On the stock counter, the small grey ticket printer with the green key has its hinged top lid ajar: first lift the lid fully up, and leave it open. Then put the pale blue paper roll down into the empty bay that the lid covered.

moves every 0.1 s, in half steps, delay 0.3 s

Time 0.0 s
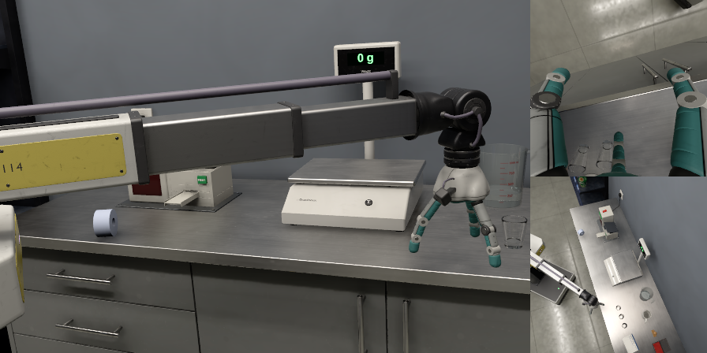C514 R585604495500600500460500592142t500418647i571541647m429541647e561542487

hold
R500494500
R500480500e500480500
R500464500e500466500
R500458500e500458500
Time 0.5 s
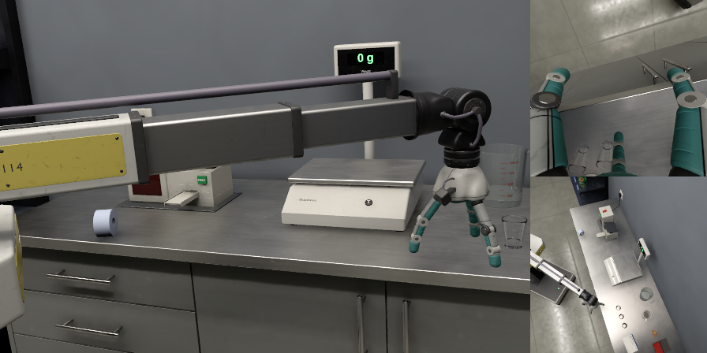C514 R585604495500600500460500592142t500418647i571541647m429541647e561542487

R500464500e500464500
R500480500e500480500
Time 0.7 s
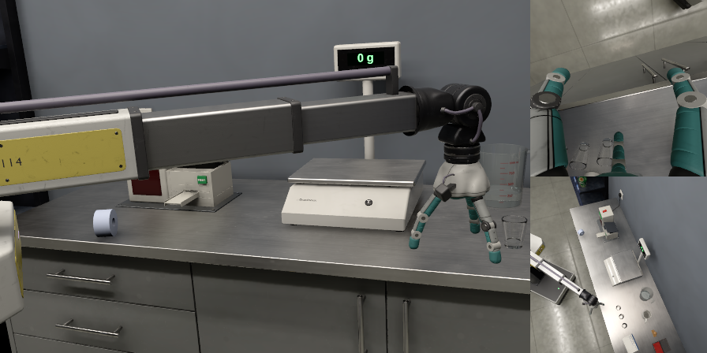C514 R585601495500600500460500592142t500418647i571541647m429541647e561541487

hold
hold
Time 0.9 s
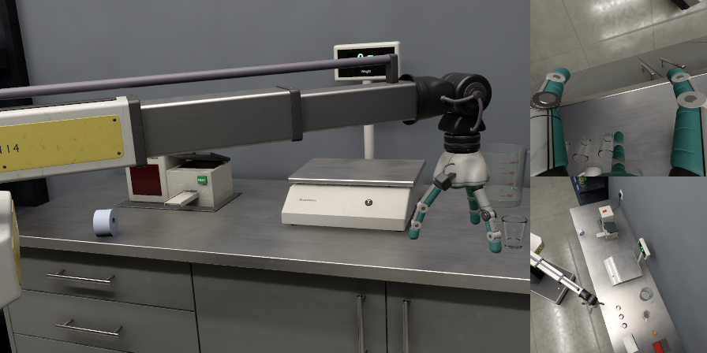C514 R585596495500600500460500592142t500418647i571541647m429541647e561536487

hold
hold
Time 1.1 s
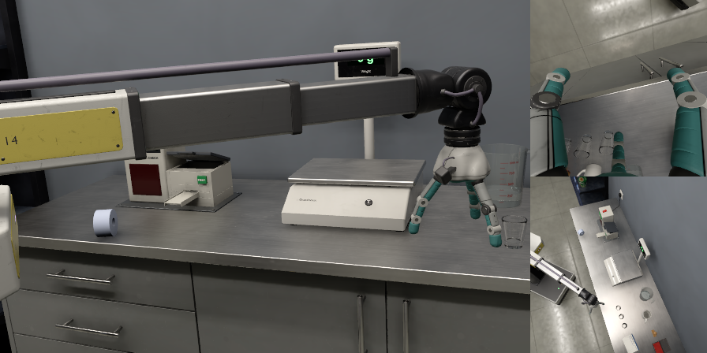C514 R585595495500600500460500592142t500418647i571541647m429541647e561533487

R478500518502496496500t500502500i498499500m502499500
R453500538503490489500t500506500i495497500m505497500
R433498554505486485500t500509500i493496500m507496500
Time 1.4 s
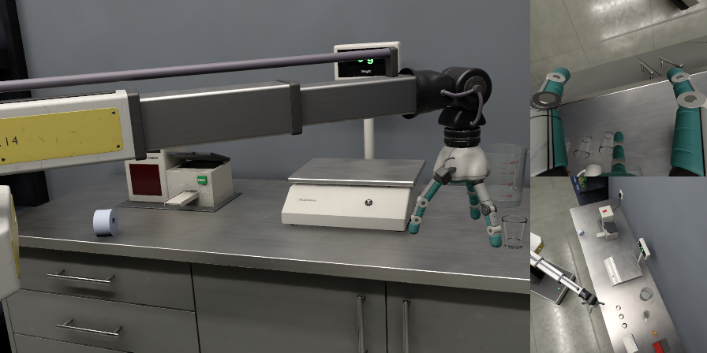C514 R585595495500600500460500592142t500418647i571541647m429541647e561533487

R426496561506484483500t500510500i492495500m508495500
R421496565506484483500t500509500i491495500m509495500
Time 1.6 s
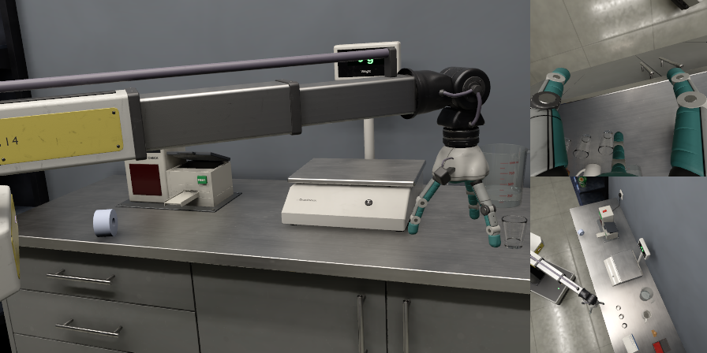C514 R584595496501600501459500591142t500419647i570541647m430541647e559533488

R419494565506484483500t500507500i491495500m509495500
R419494565505484485500t500506500i491495500m509495500
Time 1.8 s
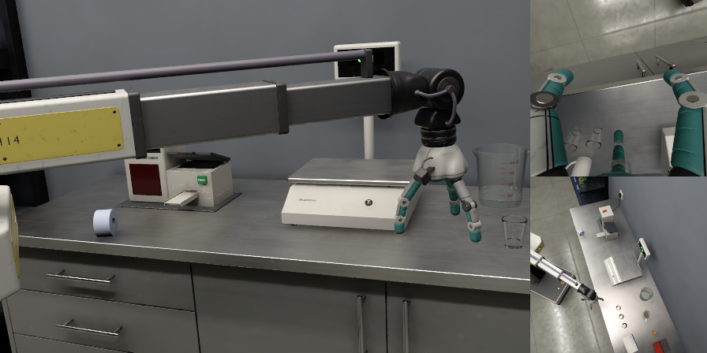C514 R577595502507600502454501589135t500424647i565538647m435538647e549533492

R419494565505482485500t500505500i491495500m509495500
R420492567508482485500t500506500i491495500m509495500
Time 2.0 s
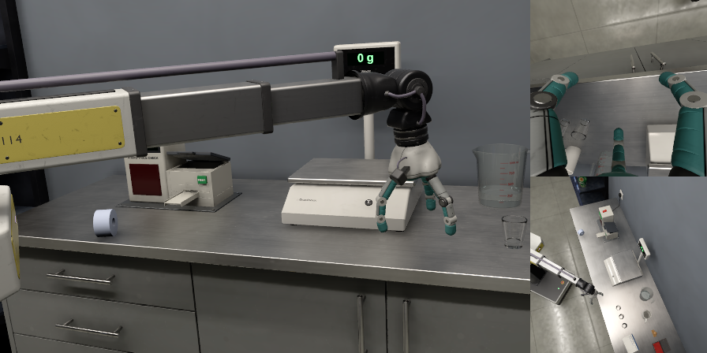C514 R568594509513599505449502586123t500431647i560535647m440535647e537533496

R419492565508482485500t500507500i491495500m509495500
R420492564506482486500t500508500i491494500m509494500
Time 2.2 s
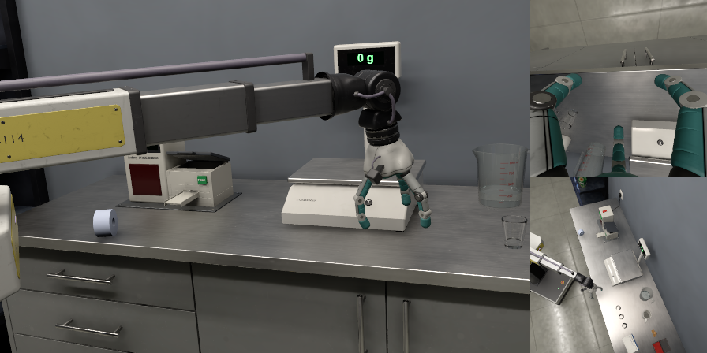C514 R560594516519598508444504583111t500435647i554531647m445531647e525533500

R420490564505482487500t500508500i491495500m509495500
R420488564505482487500t500508500i496498500m504498500
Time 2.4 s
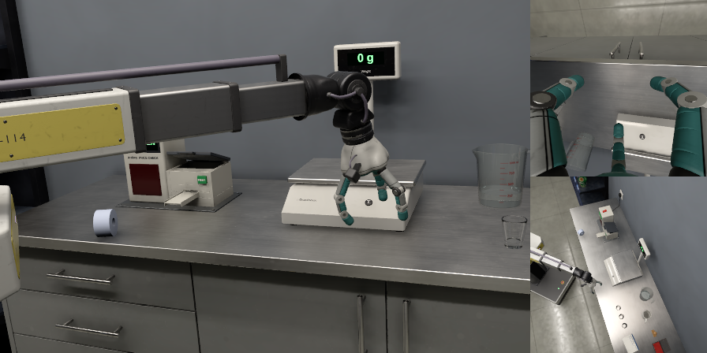C514 R551593524524596512439506579101t500438647i549528647m451528647e514533504

R419490565506482489500t500508500i497498500m503498500
R419490565506482489500t500504500
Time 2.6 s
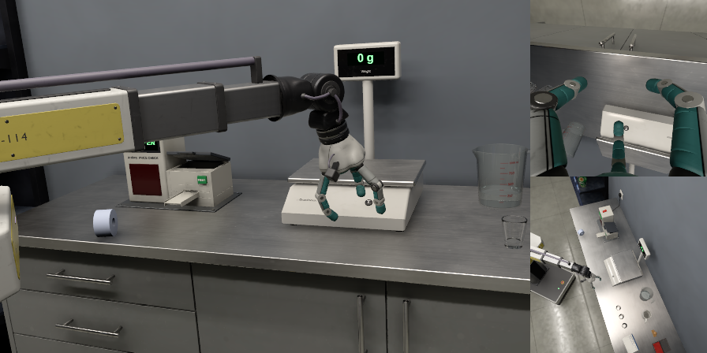C514 R542592531528595516434508575089t500443647i544525647m456525647e503534508

R421490565506482489500t500504500
R420490564506482489500t500502499i496498499m504498499
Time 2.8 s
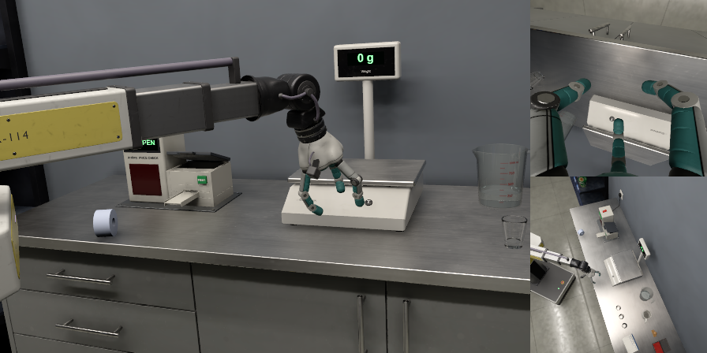C514 R533590538532593519429510570079t500449647i539523647m461523647e493533511

R420490564506482489500t500507499i490495498m510495498
R420490564505482490500t500502500i500501500m500501500
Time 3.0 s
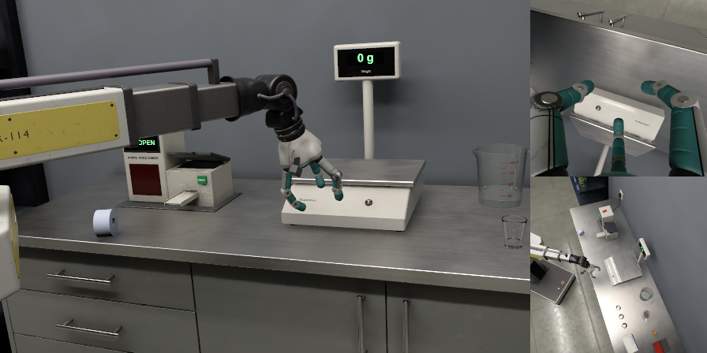C514 R524589545534591523425512565075t500453647i539522647m461522647e484533515

R420490564506482492500i503502500m497502500
R420490564504482493500
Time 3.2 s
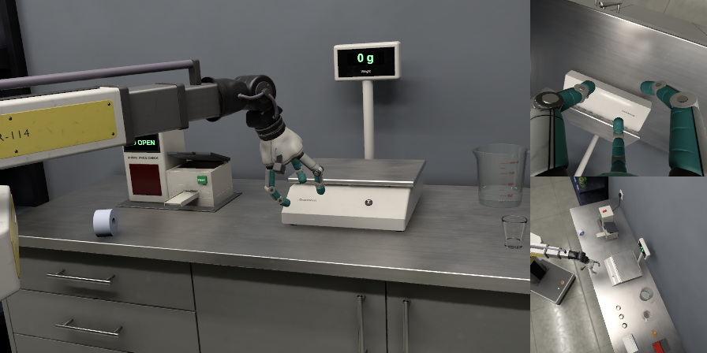C514 R515588552536589527421514560072t500454647i538521647m462521647e475533518

R420490564504482493500
R420490564504482493500i501500500m499500500
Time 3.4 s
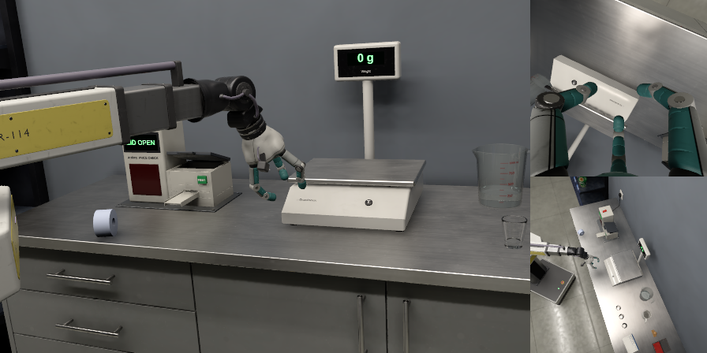C514 R507587559538587531418516555063t500458646i533519646m467519646e466534522

R421490565504480493500
R421492565503480494500
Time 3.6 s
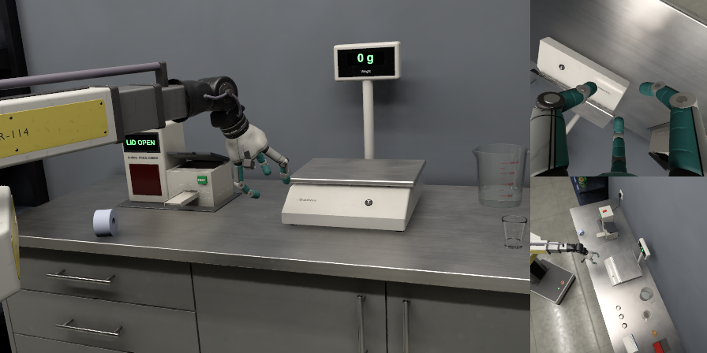C514 R498586567539585536415518550070t500457647i537522646m463522646e458534525

R421492565502480493500
R421492565502480493500
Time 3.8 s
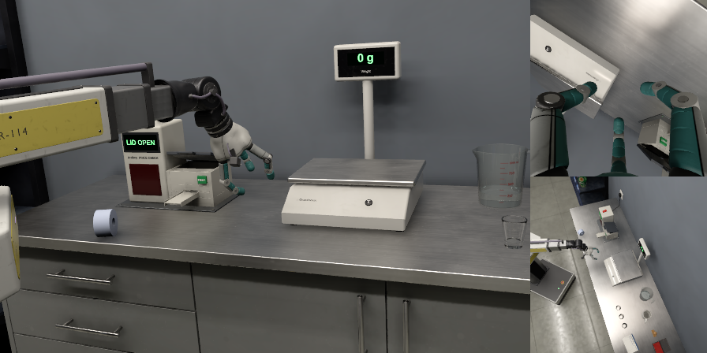C514 R489585574539583539413520544071t500457647i537522646m463522646e451534529

R421494565502480496500
R423494567502480496500
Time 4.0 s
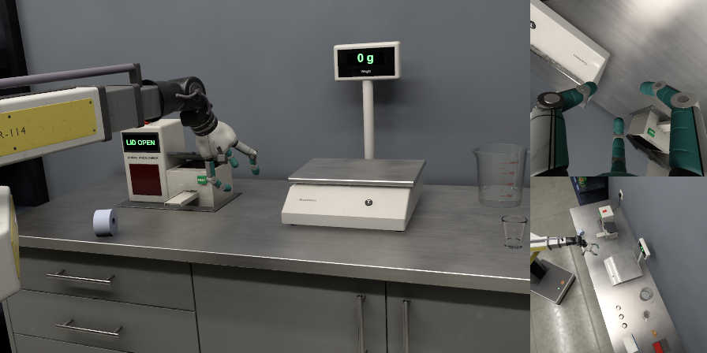C514 R480584581538582543410521538071t500457647i537522646m462522646e444534533

R424494568502480496500
R425496570500480497500
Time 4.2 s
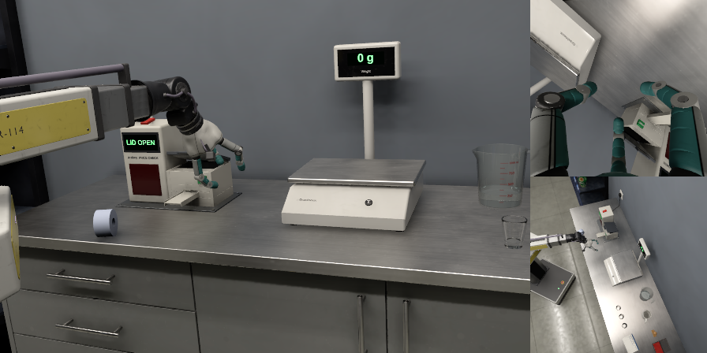C514 R471583588537581546408524531071t500457647i538522646m462522646e437534537

R427498571500480497500
R431498573500480497500
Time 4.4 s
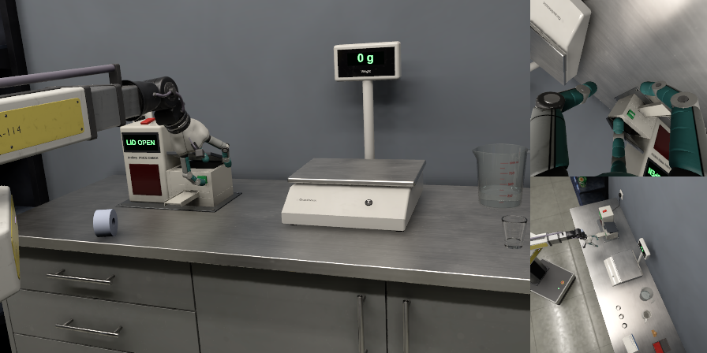C514 R462583596535580549406526524071t500457647i538522646m462522646e431534542

R438498571497480497500
R451500568497480497500
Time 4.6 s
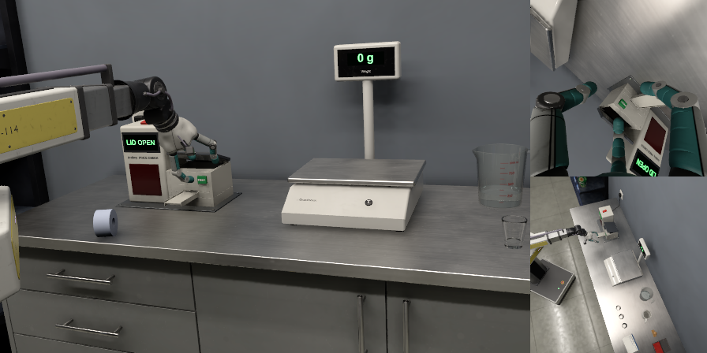C514 R454582603532579552405527517071t500457647i538522646m462522646e426534548

R465502565499482499500
R484504556499486501500
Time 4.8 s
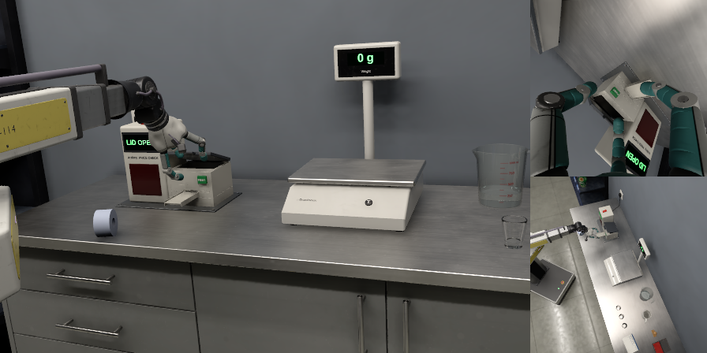C514 R446582611530579554405529510071t500457647i538522646m462522646e421534554

R496502545499490501500
R501500524
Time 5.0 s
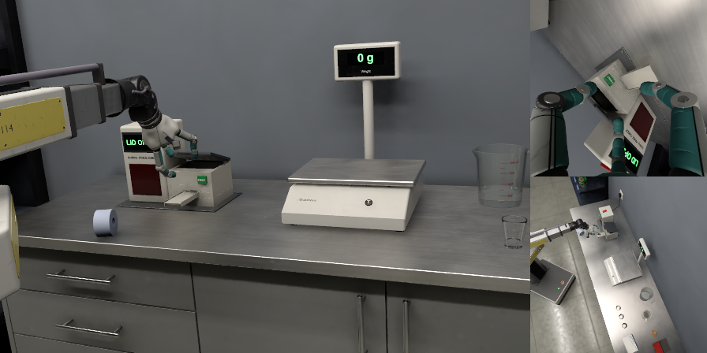C514 R440582619526579555405530503071t500457647i538522646m462522646e418533561

R500498506500498500500
hold
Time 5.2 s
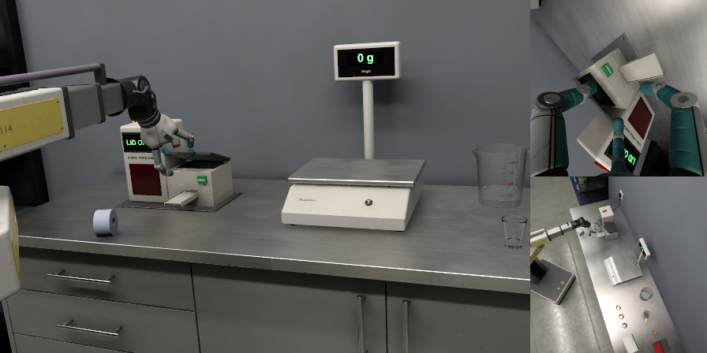C514 R438583626523580556405530497071t500457647i538522646m462522646e418534567

hold
R509496516501500499500
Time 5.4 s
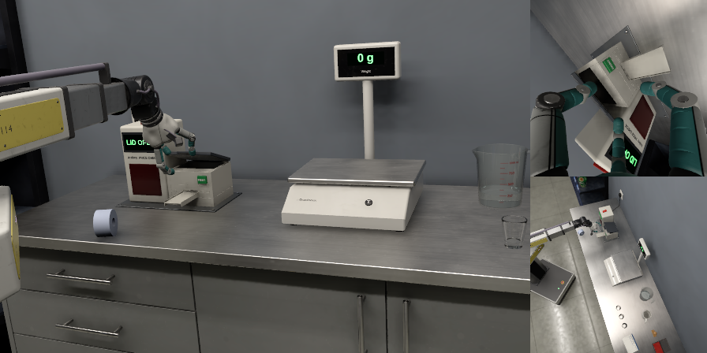C514 R438583629522580556405530495071t500457647i538522646m462522646e419534570

R517494533503500497500
R524492546506500497500
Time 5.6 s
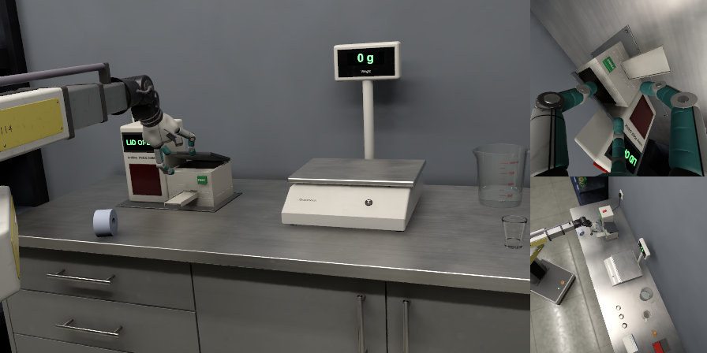C514 R438583629522580556405530495071t500457647i538522646m462522646e419534569

R527490549506498497500
R525494550
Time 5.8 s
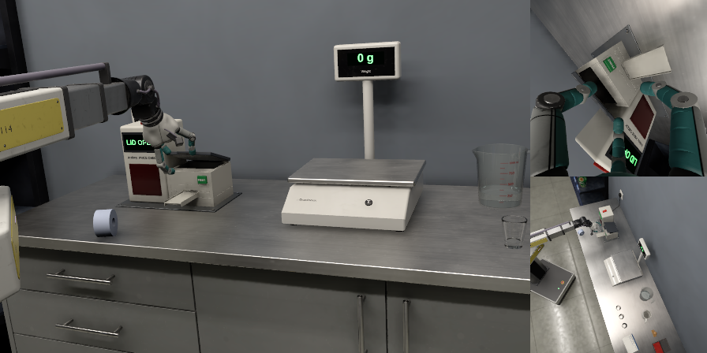C514 R438582630522579557405531495071t500457647i538522646m462522646e419534570

R522498550
R520500547
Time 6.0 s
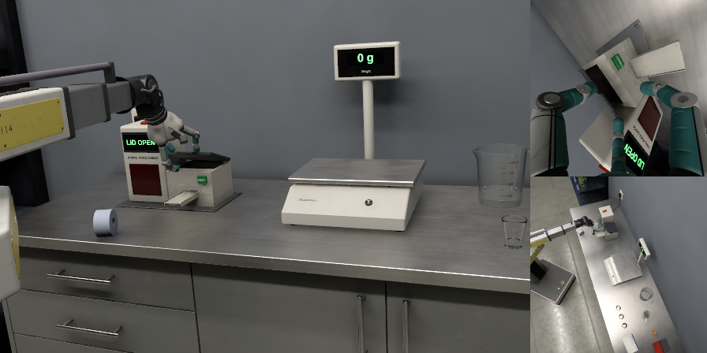C514 R441582635523578558405532496071t500457647i538522646m462522646e421534574

R518496540503500500500
R512484527510500496500
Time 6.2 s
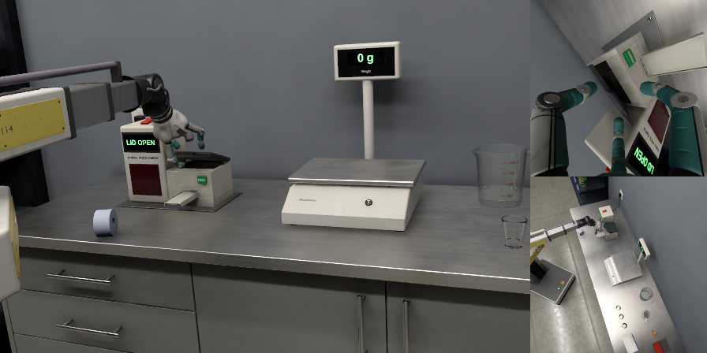C514 R444581640523577560405532495071t500457647i538522646m462522646e424534579

R505470512520500492500
R501460504524500491500
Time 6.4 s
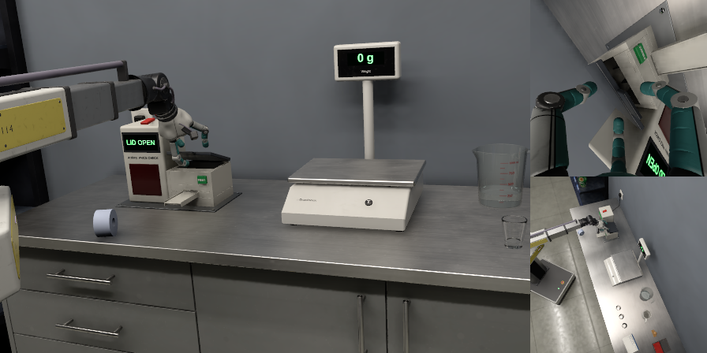C514 R446581646523577559405532495071t500457647i538522646m462522646e426534585

R503456506526500490500
R505452512527500488500
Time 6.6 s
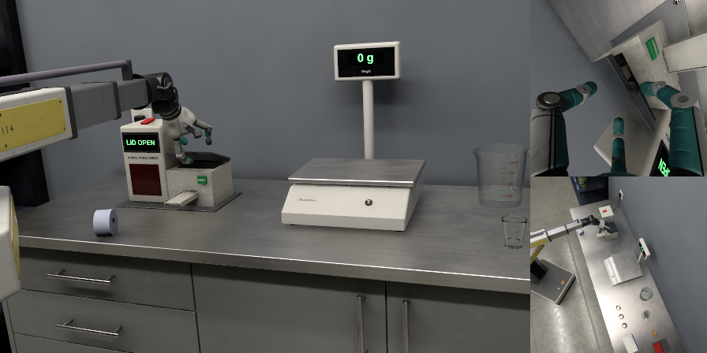C514 R447580649524575562406533496071t500457647i538522646m462522646e427534587

R508450517529500490500
R510448526527500491500
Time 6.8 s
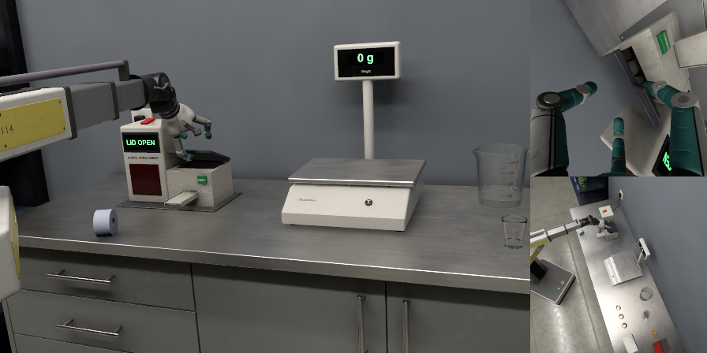C514 R448575650526568568407537499071t500457647i538522646m462522646e426534584

R514448536526500490500
R517454544523500489500i498499500
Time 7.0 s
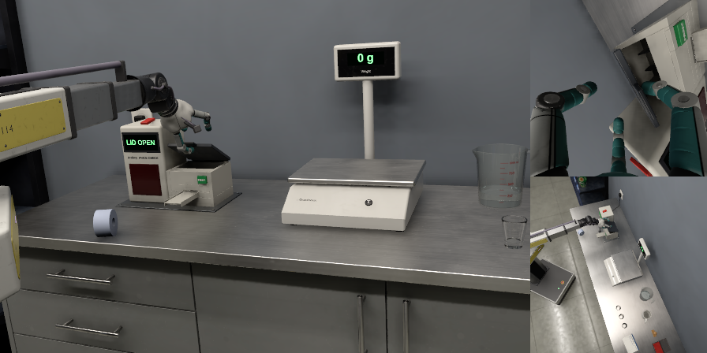C514 R448570652529559575409541503072t500457647i538522646m462522646e424534581

R521462552519500494500
R522470556514500495500
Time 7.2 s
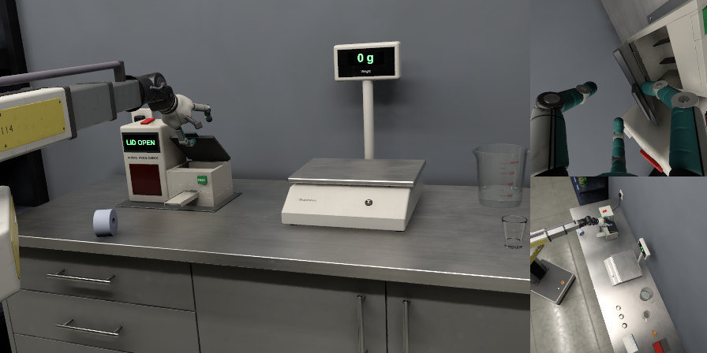C514 R449565654531550581410543508072t500457647i539522646m462522646e424534580

R523478557510500496500
R522488553
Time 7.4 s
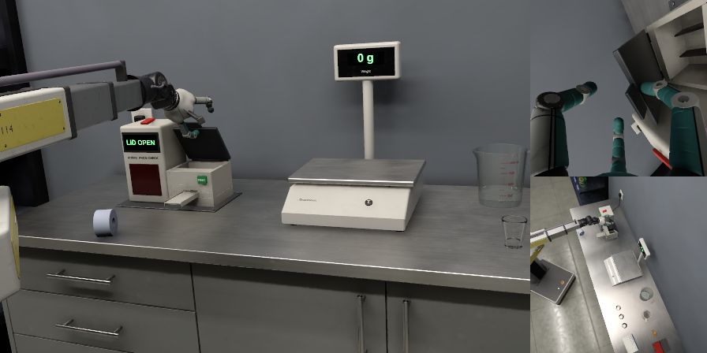C514 R451559659533542585412546511072t500457647i539522646m462522646e425534583

R518496546
R513498537
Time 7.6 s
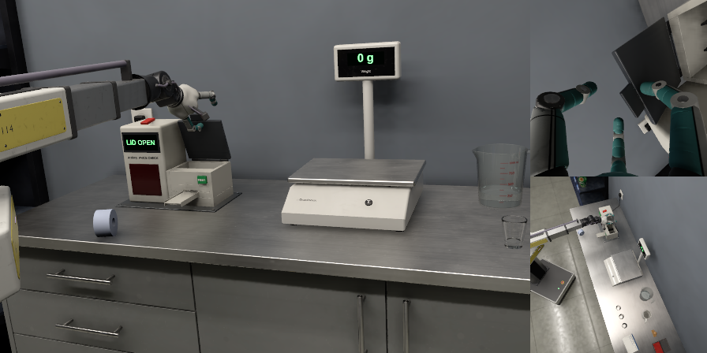C514 R453556665533536587413547514071t500457647i538522646m462522646e427534587

R510500529
R509502522
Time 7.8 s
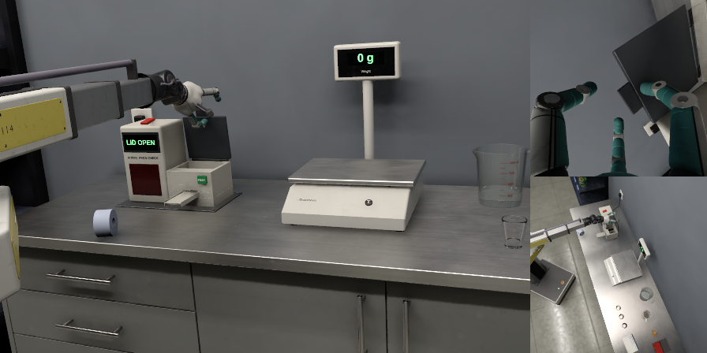C514 R456555672534534588413547515071t500457647i537522646m462522646e429534593

R508502514
R505500512500500500500i500500501
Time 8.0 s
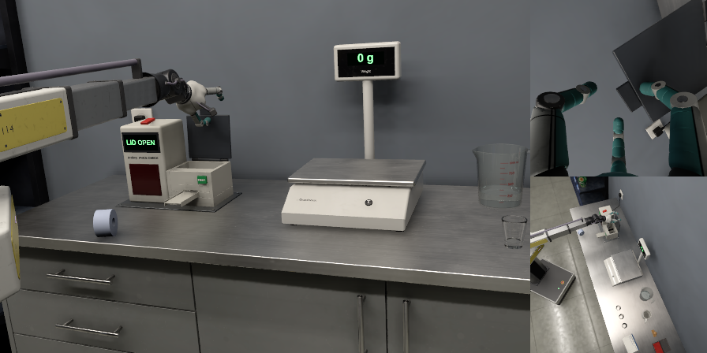C514 R457555676534534588413547515071t500457647i537521646m462522646e431534597

hold
Ri501500502
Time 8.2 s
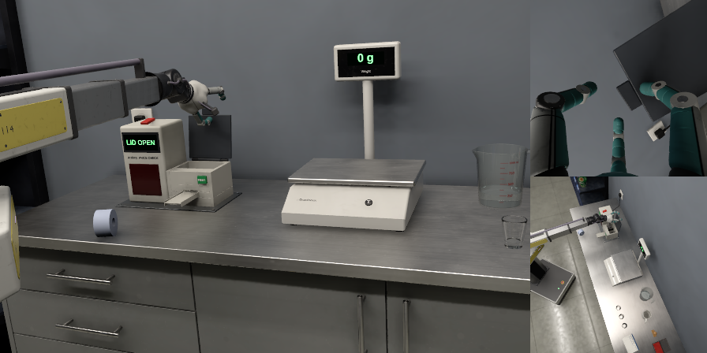C514 R458555678534535588413547515071t500457647i537521646m462522646e432534600

R504498510
R503500506500500500500
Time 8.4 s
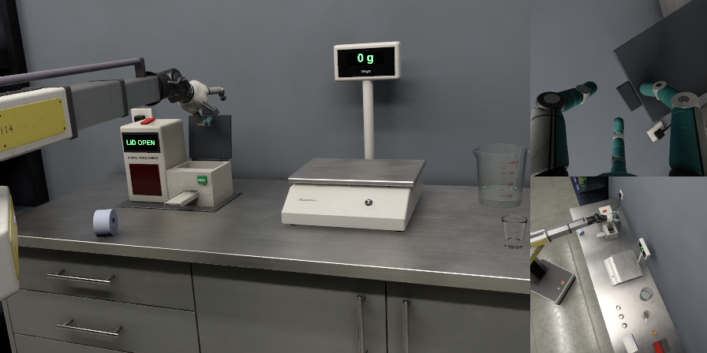C514 R458555678534535587413547514070t500457647i536521645m462522646e432534600

R493510487497502506500i503501503
R483520461494504514500
R471528434489506518500i501501500
R465536418485508522500
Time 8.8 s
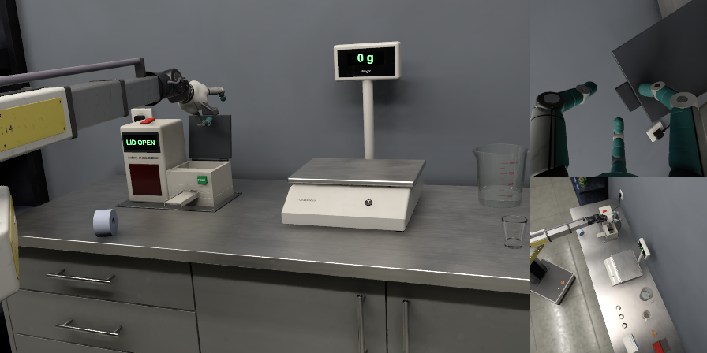C514 R458556678534536587413547514069t500457647i535520646m462522646e432534600

R459542415485508525500i499500499
R456540415484508526500i500500499
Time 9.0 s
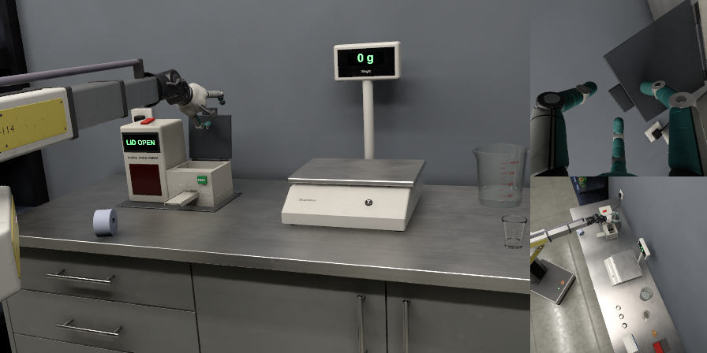C514 R457558674533540586411543515072t500457647i538522648m462522646e431534597

R453538415485508525500
R452538416485510525500
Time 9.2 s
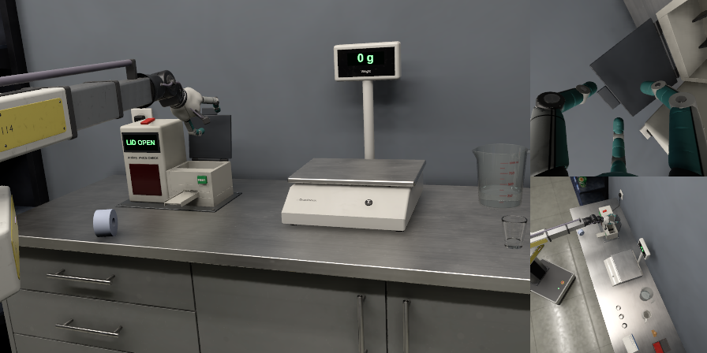C514 R453562666532547582408536515071t500457647i538522648m462522646e427534590

R449538416485510525500
R445534417485510525500
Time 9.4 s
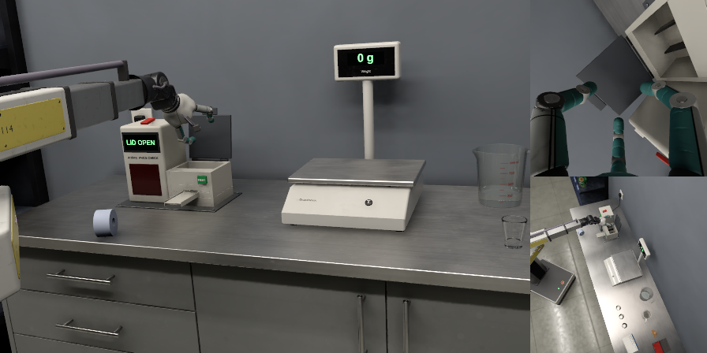C514 R448567656530554579405528516071t500457647i538522647m462522646e424533583

R441530419485512525500
R439528420486512524500
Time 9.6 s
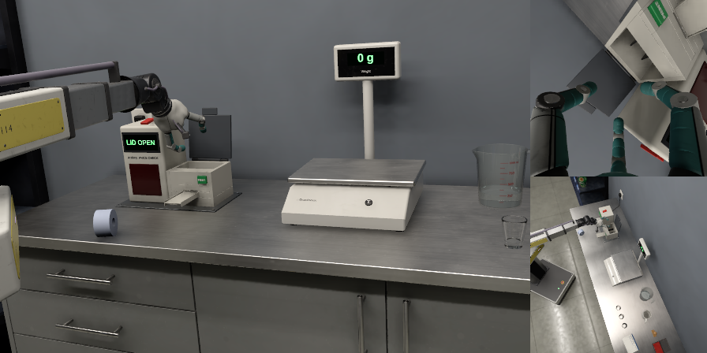C514 R443571647527561575404520518071t500457647i538522647m462522646e421534576

R438526421489512524500
R435524424489512524500
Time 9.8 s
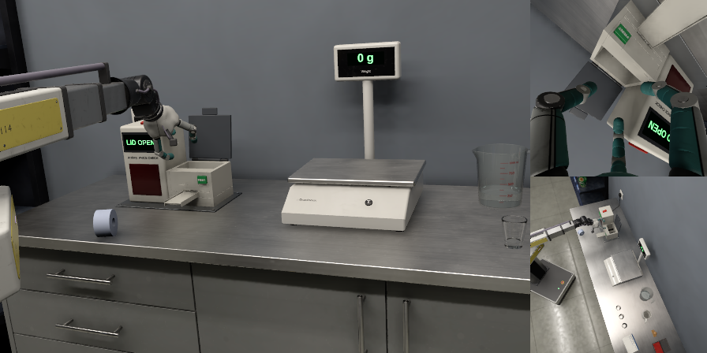C514 R437575637524567570403512521071t500457647i538522647m462522646e417534570

R432522427489512524500
R429518427491512522500
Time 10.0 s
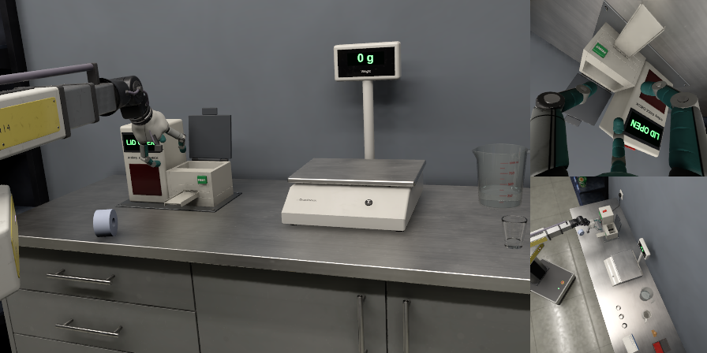C514 R430578628521573565403505526071t500457647i538522647m462522646e413533563

R426516430494512522500
R429512435494512522500
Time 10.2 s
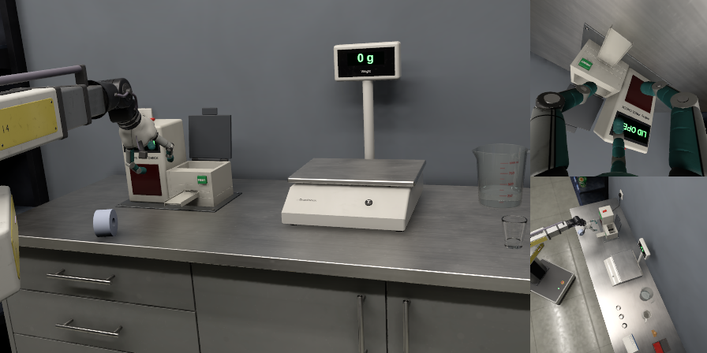C514 R423581620517577562405497530071t500457647i538522647m462522646e408533557

R434508444495510521500
R442504453498508518500
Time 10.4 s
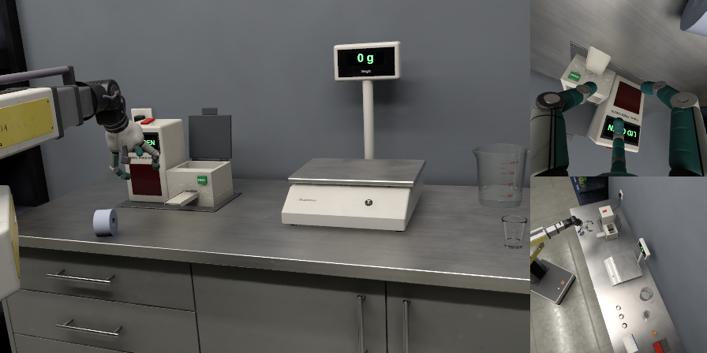C514 R415583612513580558407490535071t500457647i538522647m462522646e403533551

R453502462500506514500
R464502470500504511500
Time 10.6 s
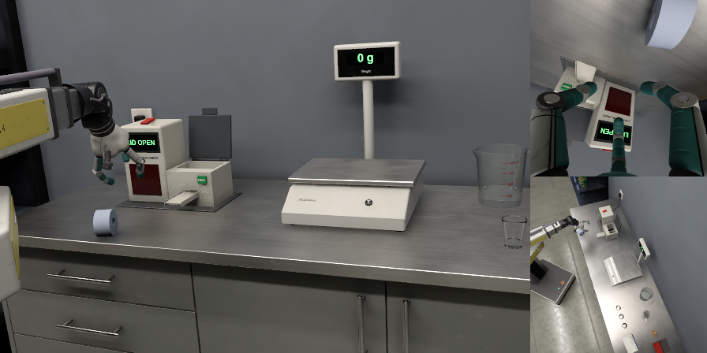C514 R407584604509582556410483540071t500457647i538522647m462522646e399534545

R479502484500502508500
hold
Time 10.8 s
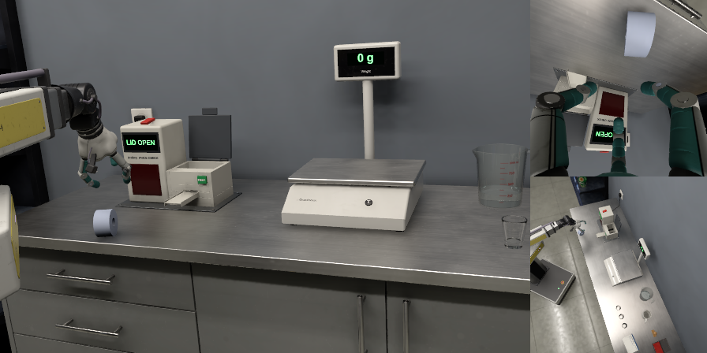C514 R400585599505583555412478543071t500457647i538522647m462522646e395533540

hold
hold
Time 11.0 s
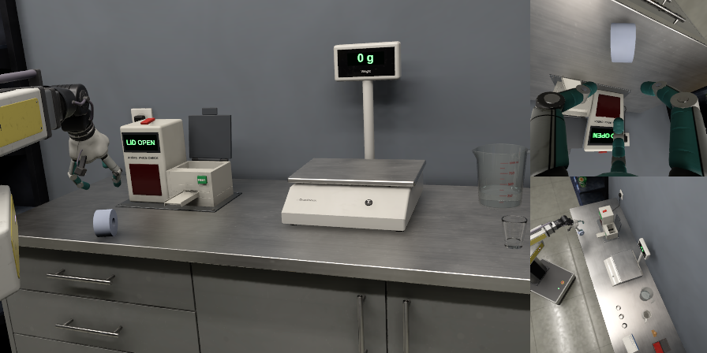C514 R396585595503584555414474544071t500457647i538522647m462522646e393533536

hold
R501510499e500510497
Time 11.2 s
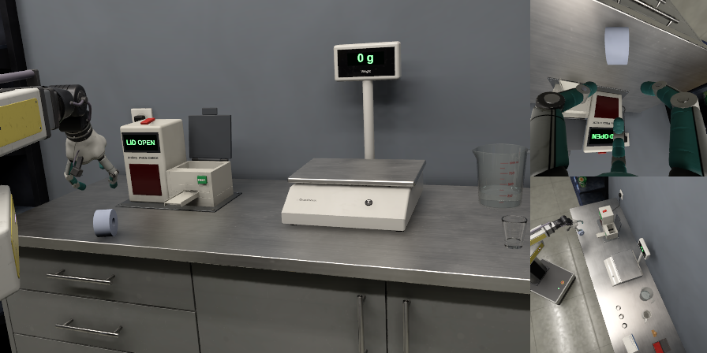C514 R395585594502584555415472545071t500457647i538522647m462522646e393533536

R501526499e500526497
R500540500e500538500
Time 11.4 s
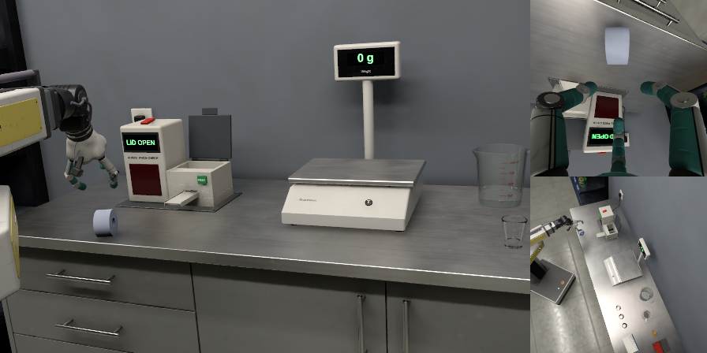C514 R395585595501584555415472545071t500457647i538522647m462522646e393533536

R500552500e500544506
R500556500e500544508
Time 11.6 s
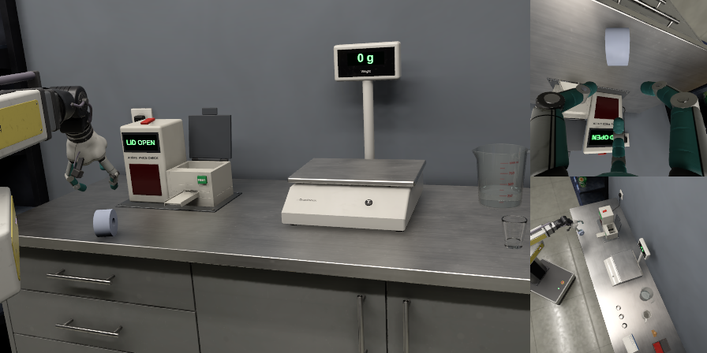C514 R395586594501584555415472545071t500457647i538522647m462522646e393534536

R500554500e500544506
R500552500e500544503
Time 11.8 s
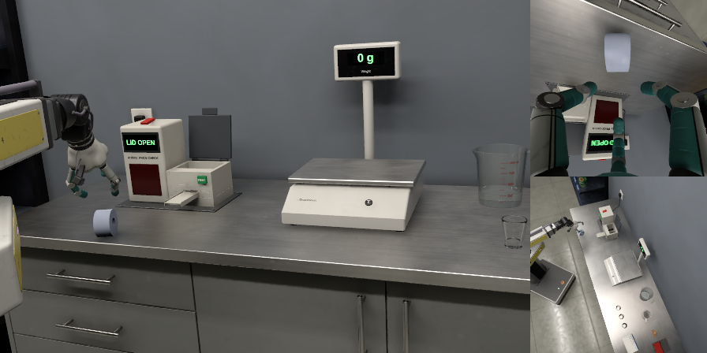C514 R395591594501584555415472545071t500457647i538522647m462522646e393538536

R500548500e499544499
R500536500e499540493
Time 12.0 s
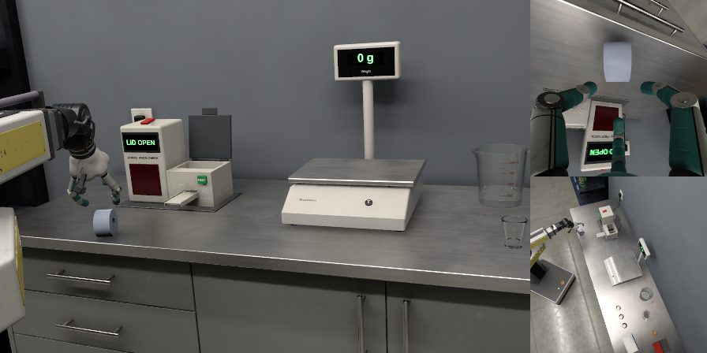C514 R395597594501585553415473545071t500457647i538522647m462522646e393543536

R500518500e500522494
hold
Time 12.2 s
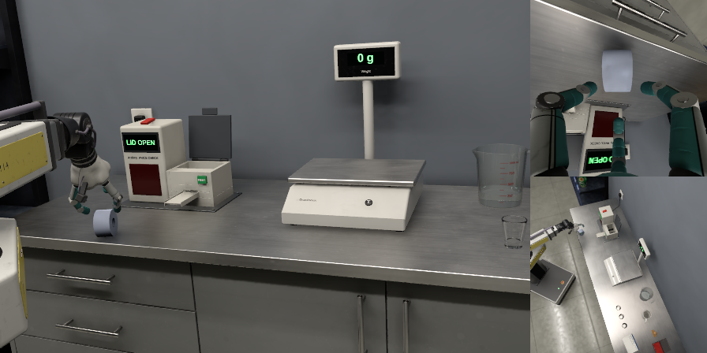C514 R395602594501585553415473545071t500457647i538522647m462522646e393548537

hold
hold
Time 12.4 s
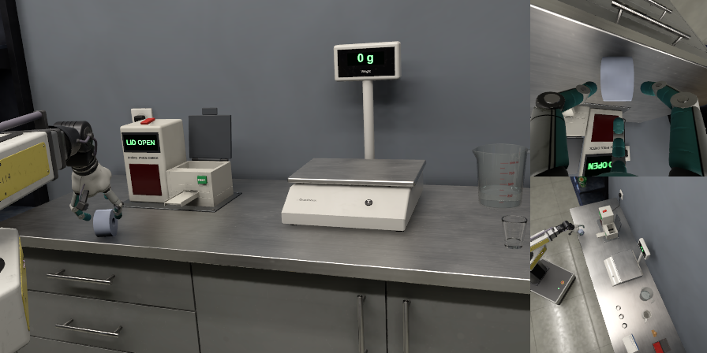C514 R395605595502584555415472545071t500457647i538522647m462522646e393553536

hold
R501498501t500502500i499499500m501499500
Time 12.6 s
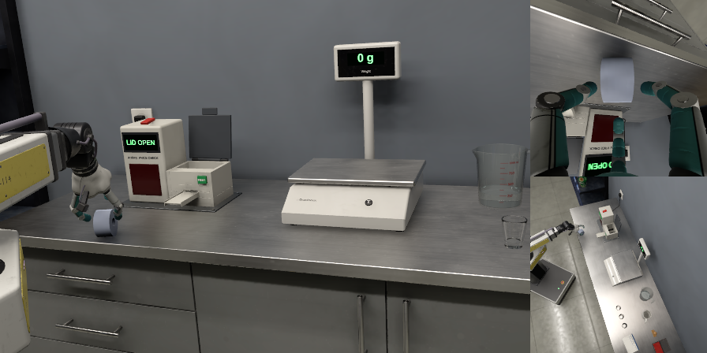C514 R395605595501584555415472545071t500457647i538522647m462522646e393554536

R503498506501498499500t500505500i496497500m504498500
Rt500505500
Rt500505500i496498500m504498500
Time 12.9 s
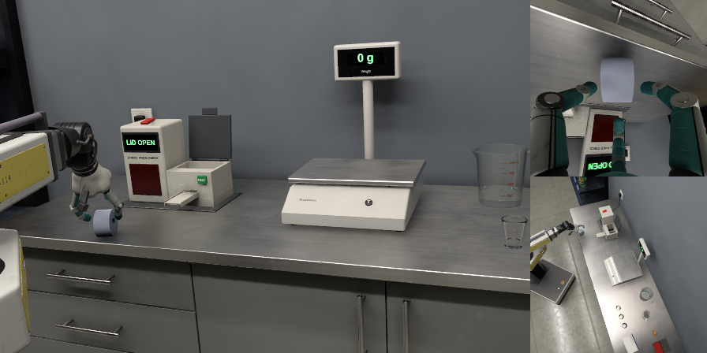C514 R395605595501584555415472545071t500457647i538522647m462522646e393554536

Rt500505500i495498500m504498500
Rt500506500i495498500m504498500
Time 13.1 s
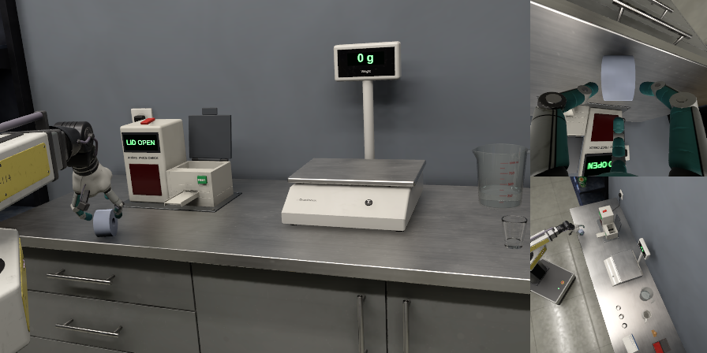C514 R396605595501583555414473544066t500460647i536521647m464520646e393553536

Rt500506500i496497500m504498500
Rt500506500i496497500m504498500
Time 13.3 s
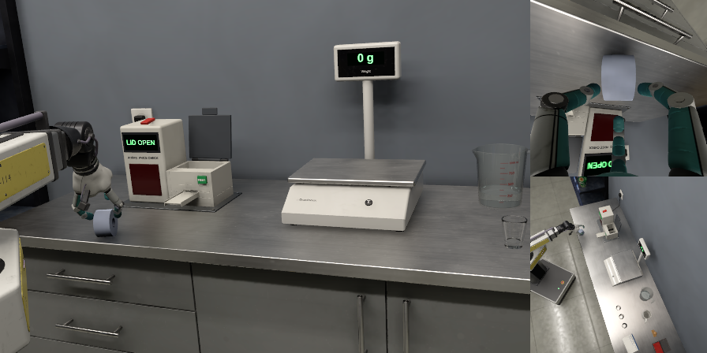C514 R396605595501583555414473544061t500462647i534519647m466519646e393553536

Rt500506500i496497500m504498500
Rt500506500i495498500m504498500
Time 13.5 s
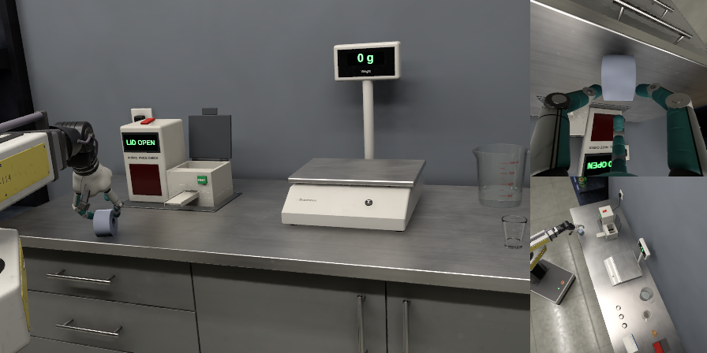C514 R396605595501583555414473544054t500466647i531518647m469518646e393553536

Rt500500499i499500500m504498501
Rm504498500
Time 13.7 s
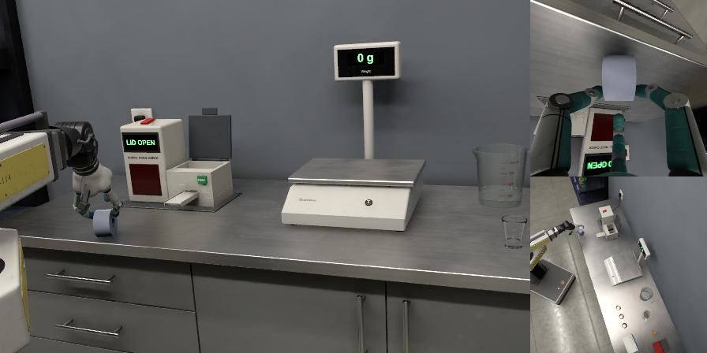C514 R396605595501583555414473544049t500470647i529516647m471517646e393553536

Ri500499499m504497500
Rm505497500
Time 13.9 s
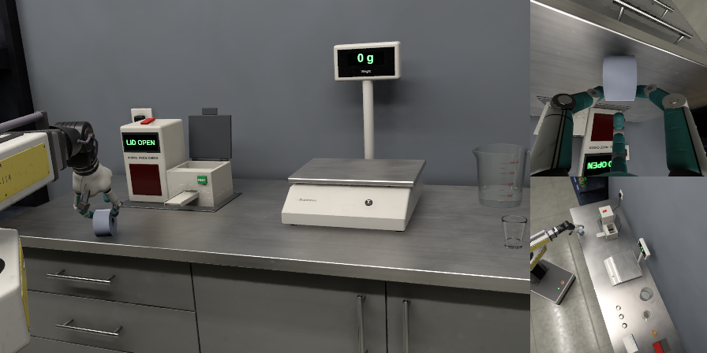C514 R396605595501583555414473544045t500472647i528517647m473516646e393553536

Rm504497500
Rt500499500m504497500
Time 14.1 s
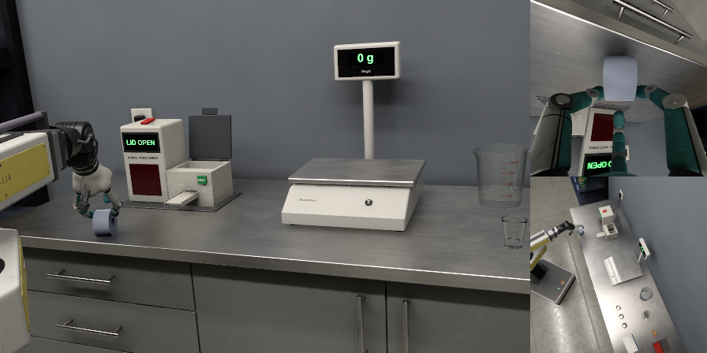C514 R395605595501583555414473544045t500470646i528517647m476515647e393553536

Ri500499500m505497500
hold
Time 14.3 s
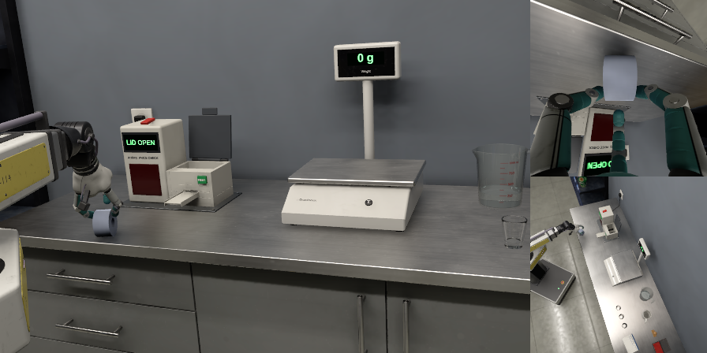C514 R395605595501583555414473544043t500470646i528517647m478513647e393553536

Rm505497500
Rm505497500
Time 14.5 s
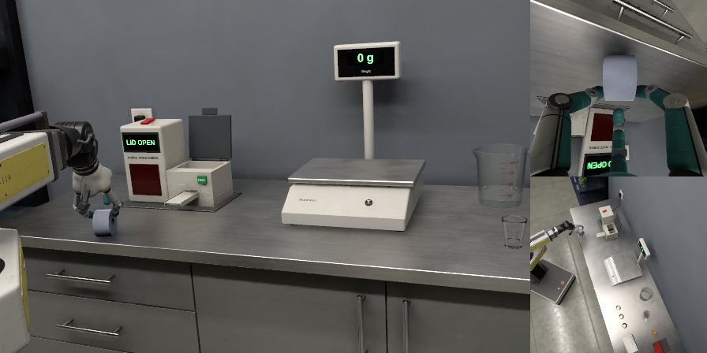C514 R395605595501583555414473544041t500469646i528517646m480511647e393553536

Rm505497500
Rm505497500
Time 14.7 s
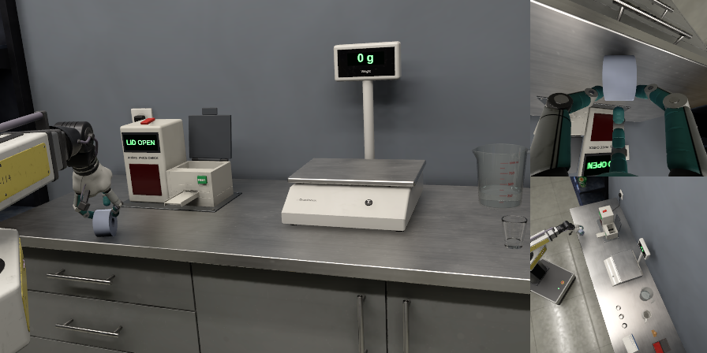C514 R395605595501583555414473544040t500469646i528516647m483510647e393553536

Rm505497499
Rm505497499
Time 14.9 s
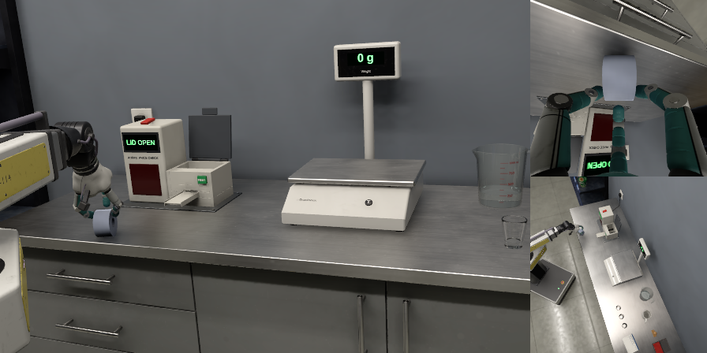C514 R395605595501583555414473544037t500469646i528516647m486508647e393553536

Rm505497500
Rm504498500
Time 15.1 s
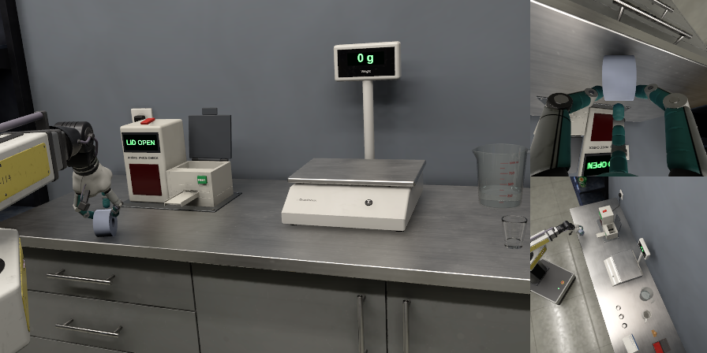C514 R395605595501583555414473544035t500469646i528516647m489506647e393553536

Rm504498500
Rt500504499i494497498m505497496
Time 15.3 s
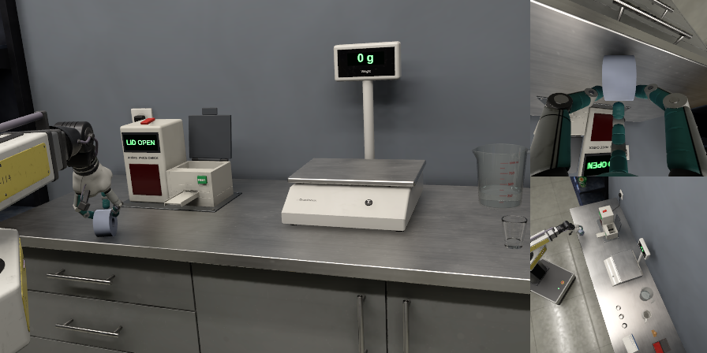C514 R396605595501583555414473544033t500469646i528516647m492505646e393553536

Rt500507498i490494497m508496494
Ri492495497m506497495
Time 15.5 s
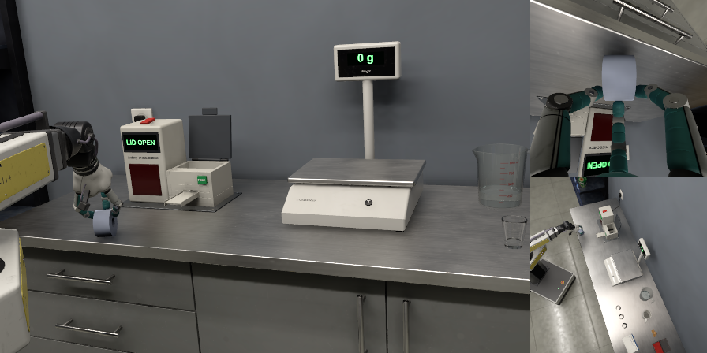C514 R396605595501583555414473544031t500469646i528516647m494503647e393553536

Rt500507498i491494497m505497497
Rt500508498i490493497m506497497
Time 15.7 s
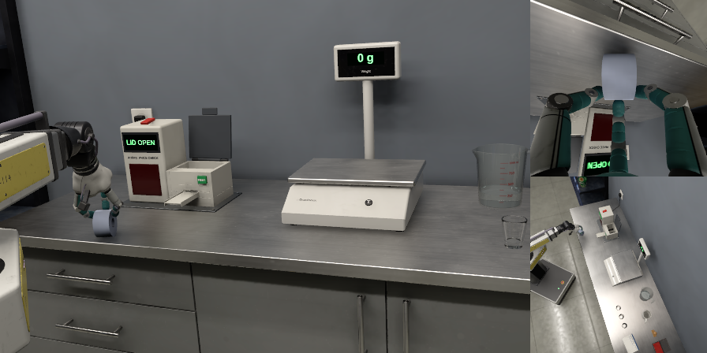C514 R395605595501583555414473544028t500470646i527516646m496502645e393553536

hold
Ri490493496
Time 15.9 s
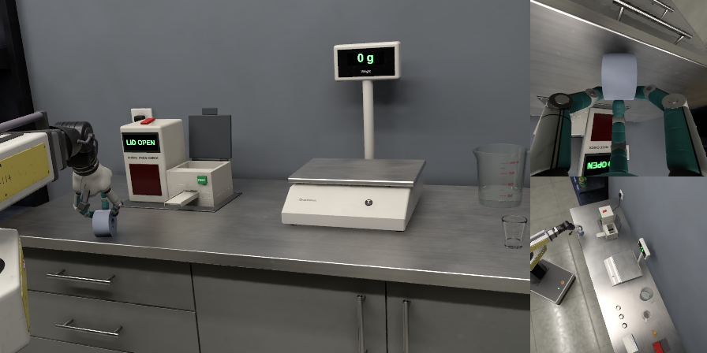C514 R395605595501583555414473544026t500471646i526515646m497502644e393553536

R500500500
R500494500i491492496m505497496
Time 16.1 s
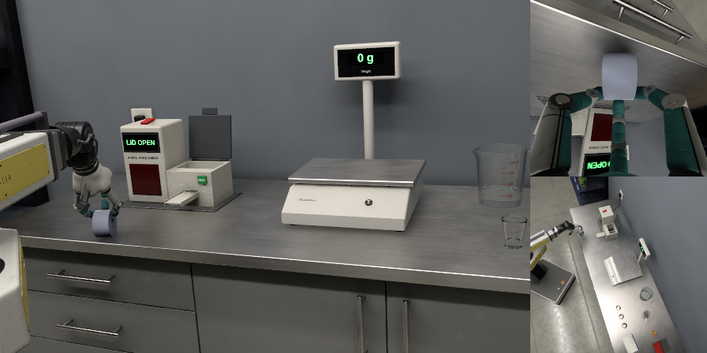C514 R395605595501583555414473544026t500471646i526516646m497502644e393553536

R500480500e500480500
R500464500e500466500
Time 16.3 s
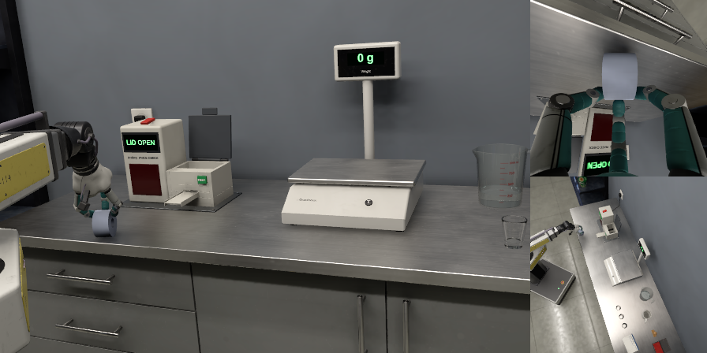C514 R395605595501583555414473544025t500471646i525516646m497502645e393553536

R500452500e500458497
R500442500t500508497i490492496m505497497e499456493
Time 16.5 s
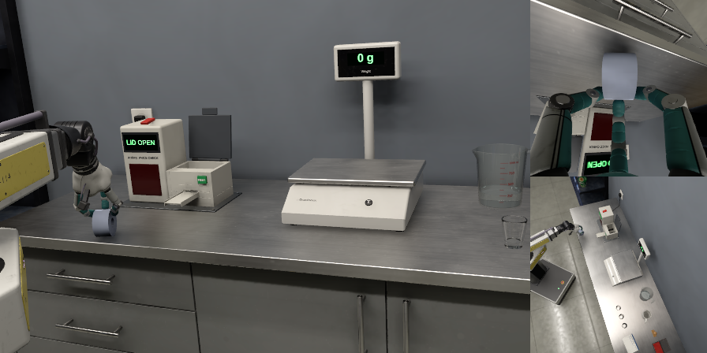C514 R395604595502583555414473544025t500471646i526515646m497502644e393553536

R500444500t500510496i488491495m507496496e499456493
R500446500t500511496i487490495e499456496
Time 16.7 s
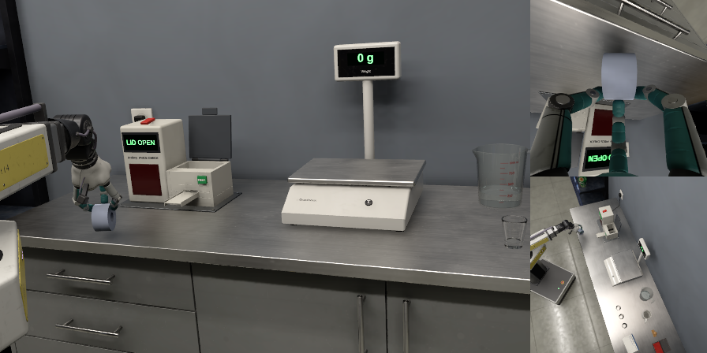C514 R395599595501583555414472544026t500471646i526515646m497502644e393549536

R500448500t500512495i486489493m509495494e499456499
R501446499m508495494e500456497
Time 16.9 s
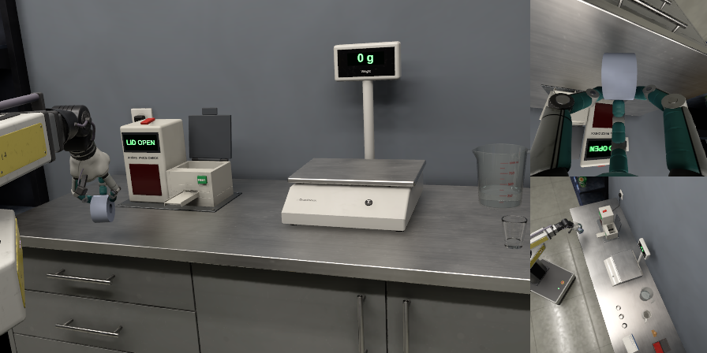C514 R395594596502582557414472543025t500471646i526515646m497502644e393544536

R501446499e500456497
R500448500m508495495e499456499
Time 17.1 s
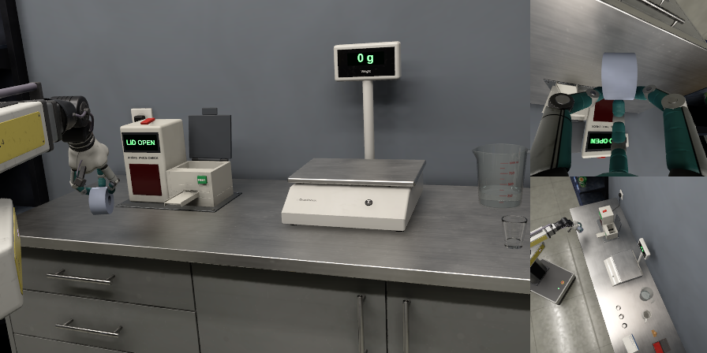C514 R395589596502582557414472543025t500471646i525515646m498501644e393539535

R500452500e499456501
R500462500e498456507
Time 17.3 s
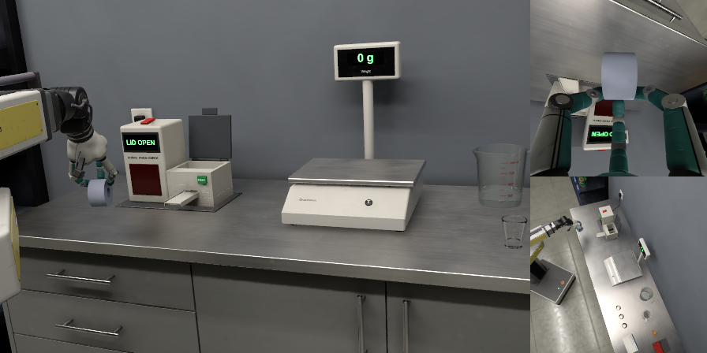C514 R396584595502582557414472543025t500471646i525515646m498501644e393534535

R500476500e500474506
hold
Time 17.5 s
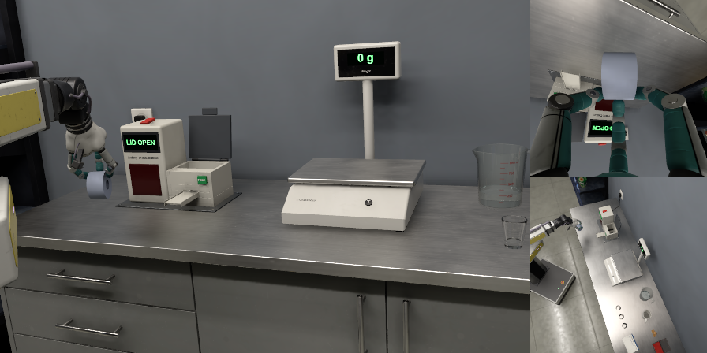C514 R395579596502582557414472543025t500471646i525515646m498501644e393529535

hold
hold
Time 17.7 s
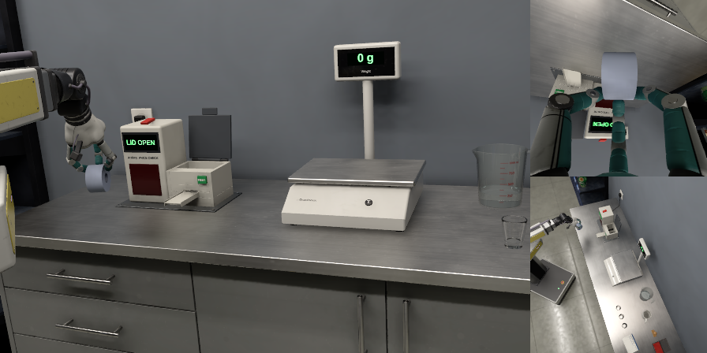C514 R396575596502583555414473544025t500471646i525515646m498501644e393524536

Ri487488494m507496496
hold
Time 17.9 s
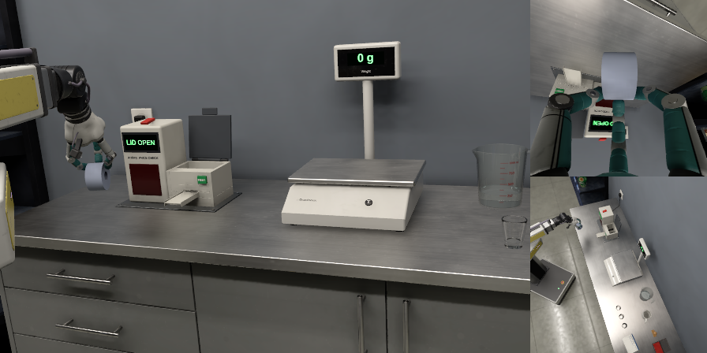C514 R395575596502583555414473544025t500471646i525515646m498501644e393523536

R511500509500502500500
R533500527499504501500
R554502546498504504500
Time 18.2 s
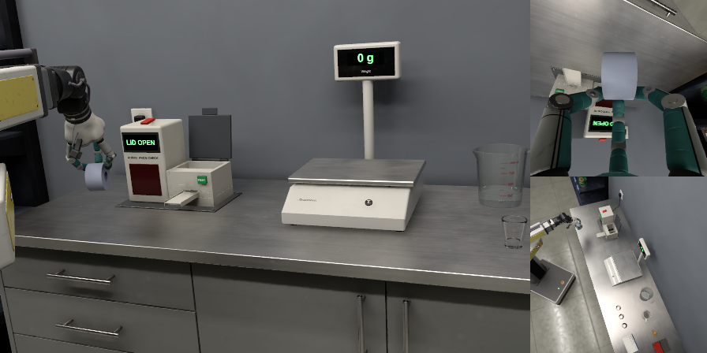C514 R395575596501583555414473544025t500471646i525515646m498501644e393523536

R567502560498506504500
R574500568500506503500
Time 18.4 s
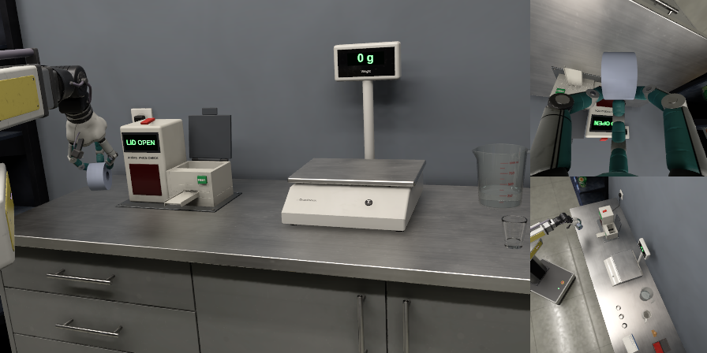C514 R397575597502583555415472545025t500471646i526515646m498501644e394523537

R575498569501506501500
R577496571503508500500
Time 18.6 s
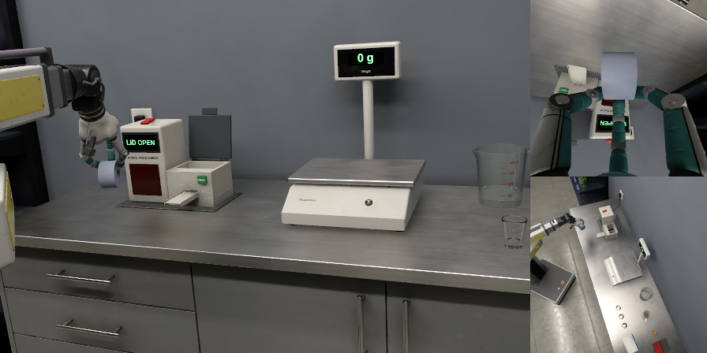C514 R404575603501584555416471546025t500471646i526515646m498501644e398523542

R577494571504508499500i486487493m505496496
R573494572506508500500
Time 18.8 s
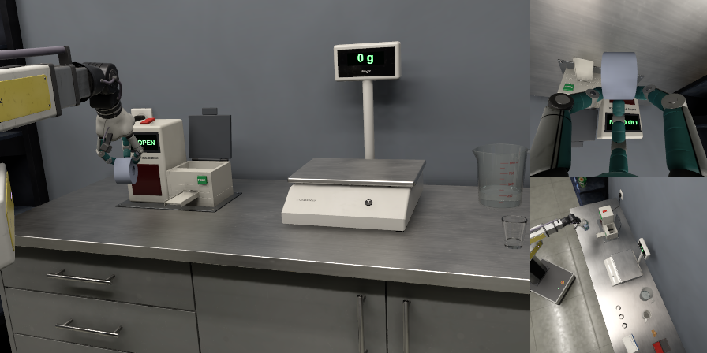C514 R412575611502584555417470548025t500471646i526515646m498501644e405523550

R570492575506508500500
R567492577506508497500
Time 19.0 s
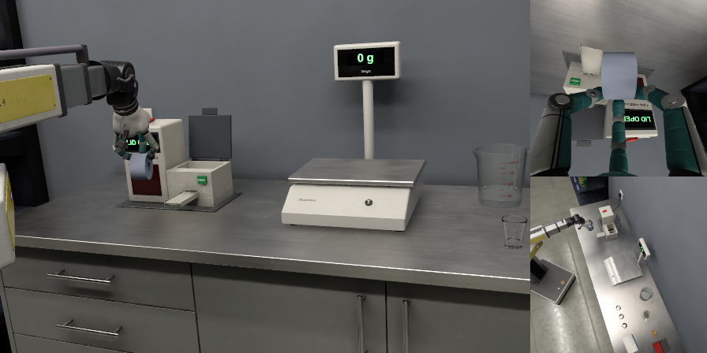C514 R420574618503583556419470550025t500471646i526515646m498501644e412523558

R565492581504510496500
R559494584504514496500
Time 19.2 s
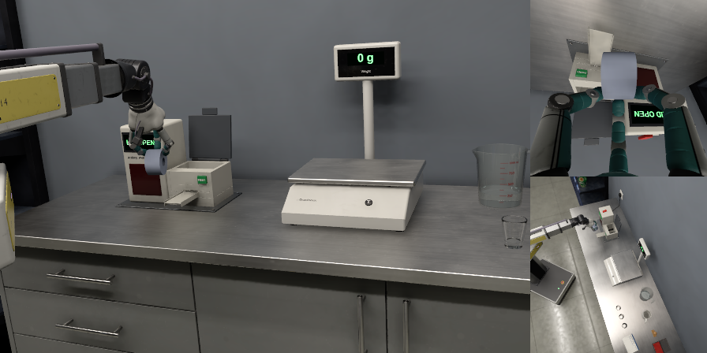C514 R428574627505582557420468552025t500471646i526515646m498501644e418523565

R552496585503514497500
R542498581500516497500
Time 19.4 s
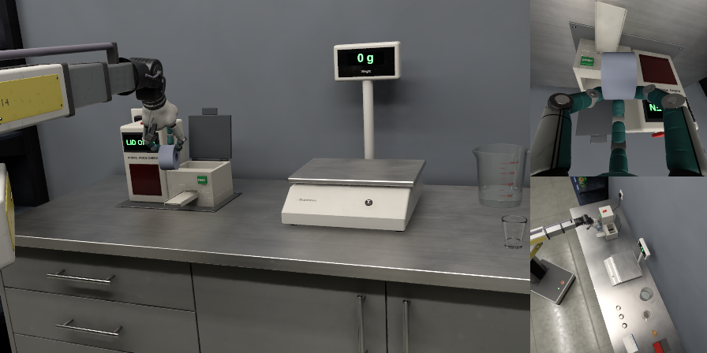C514 R436573635507581559422468554025t500471646i526515646m498501644e424523573

R534502572499516499500
R525504562496514498500
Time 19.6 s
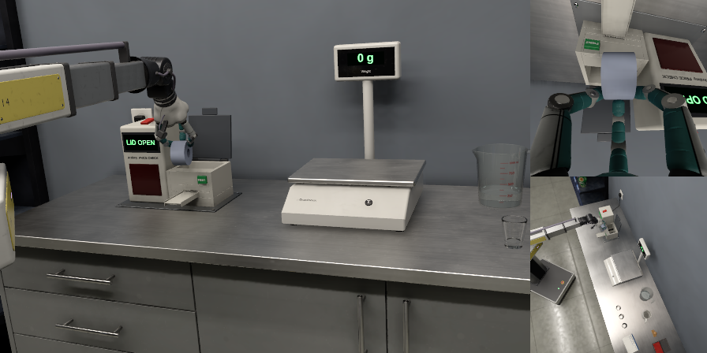C514 R442573645512580559424468557025t500471646i526515646m498501644e428523582

R519506550494514500500
R512504533496510501500
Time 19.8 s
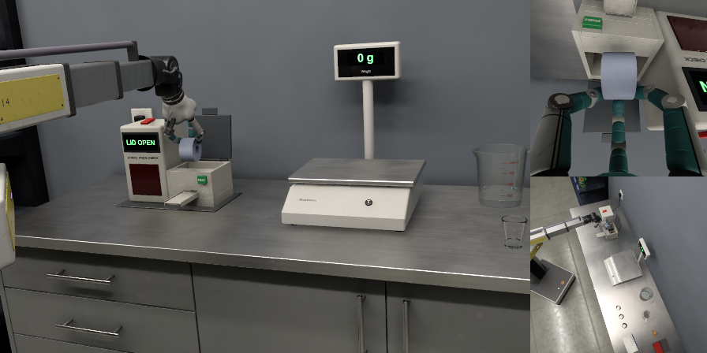C514 R447573654516580558428469562025t500471646i526515646m498501644e431523591

R505502514
R503500500500502500500
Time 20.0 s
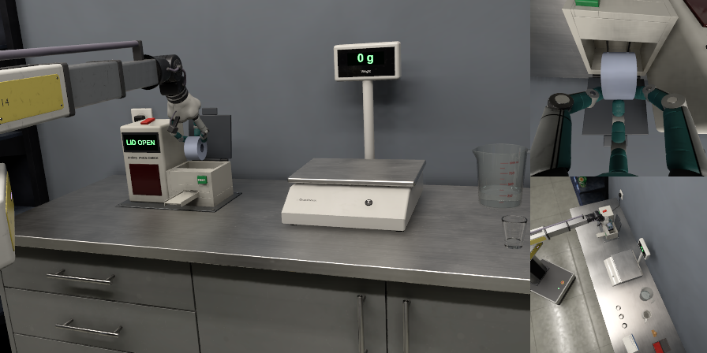C514 R449573660519581556431471566025t500471646i526515646m498501644e432523600

R500498497
hold
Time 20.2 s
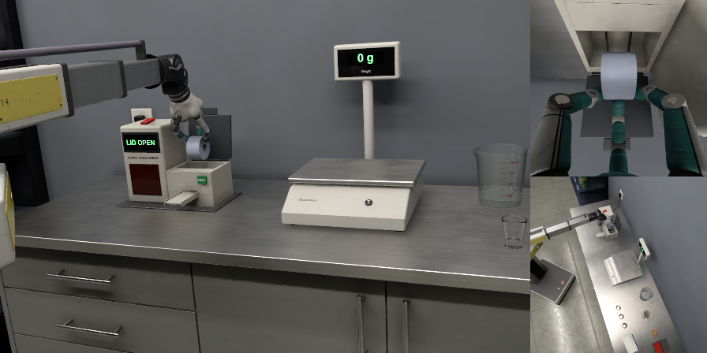C514 R450574663520582554433471569025t500471646i526515646m498501644e432523605

R500504500
R500516500e501516499
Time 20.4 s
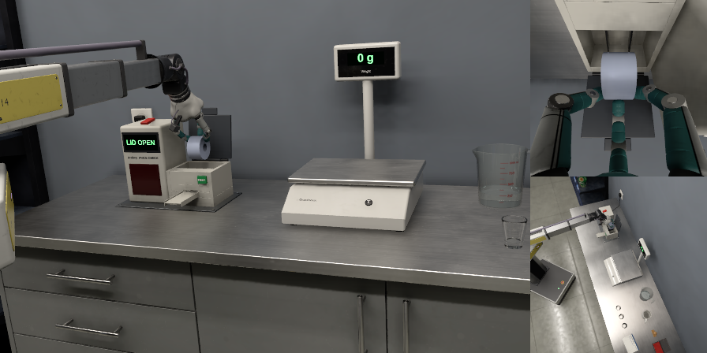C514 R451574663520582554434471569025t500471646i526515646m498501644e432523606

R500530500e501532499
R500544500t500513495i487486492m505497497e501540501
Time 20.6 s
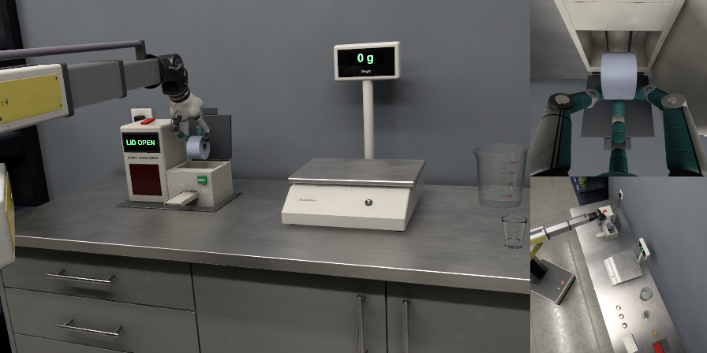C514 R450574663520582554434471569025t500471646i526515646m498501644e432523605

R500554500e503544506
R501556499e503544506
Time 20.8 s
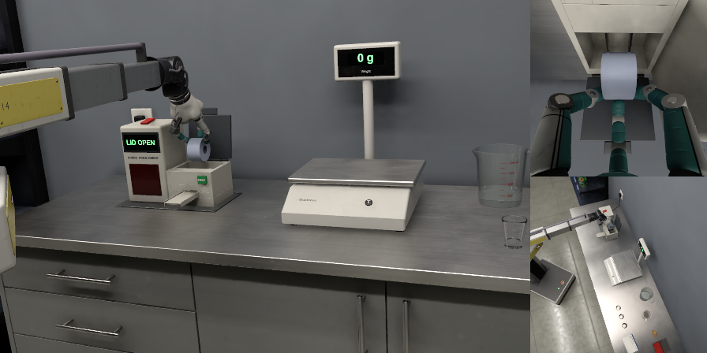C514 R450576663520582554434471569025t500471646i526515646m498501644e432525605

R500552497e501544501
R499552499e501544501
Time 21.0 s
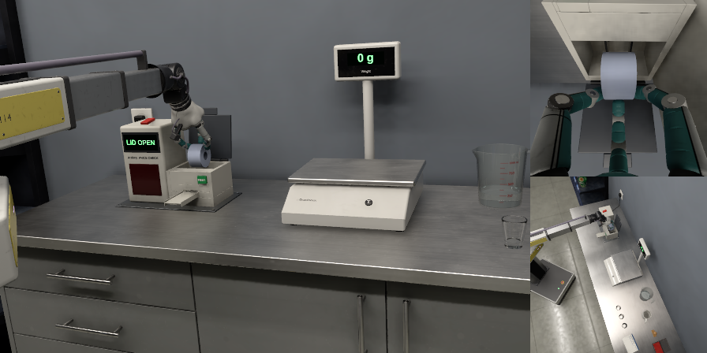C514 R450581663520582553434471569025t500471646i526514646m498501644e432529606

R500550500e501544501
R500546500e500544497
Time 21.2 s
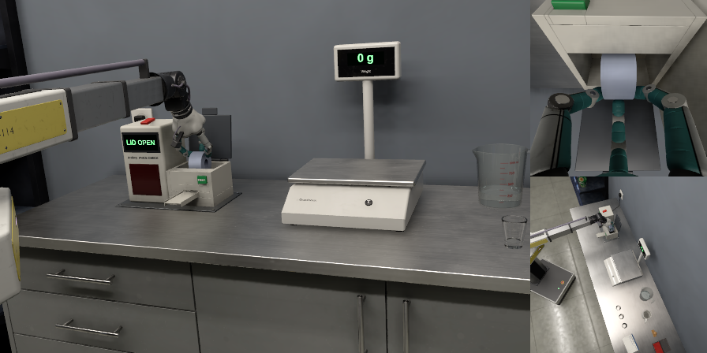C514 R451587663520583553434472569025t500471646i526514645m498501644e433534606

R500532500e499538493
R499516499e499520496
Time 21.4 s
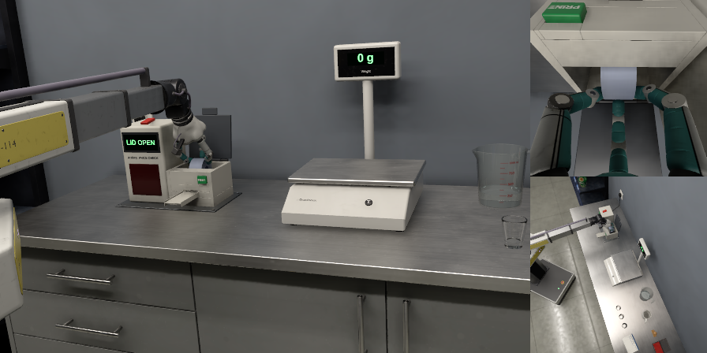C514 R450592663520583553434472569025t500471646i526514645m498501644e432539606

hold
hold
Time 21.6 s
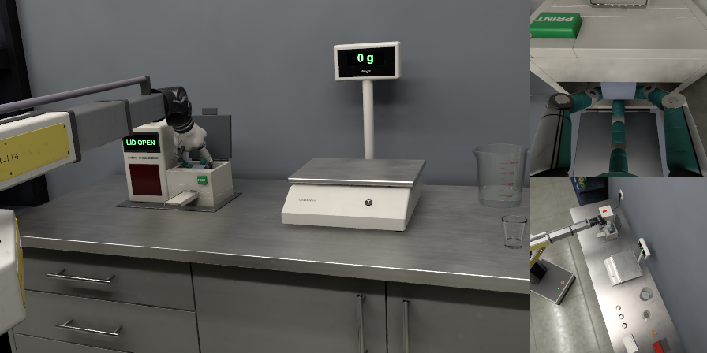C514 R451596663520582553434471569025t500471646i526514645m498501644e432544606

hold
hold
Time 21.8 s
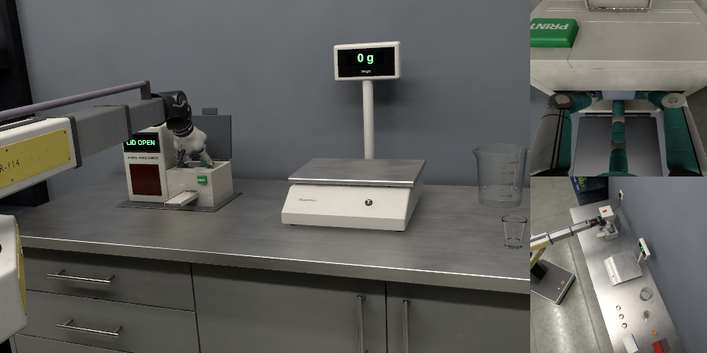C514 R450597663520582554433471569025t500471646i526514645m498501644e432547605

Rt500510496i489490495m503498498
Rt500503499i496496499m501499500
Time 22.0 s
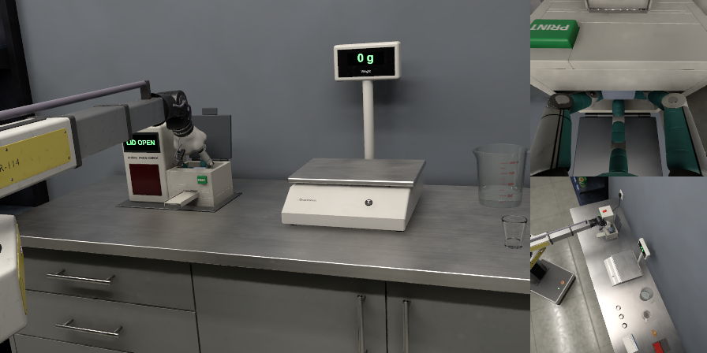C514 R450597663520582554433471569025t500471646i526514645m498501644e432547605

Rt500499500i501500500m499500500
hold
Ri501500500m499501500
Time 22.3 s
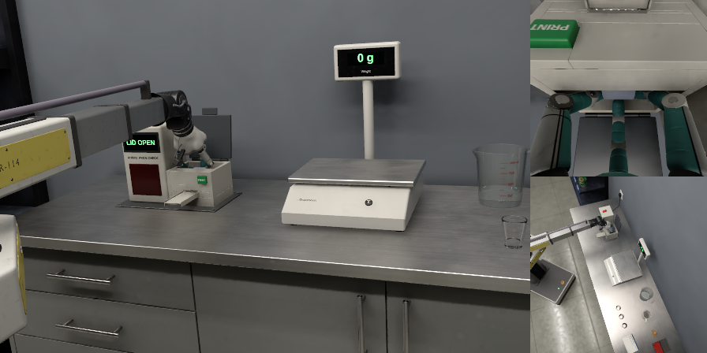C514 R450597663520582554434471569025t500471646i526514645m498501644e432547605

Rt500499500m499501500
Rt500497500i502501500m497502500
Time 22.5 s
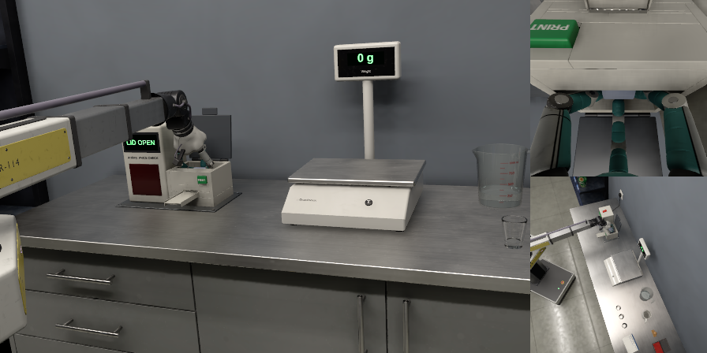C514 R450597663520582554434471569027t500470646i527515646m498501645e432547605

Rt500494500i505503500m493504501
Ri505503500m489506501
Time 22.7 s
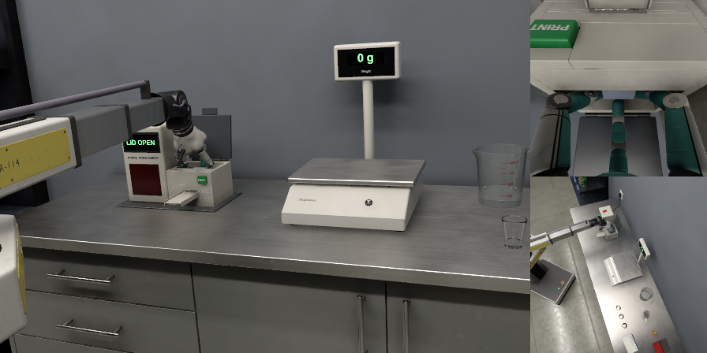C514 R450597663520582554434471569028t500469646i528516646m497501644e432547605

Rt500498501i503502501m487507502
R500498500t500499501m487508502
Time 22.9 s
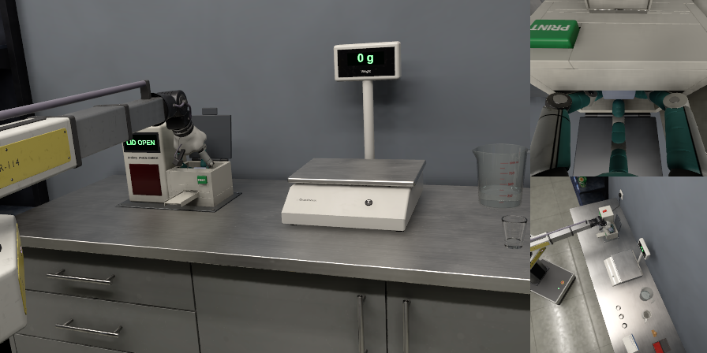C514 R450597663520582554434471569030t500468646i528516646m496502644e432547605

R499490499506500497500t500498500i502501500m486509501
R499482496514500495500t500499500i501501500m487508500
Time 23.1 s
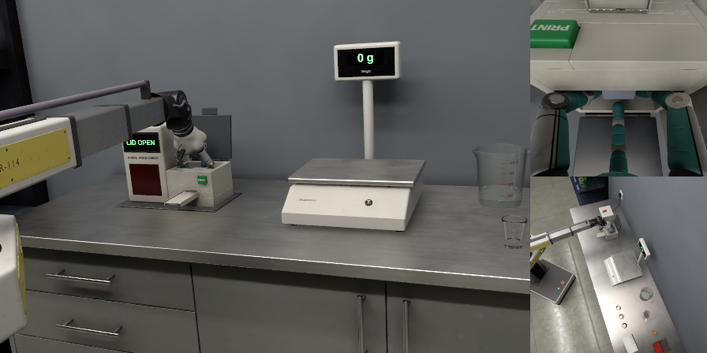C514 R450597663520582554434471569039t500464646i531518646m491505645e432547605

R497474491520500492500i500501500m490506500
R496468487522500491500t500499500i501501500m493504500
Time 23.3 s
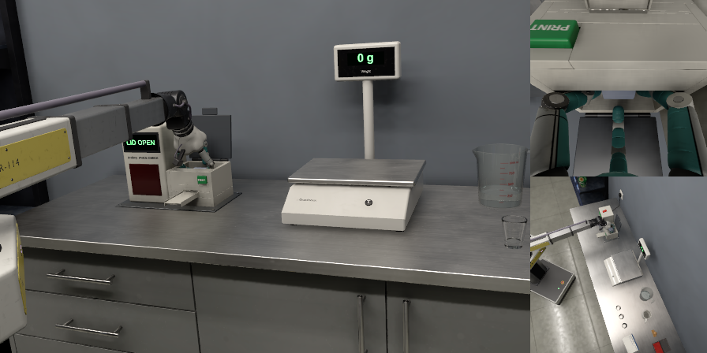C514 R450597663520582554434471569047t500463647i533519647m483510646e432547605

R492462477524500491500t500495500i504502500m493504500
R486458464526500492500t500492500i507504500m492505500
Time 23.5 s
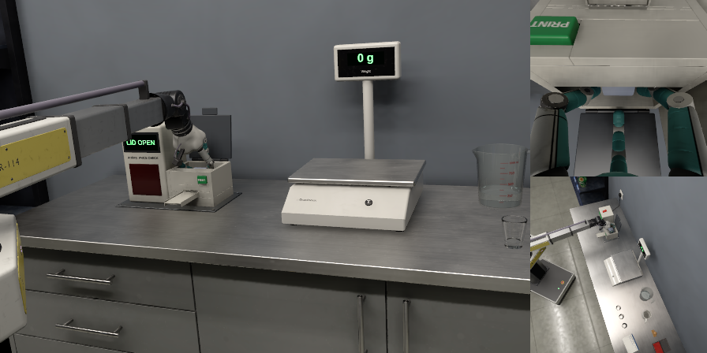C514 R450595663522579558433469567054t500462646i534519647m475515646e431547603

R478462444523500492500t500493500m493504500
R470472427516500493500t500497500
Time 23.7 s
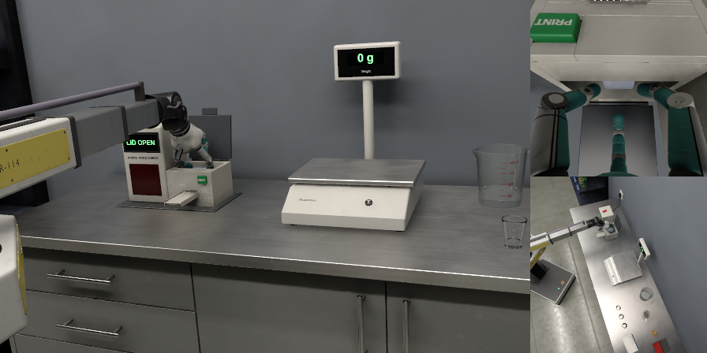C514 R450592662524573564432466565058t500462647i533520647m470517646e429547598

R466484417507500496500i501500500
R466494414i499499500
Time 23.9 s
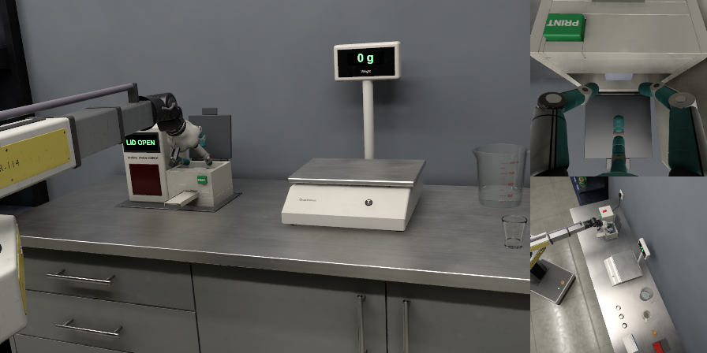C514 R449587658526565571431462561067t500458647i537521647m466520646e427547590

R466502417
R467506421496500501500i499500500
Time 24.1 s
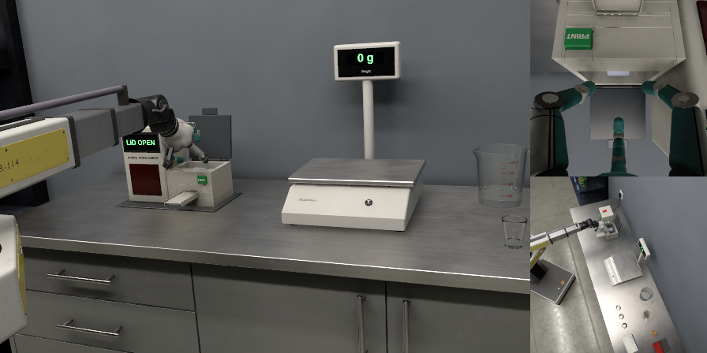C514 R445584650528560575430460559074t500455647i540523647m462522646e423547580

R473508430494500503500
R477508440494500503500
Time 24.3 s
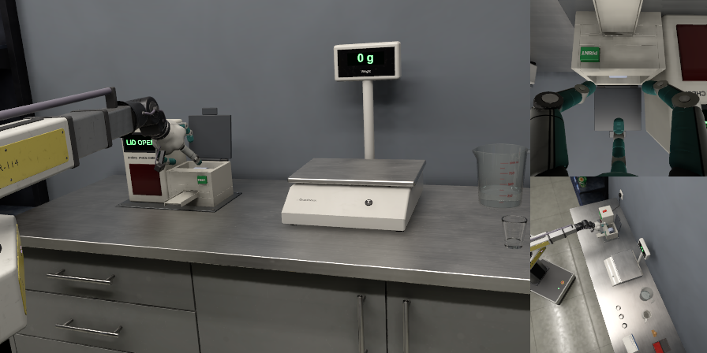C514 R442583641528559576429460558075t500455647i540523647m462522646e419547570

R480506453
R484506463496500501500
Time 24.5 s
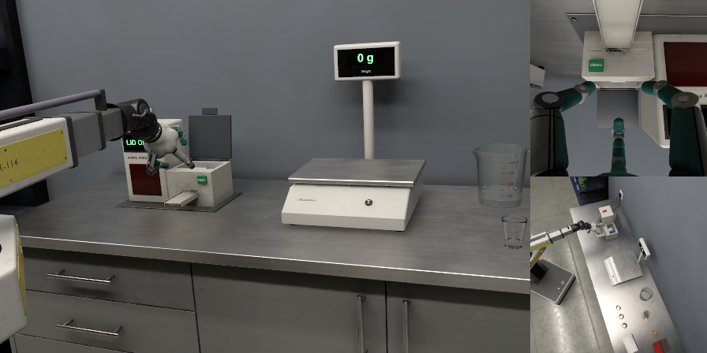C514 R438584632528560575429460559074t500455646i539522647m462522646e416547561

R492504477
hold
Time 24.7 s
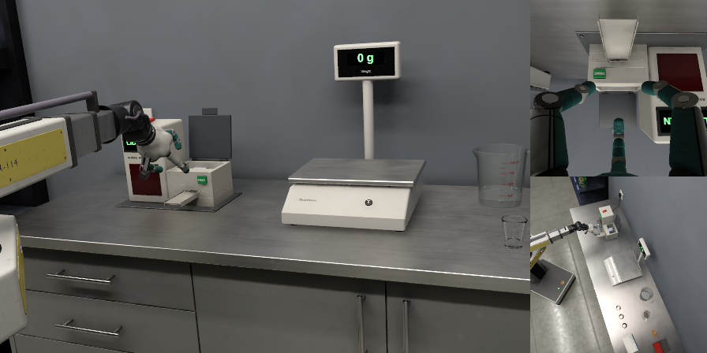C514 R436585625528561574430460559074t500455646i539523647m462522646e413547555

hold
hold
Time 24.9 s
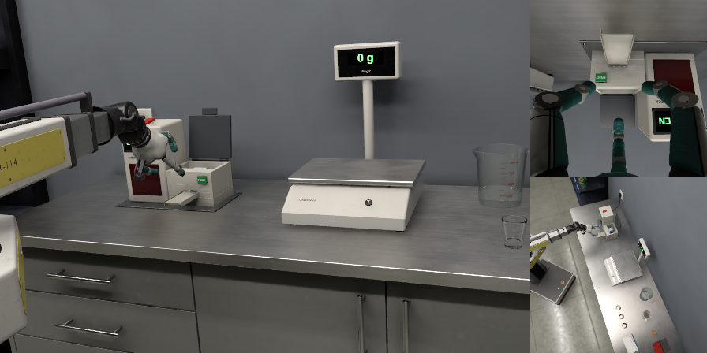C514 R434585621528562573430461560074t500455646i539523647m462522646e412547551

hold
hold
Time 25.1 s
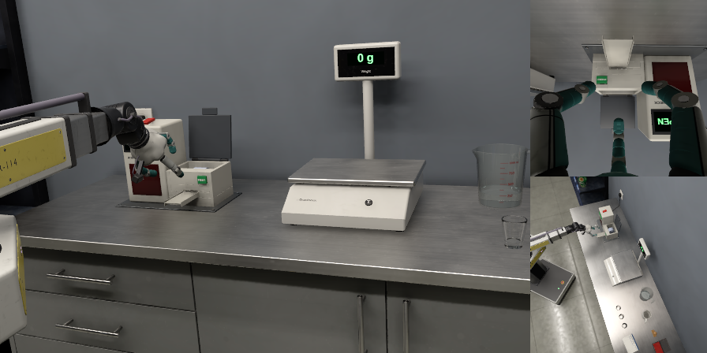C514 R433586620527563573430461560074t500455646i539523647m462522646e411547550

hold
hold
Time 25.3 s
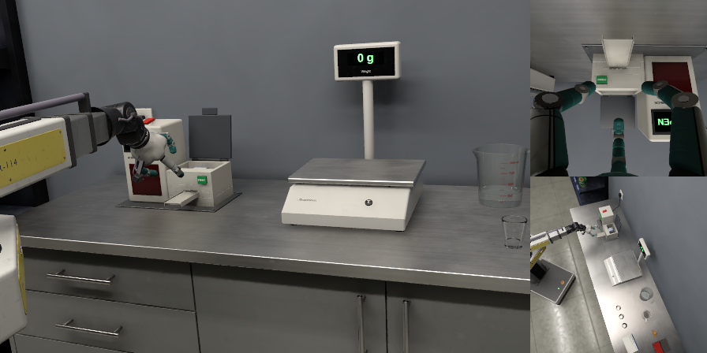C514 R434586620527563573430461560074t500455646i539523647m462522646e412547551

hold
hold
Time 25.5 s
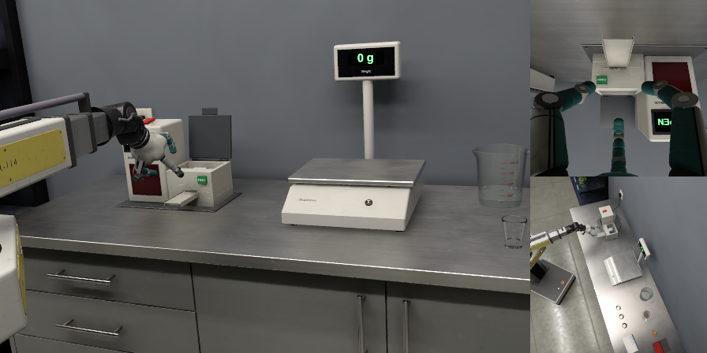C514 R434586620527563573430461560074t500455646i539523647m462522646e412547551

hold
hold
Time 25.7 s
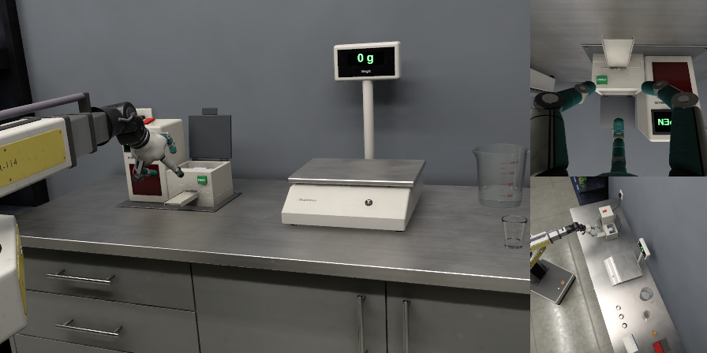C514 R434586620527563573430461560074t500455646i539523647m462522646e412547551

hold
hold
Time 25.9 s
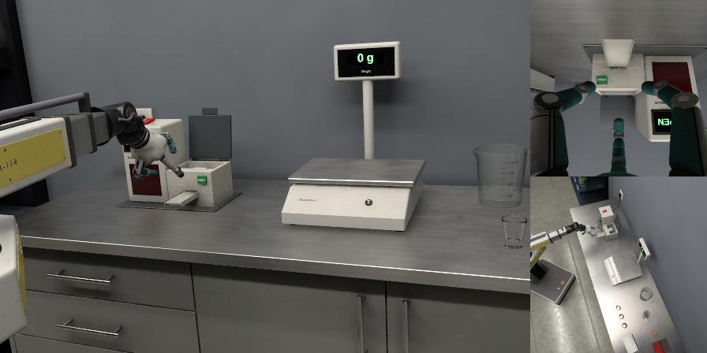C514 R434586620527563573430461560074t500455646i539523647m462522646e412547551

done
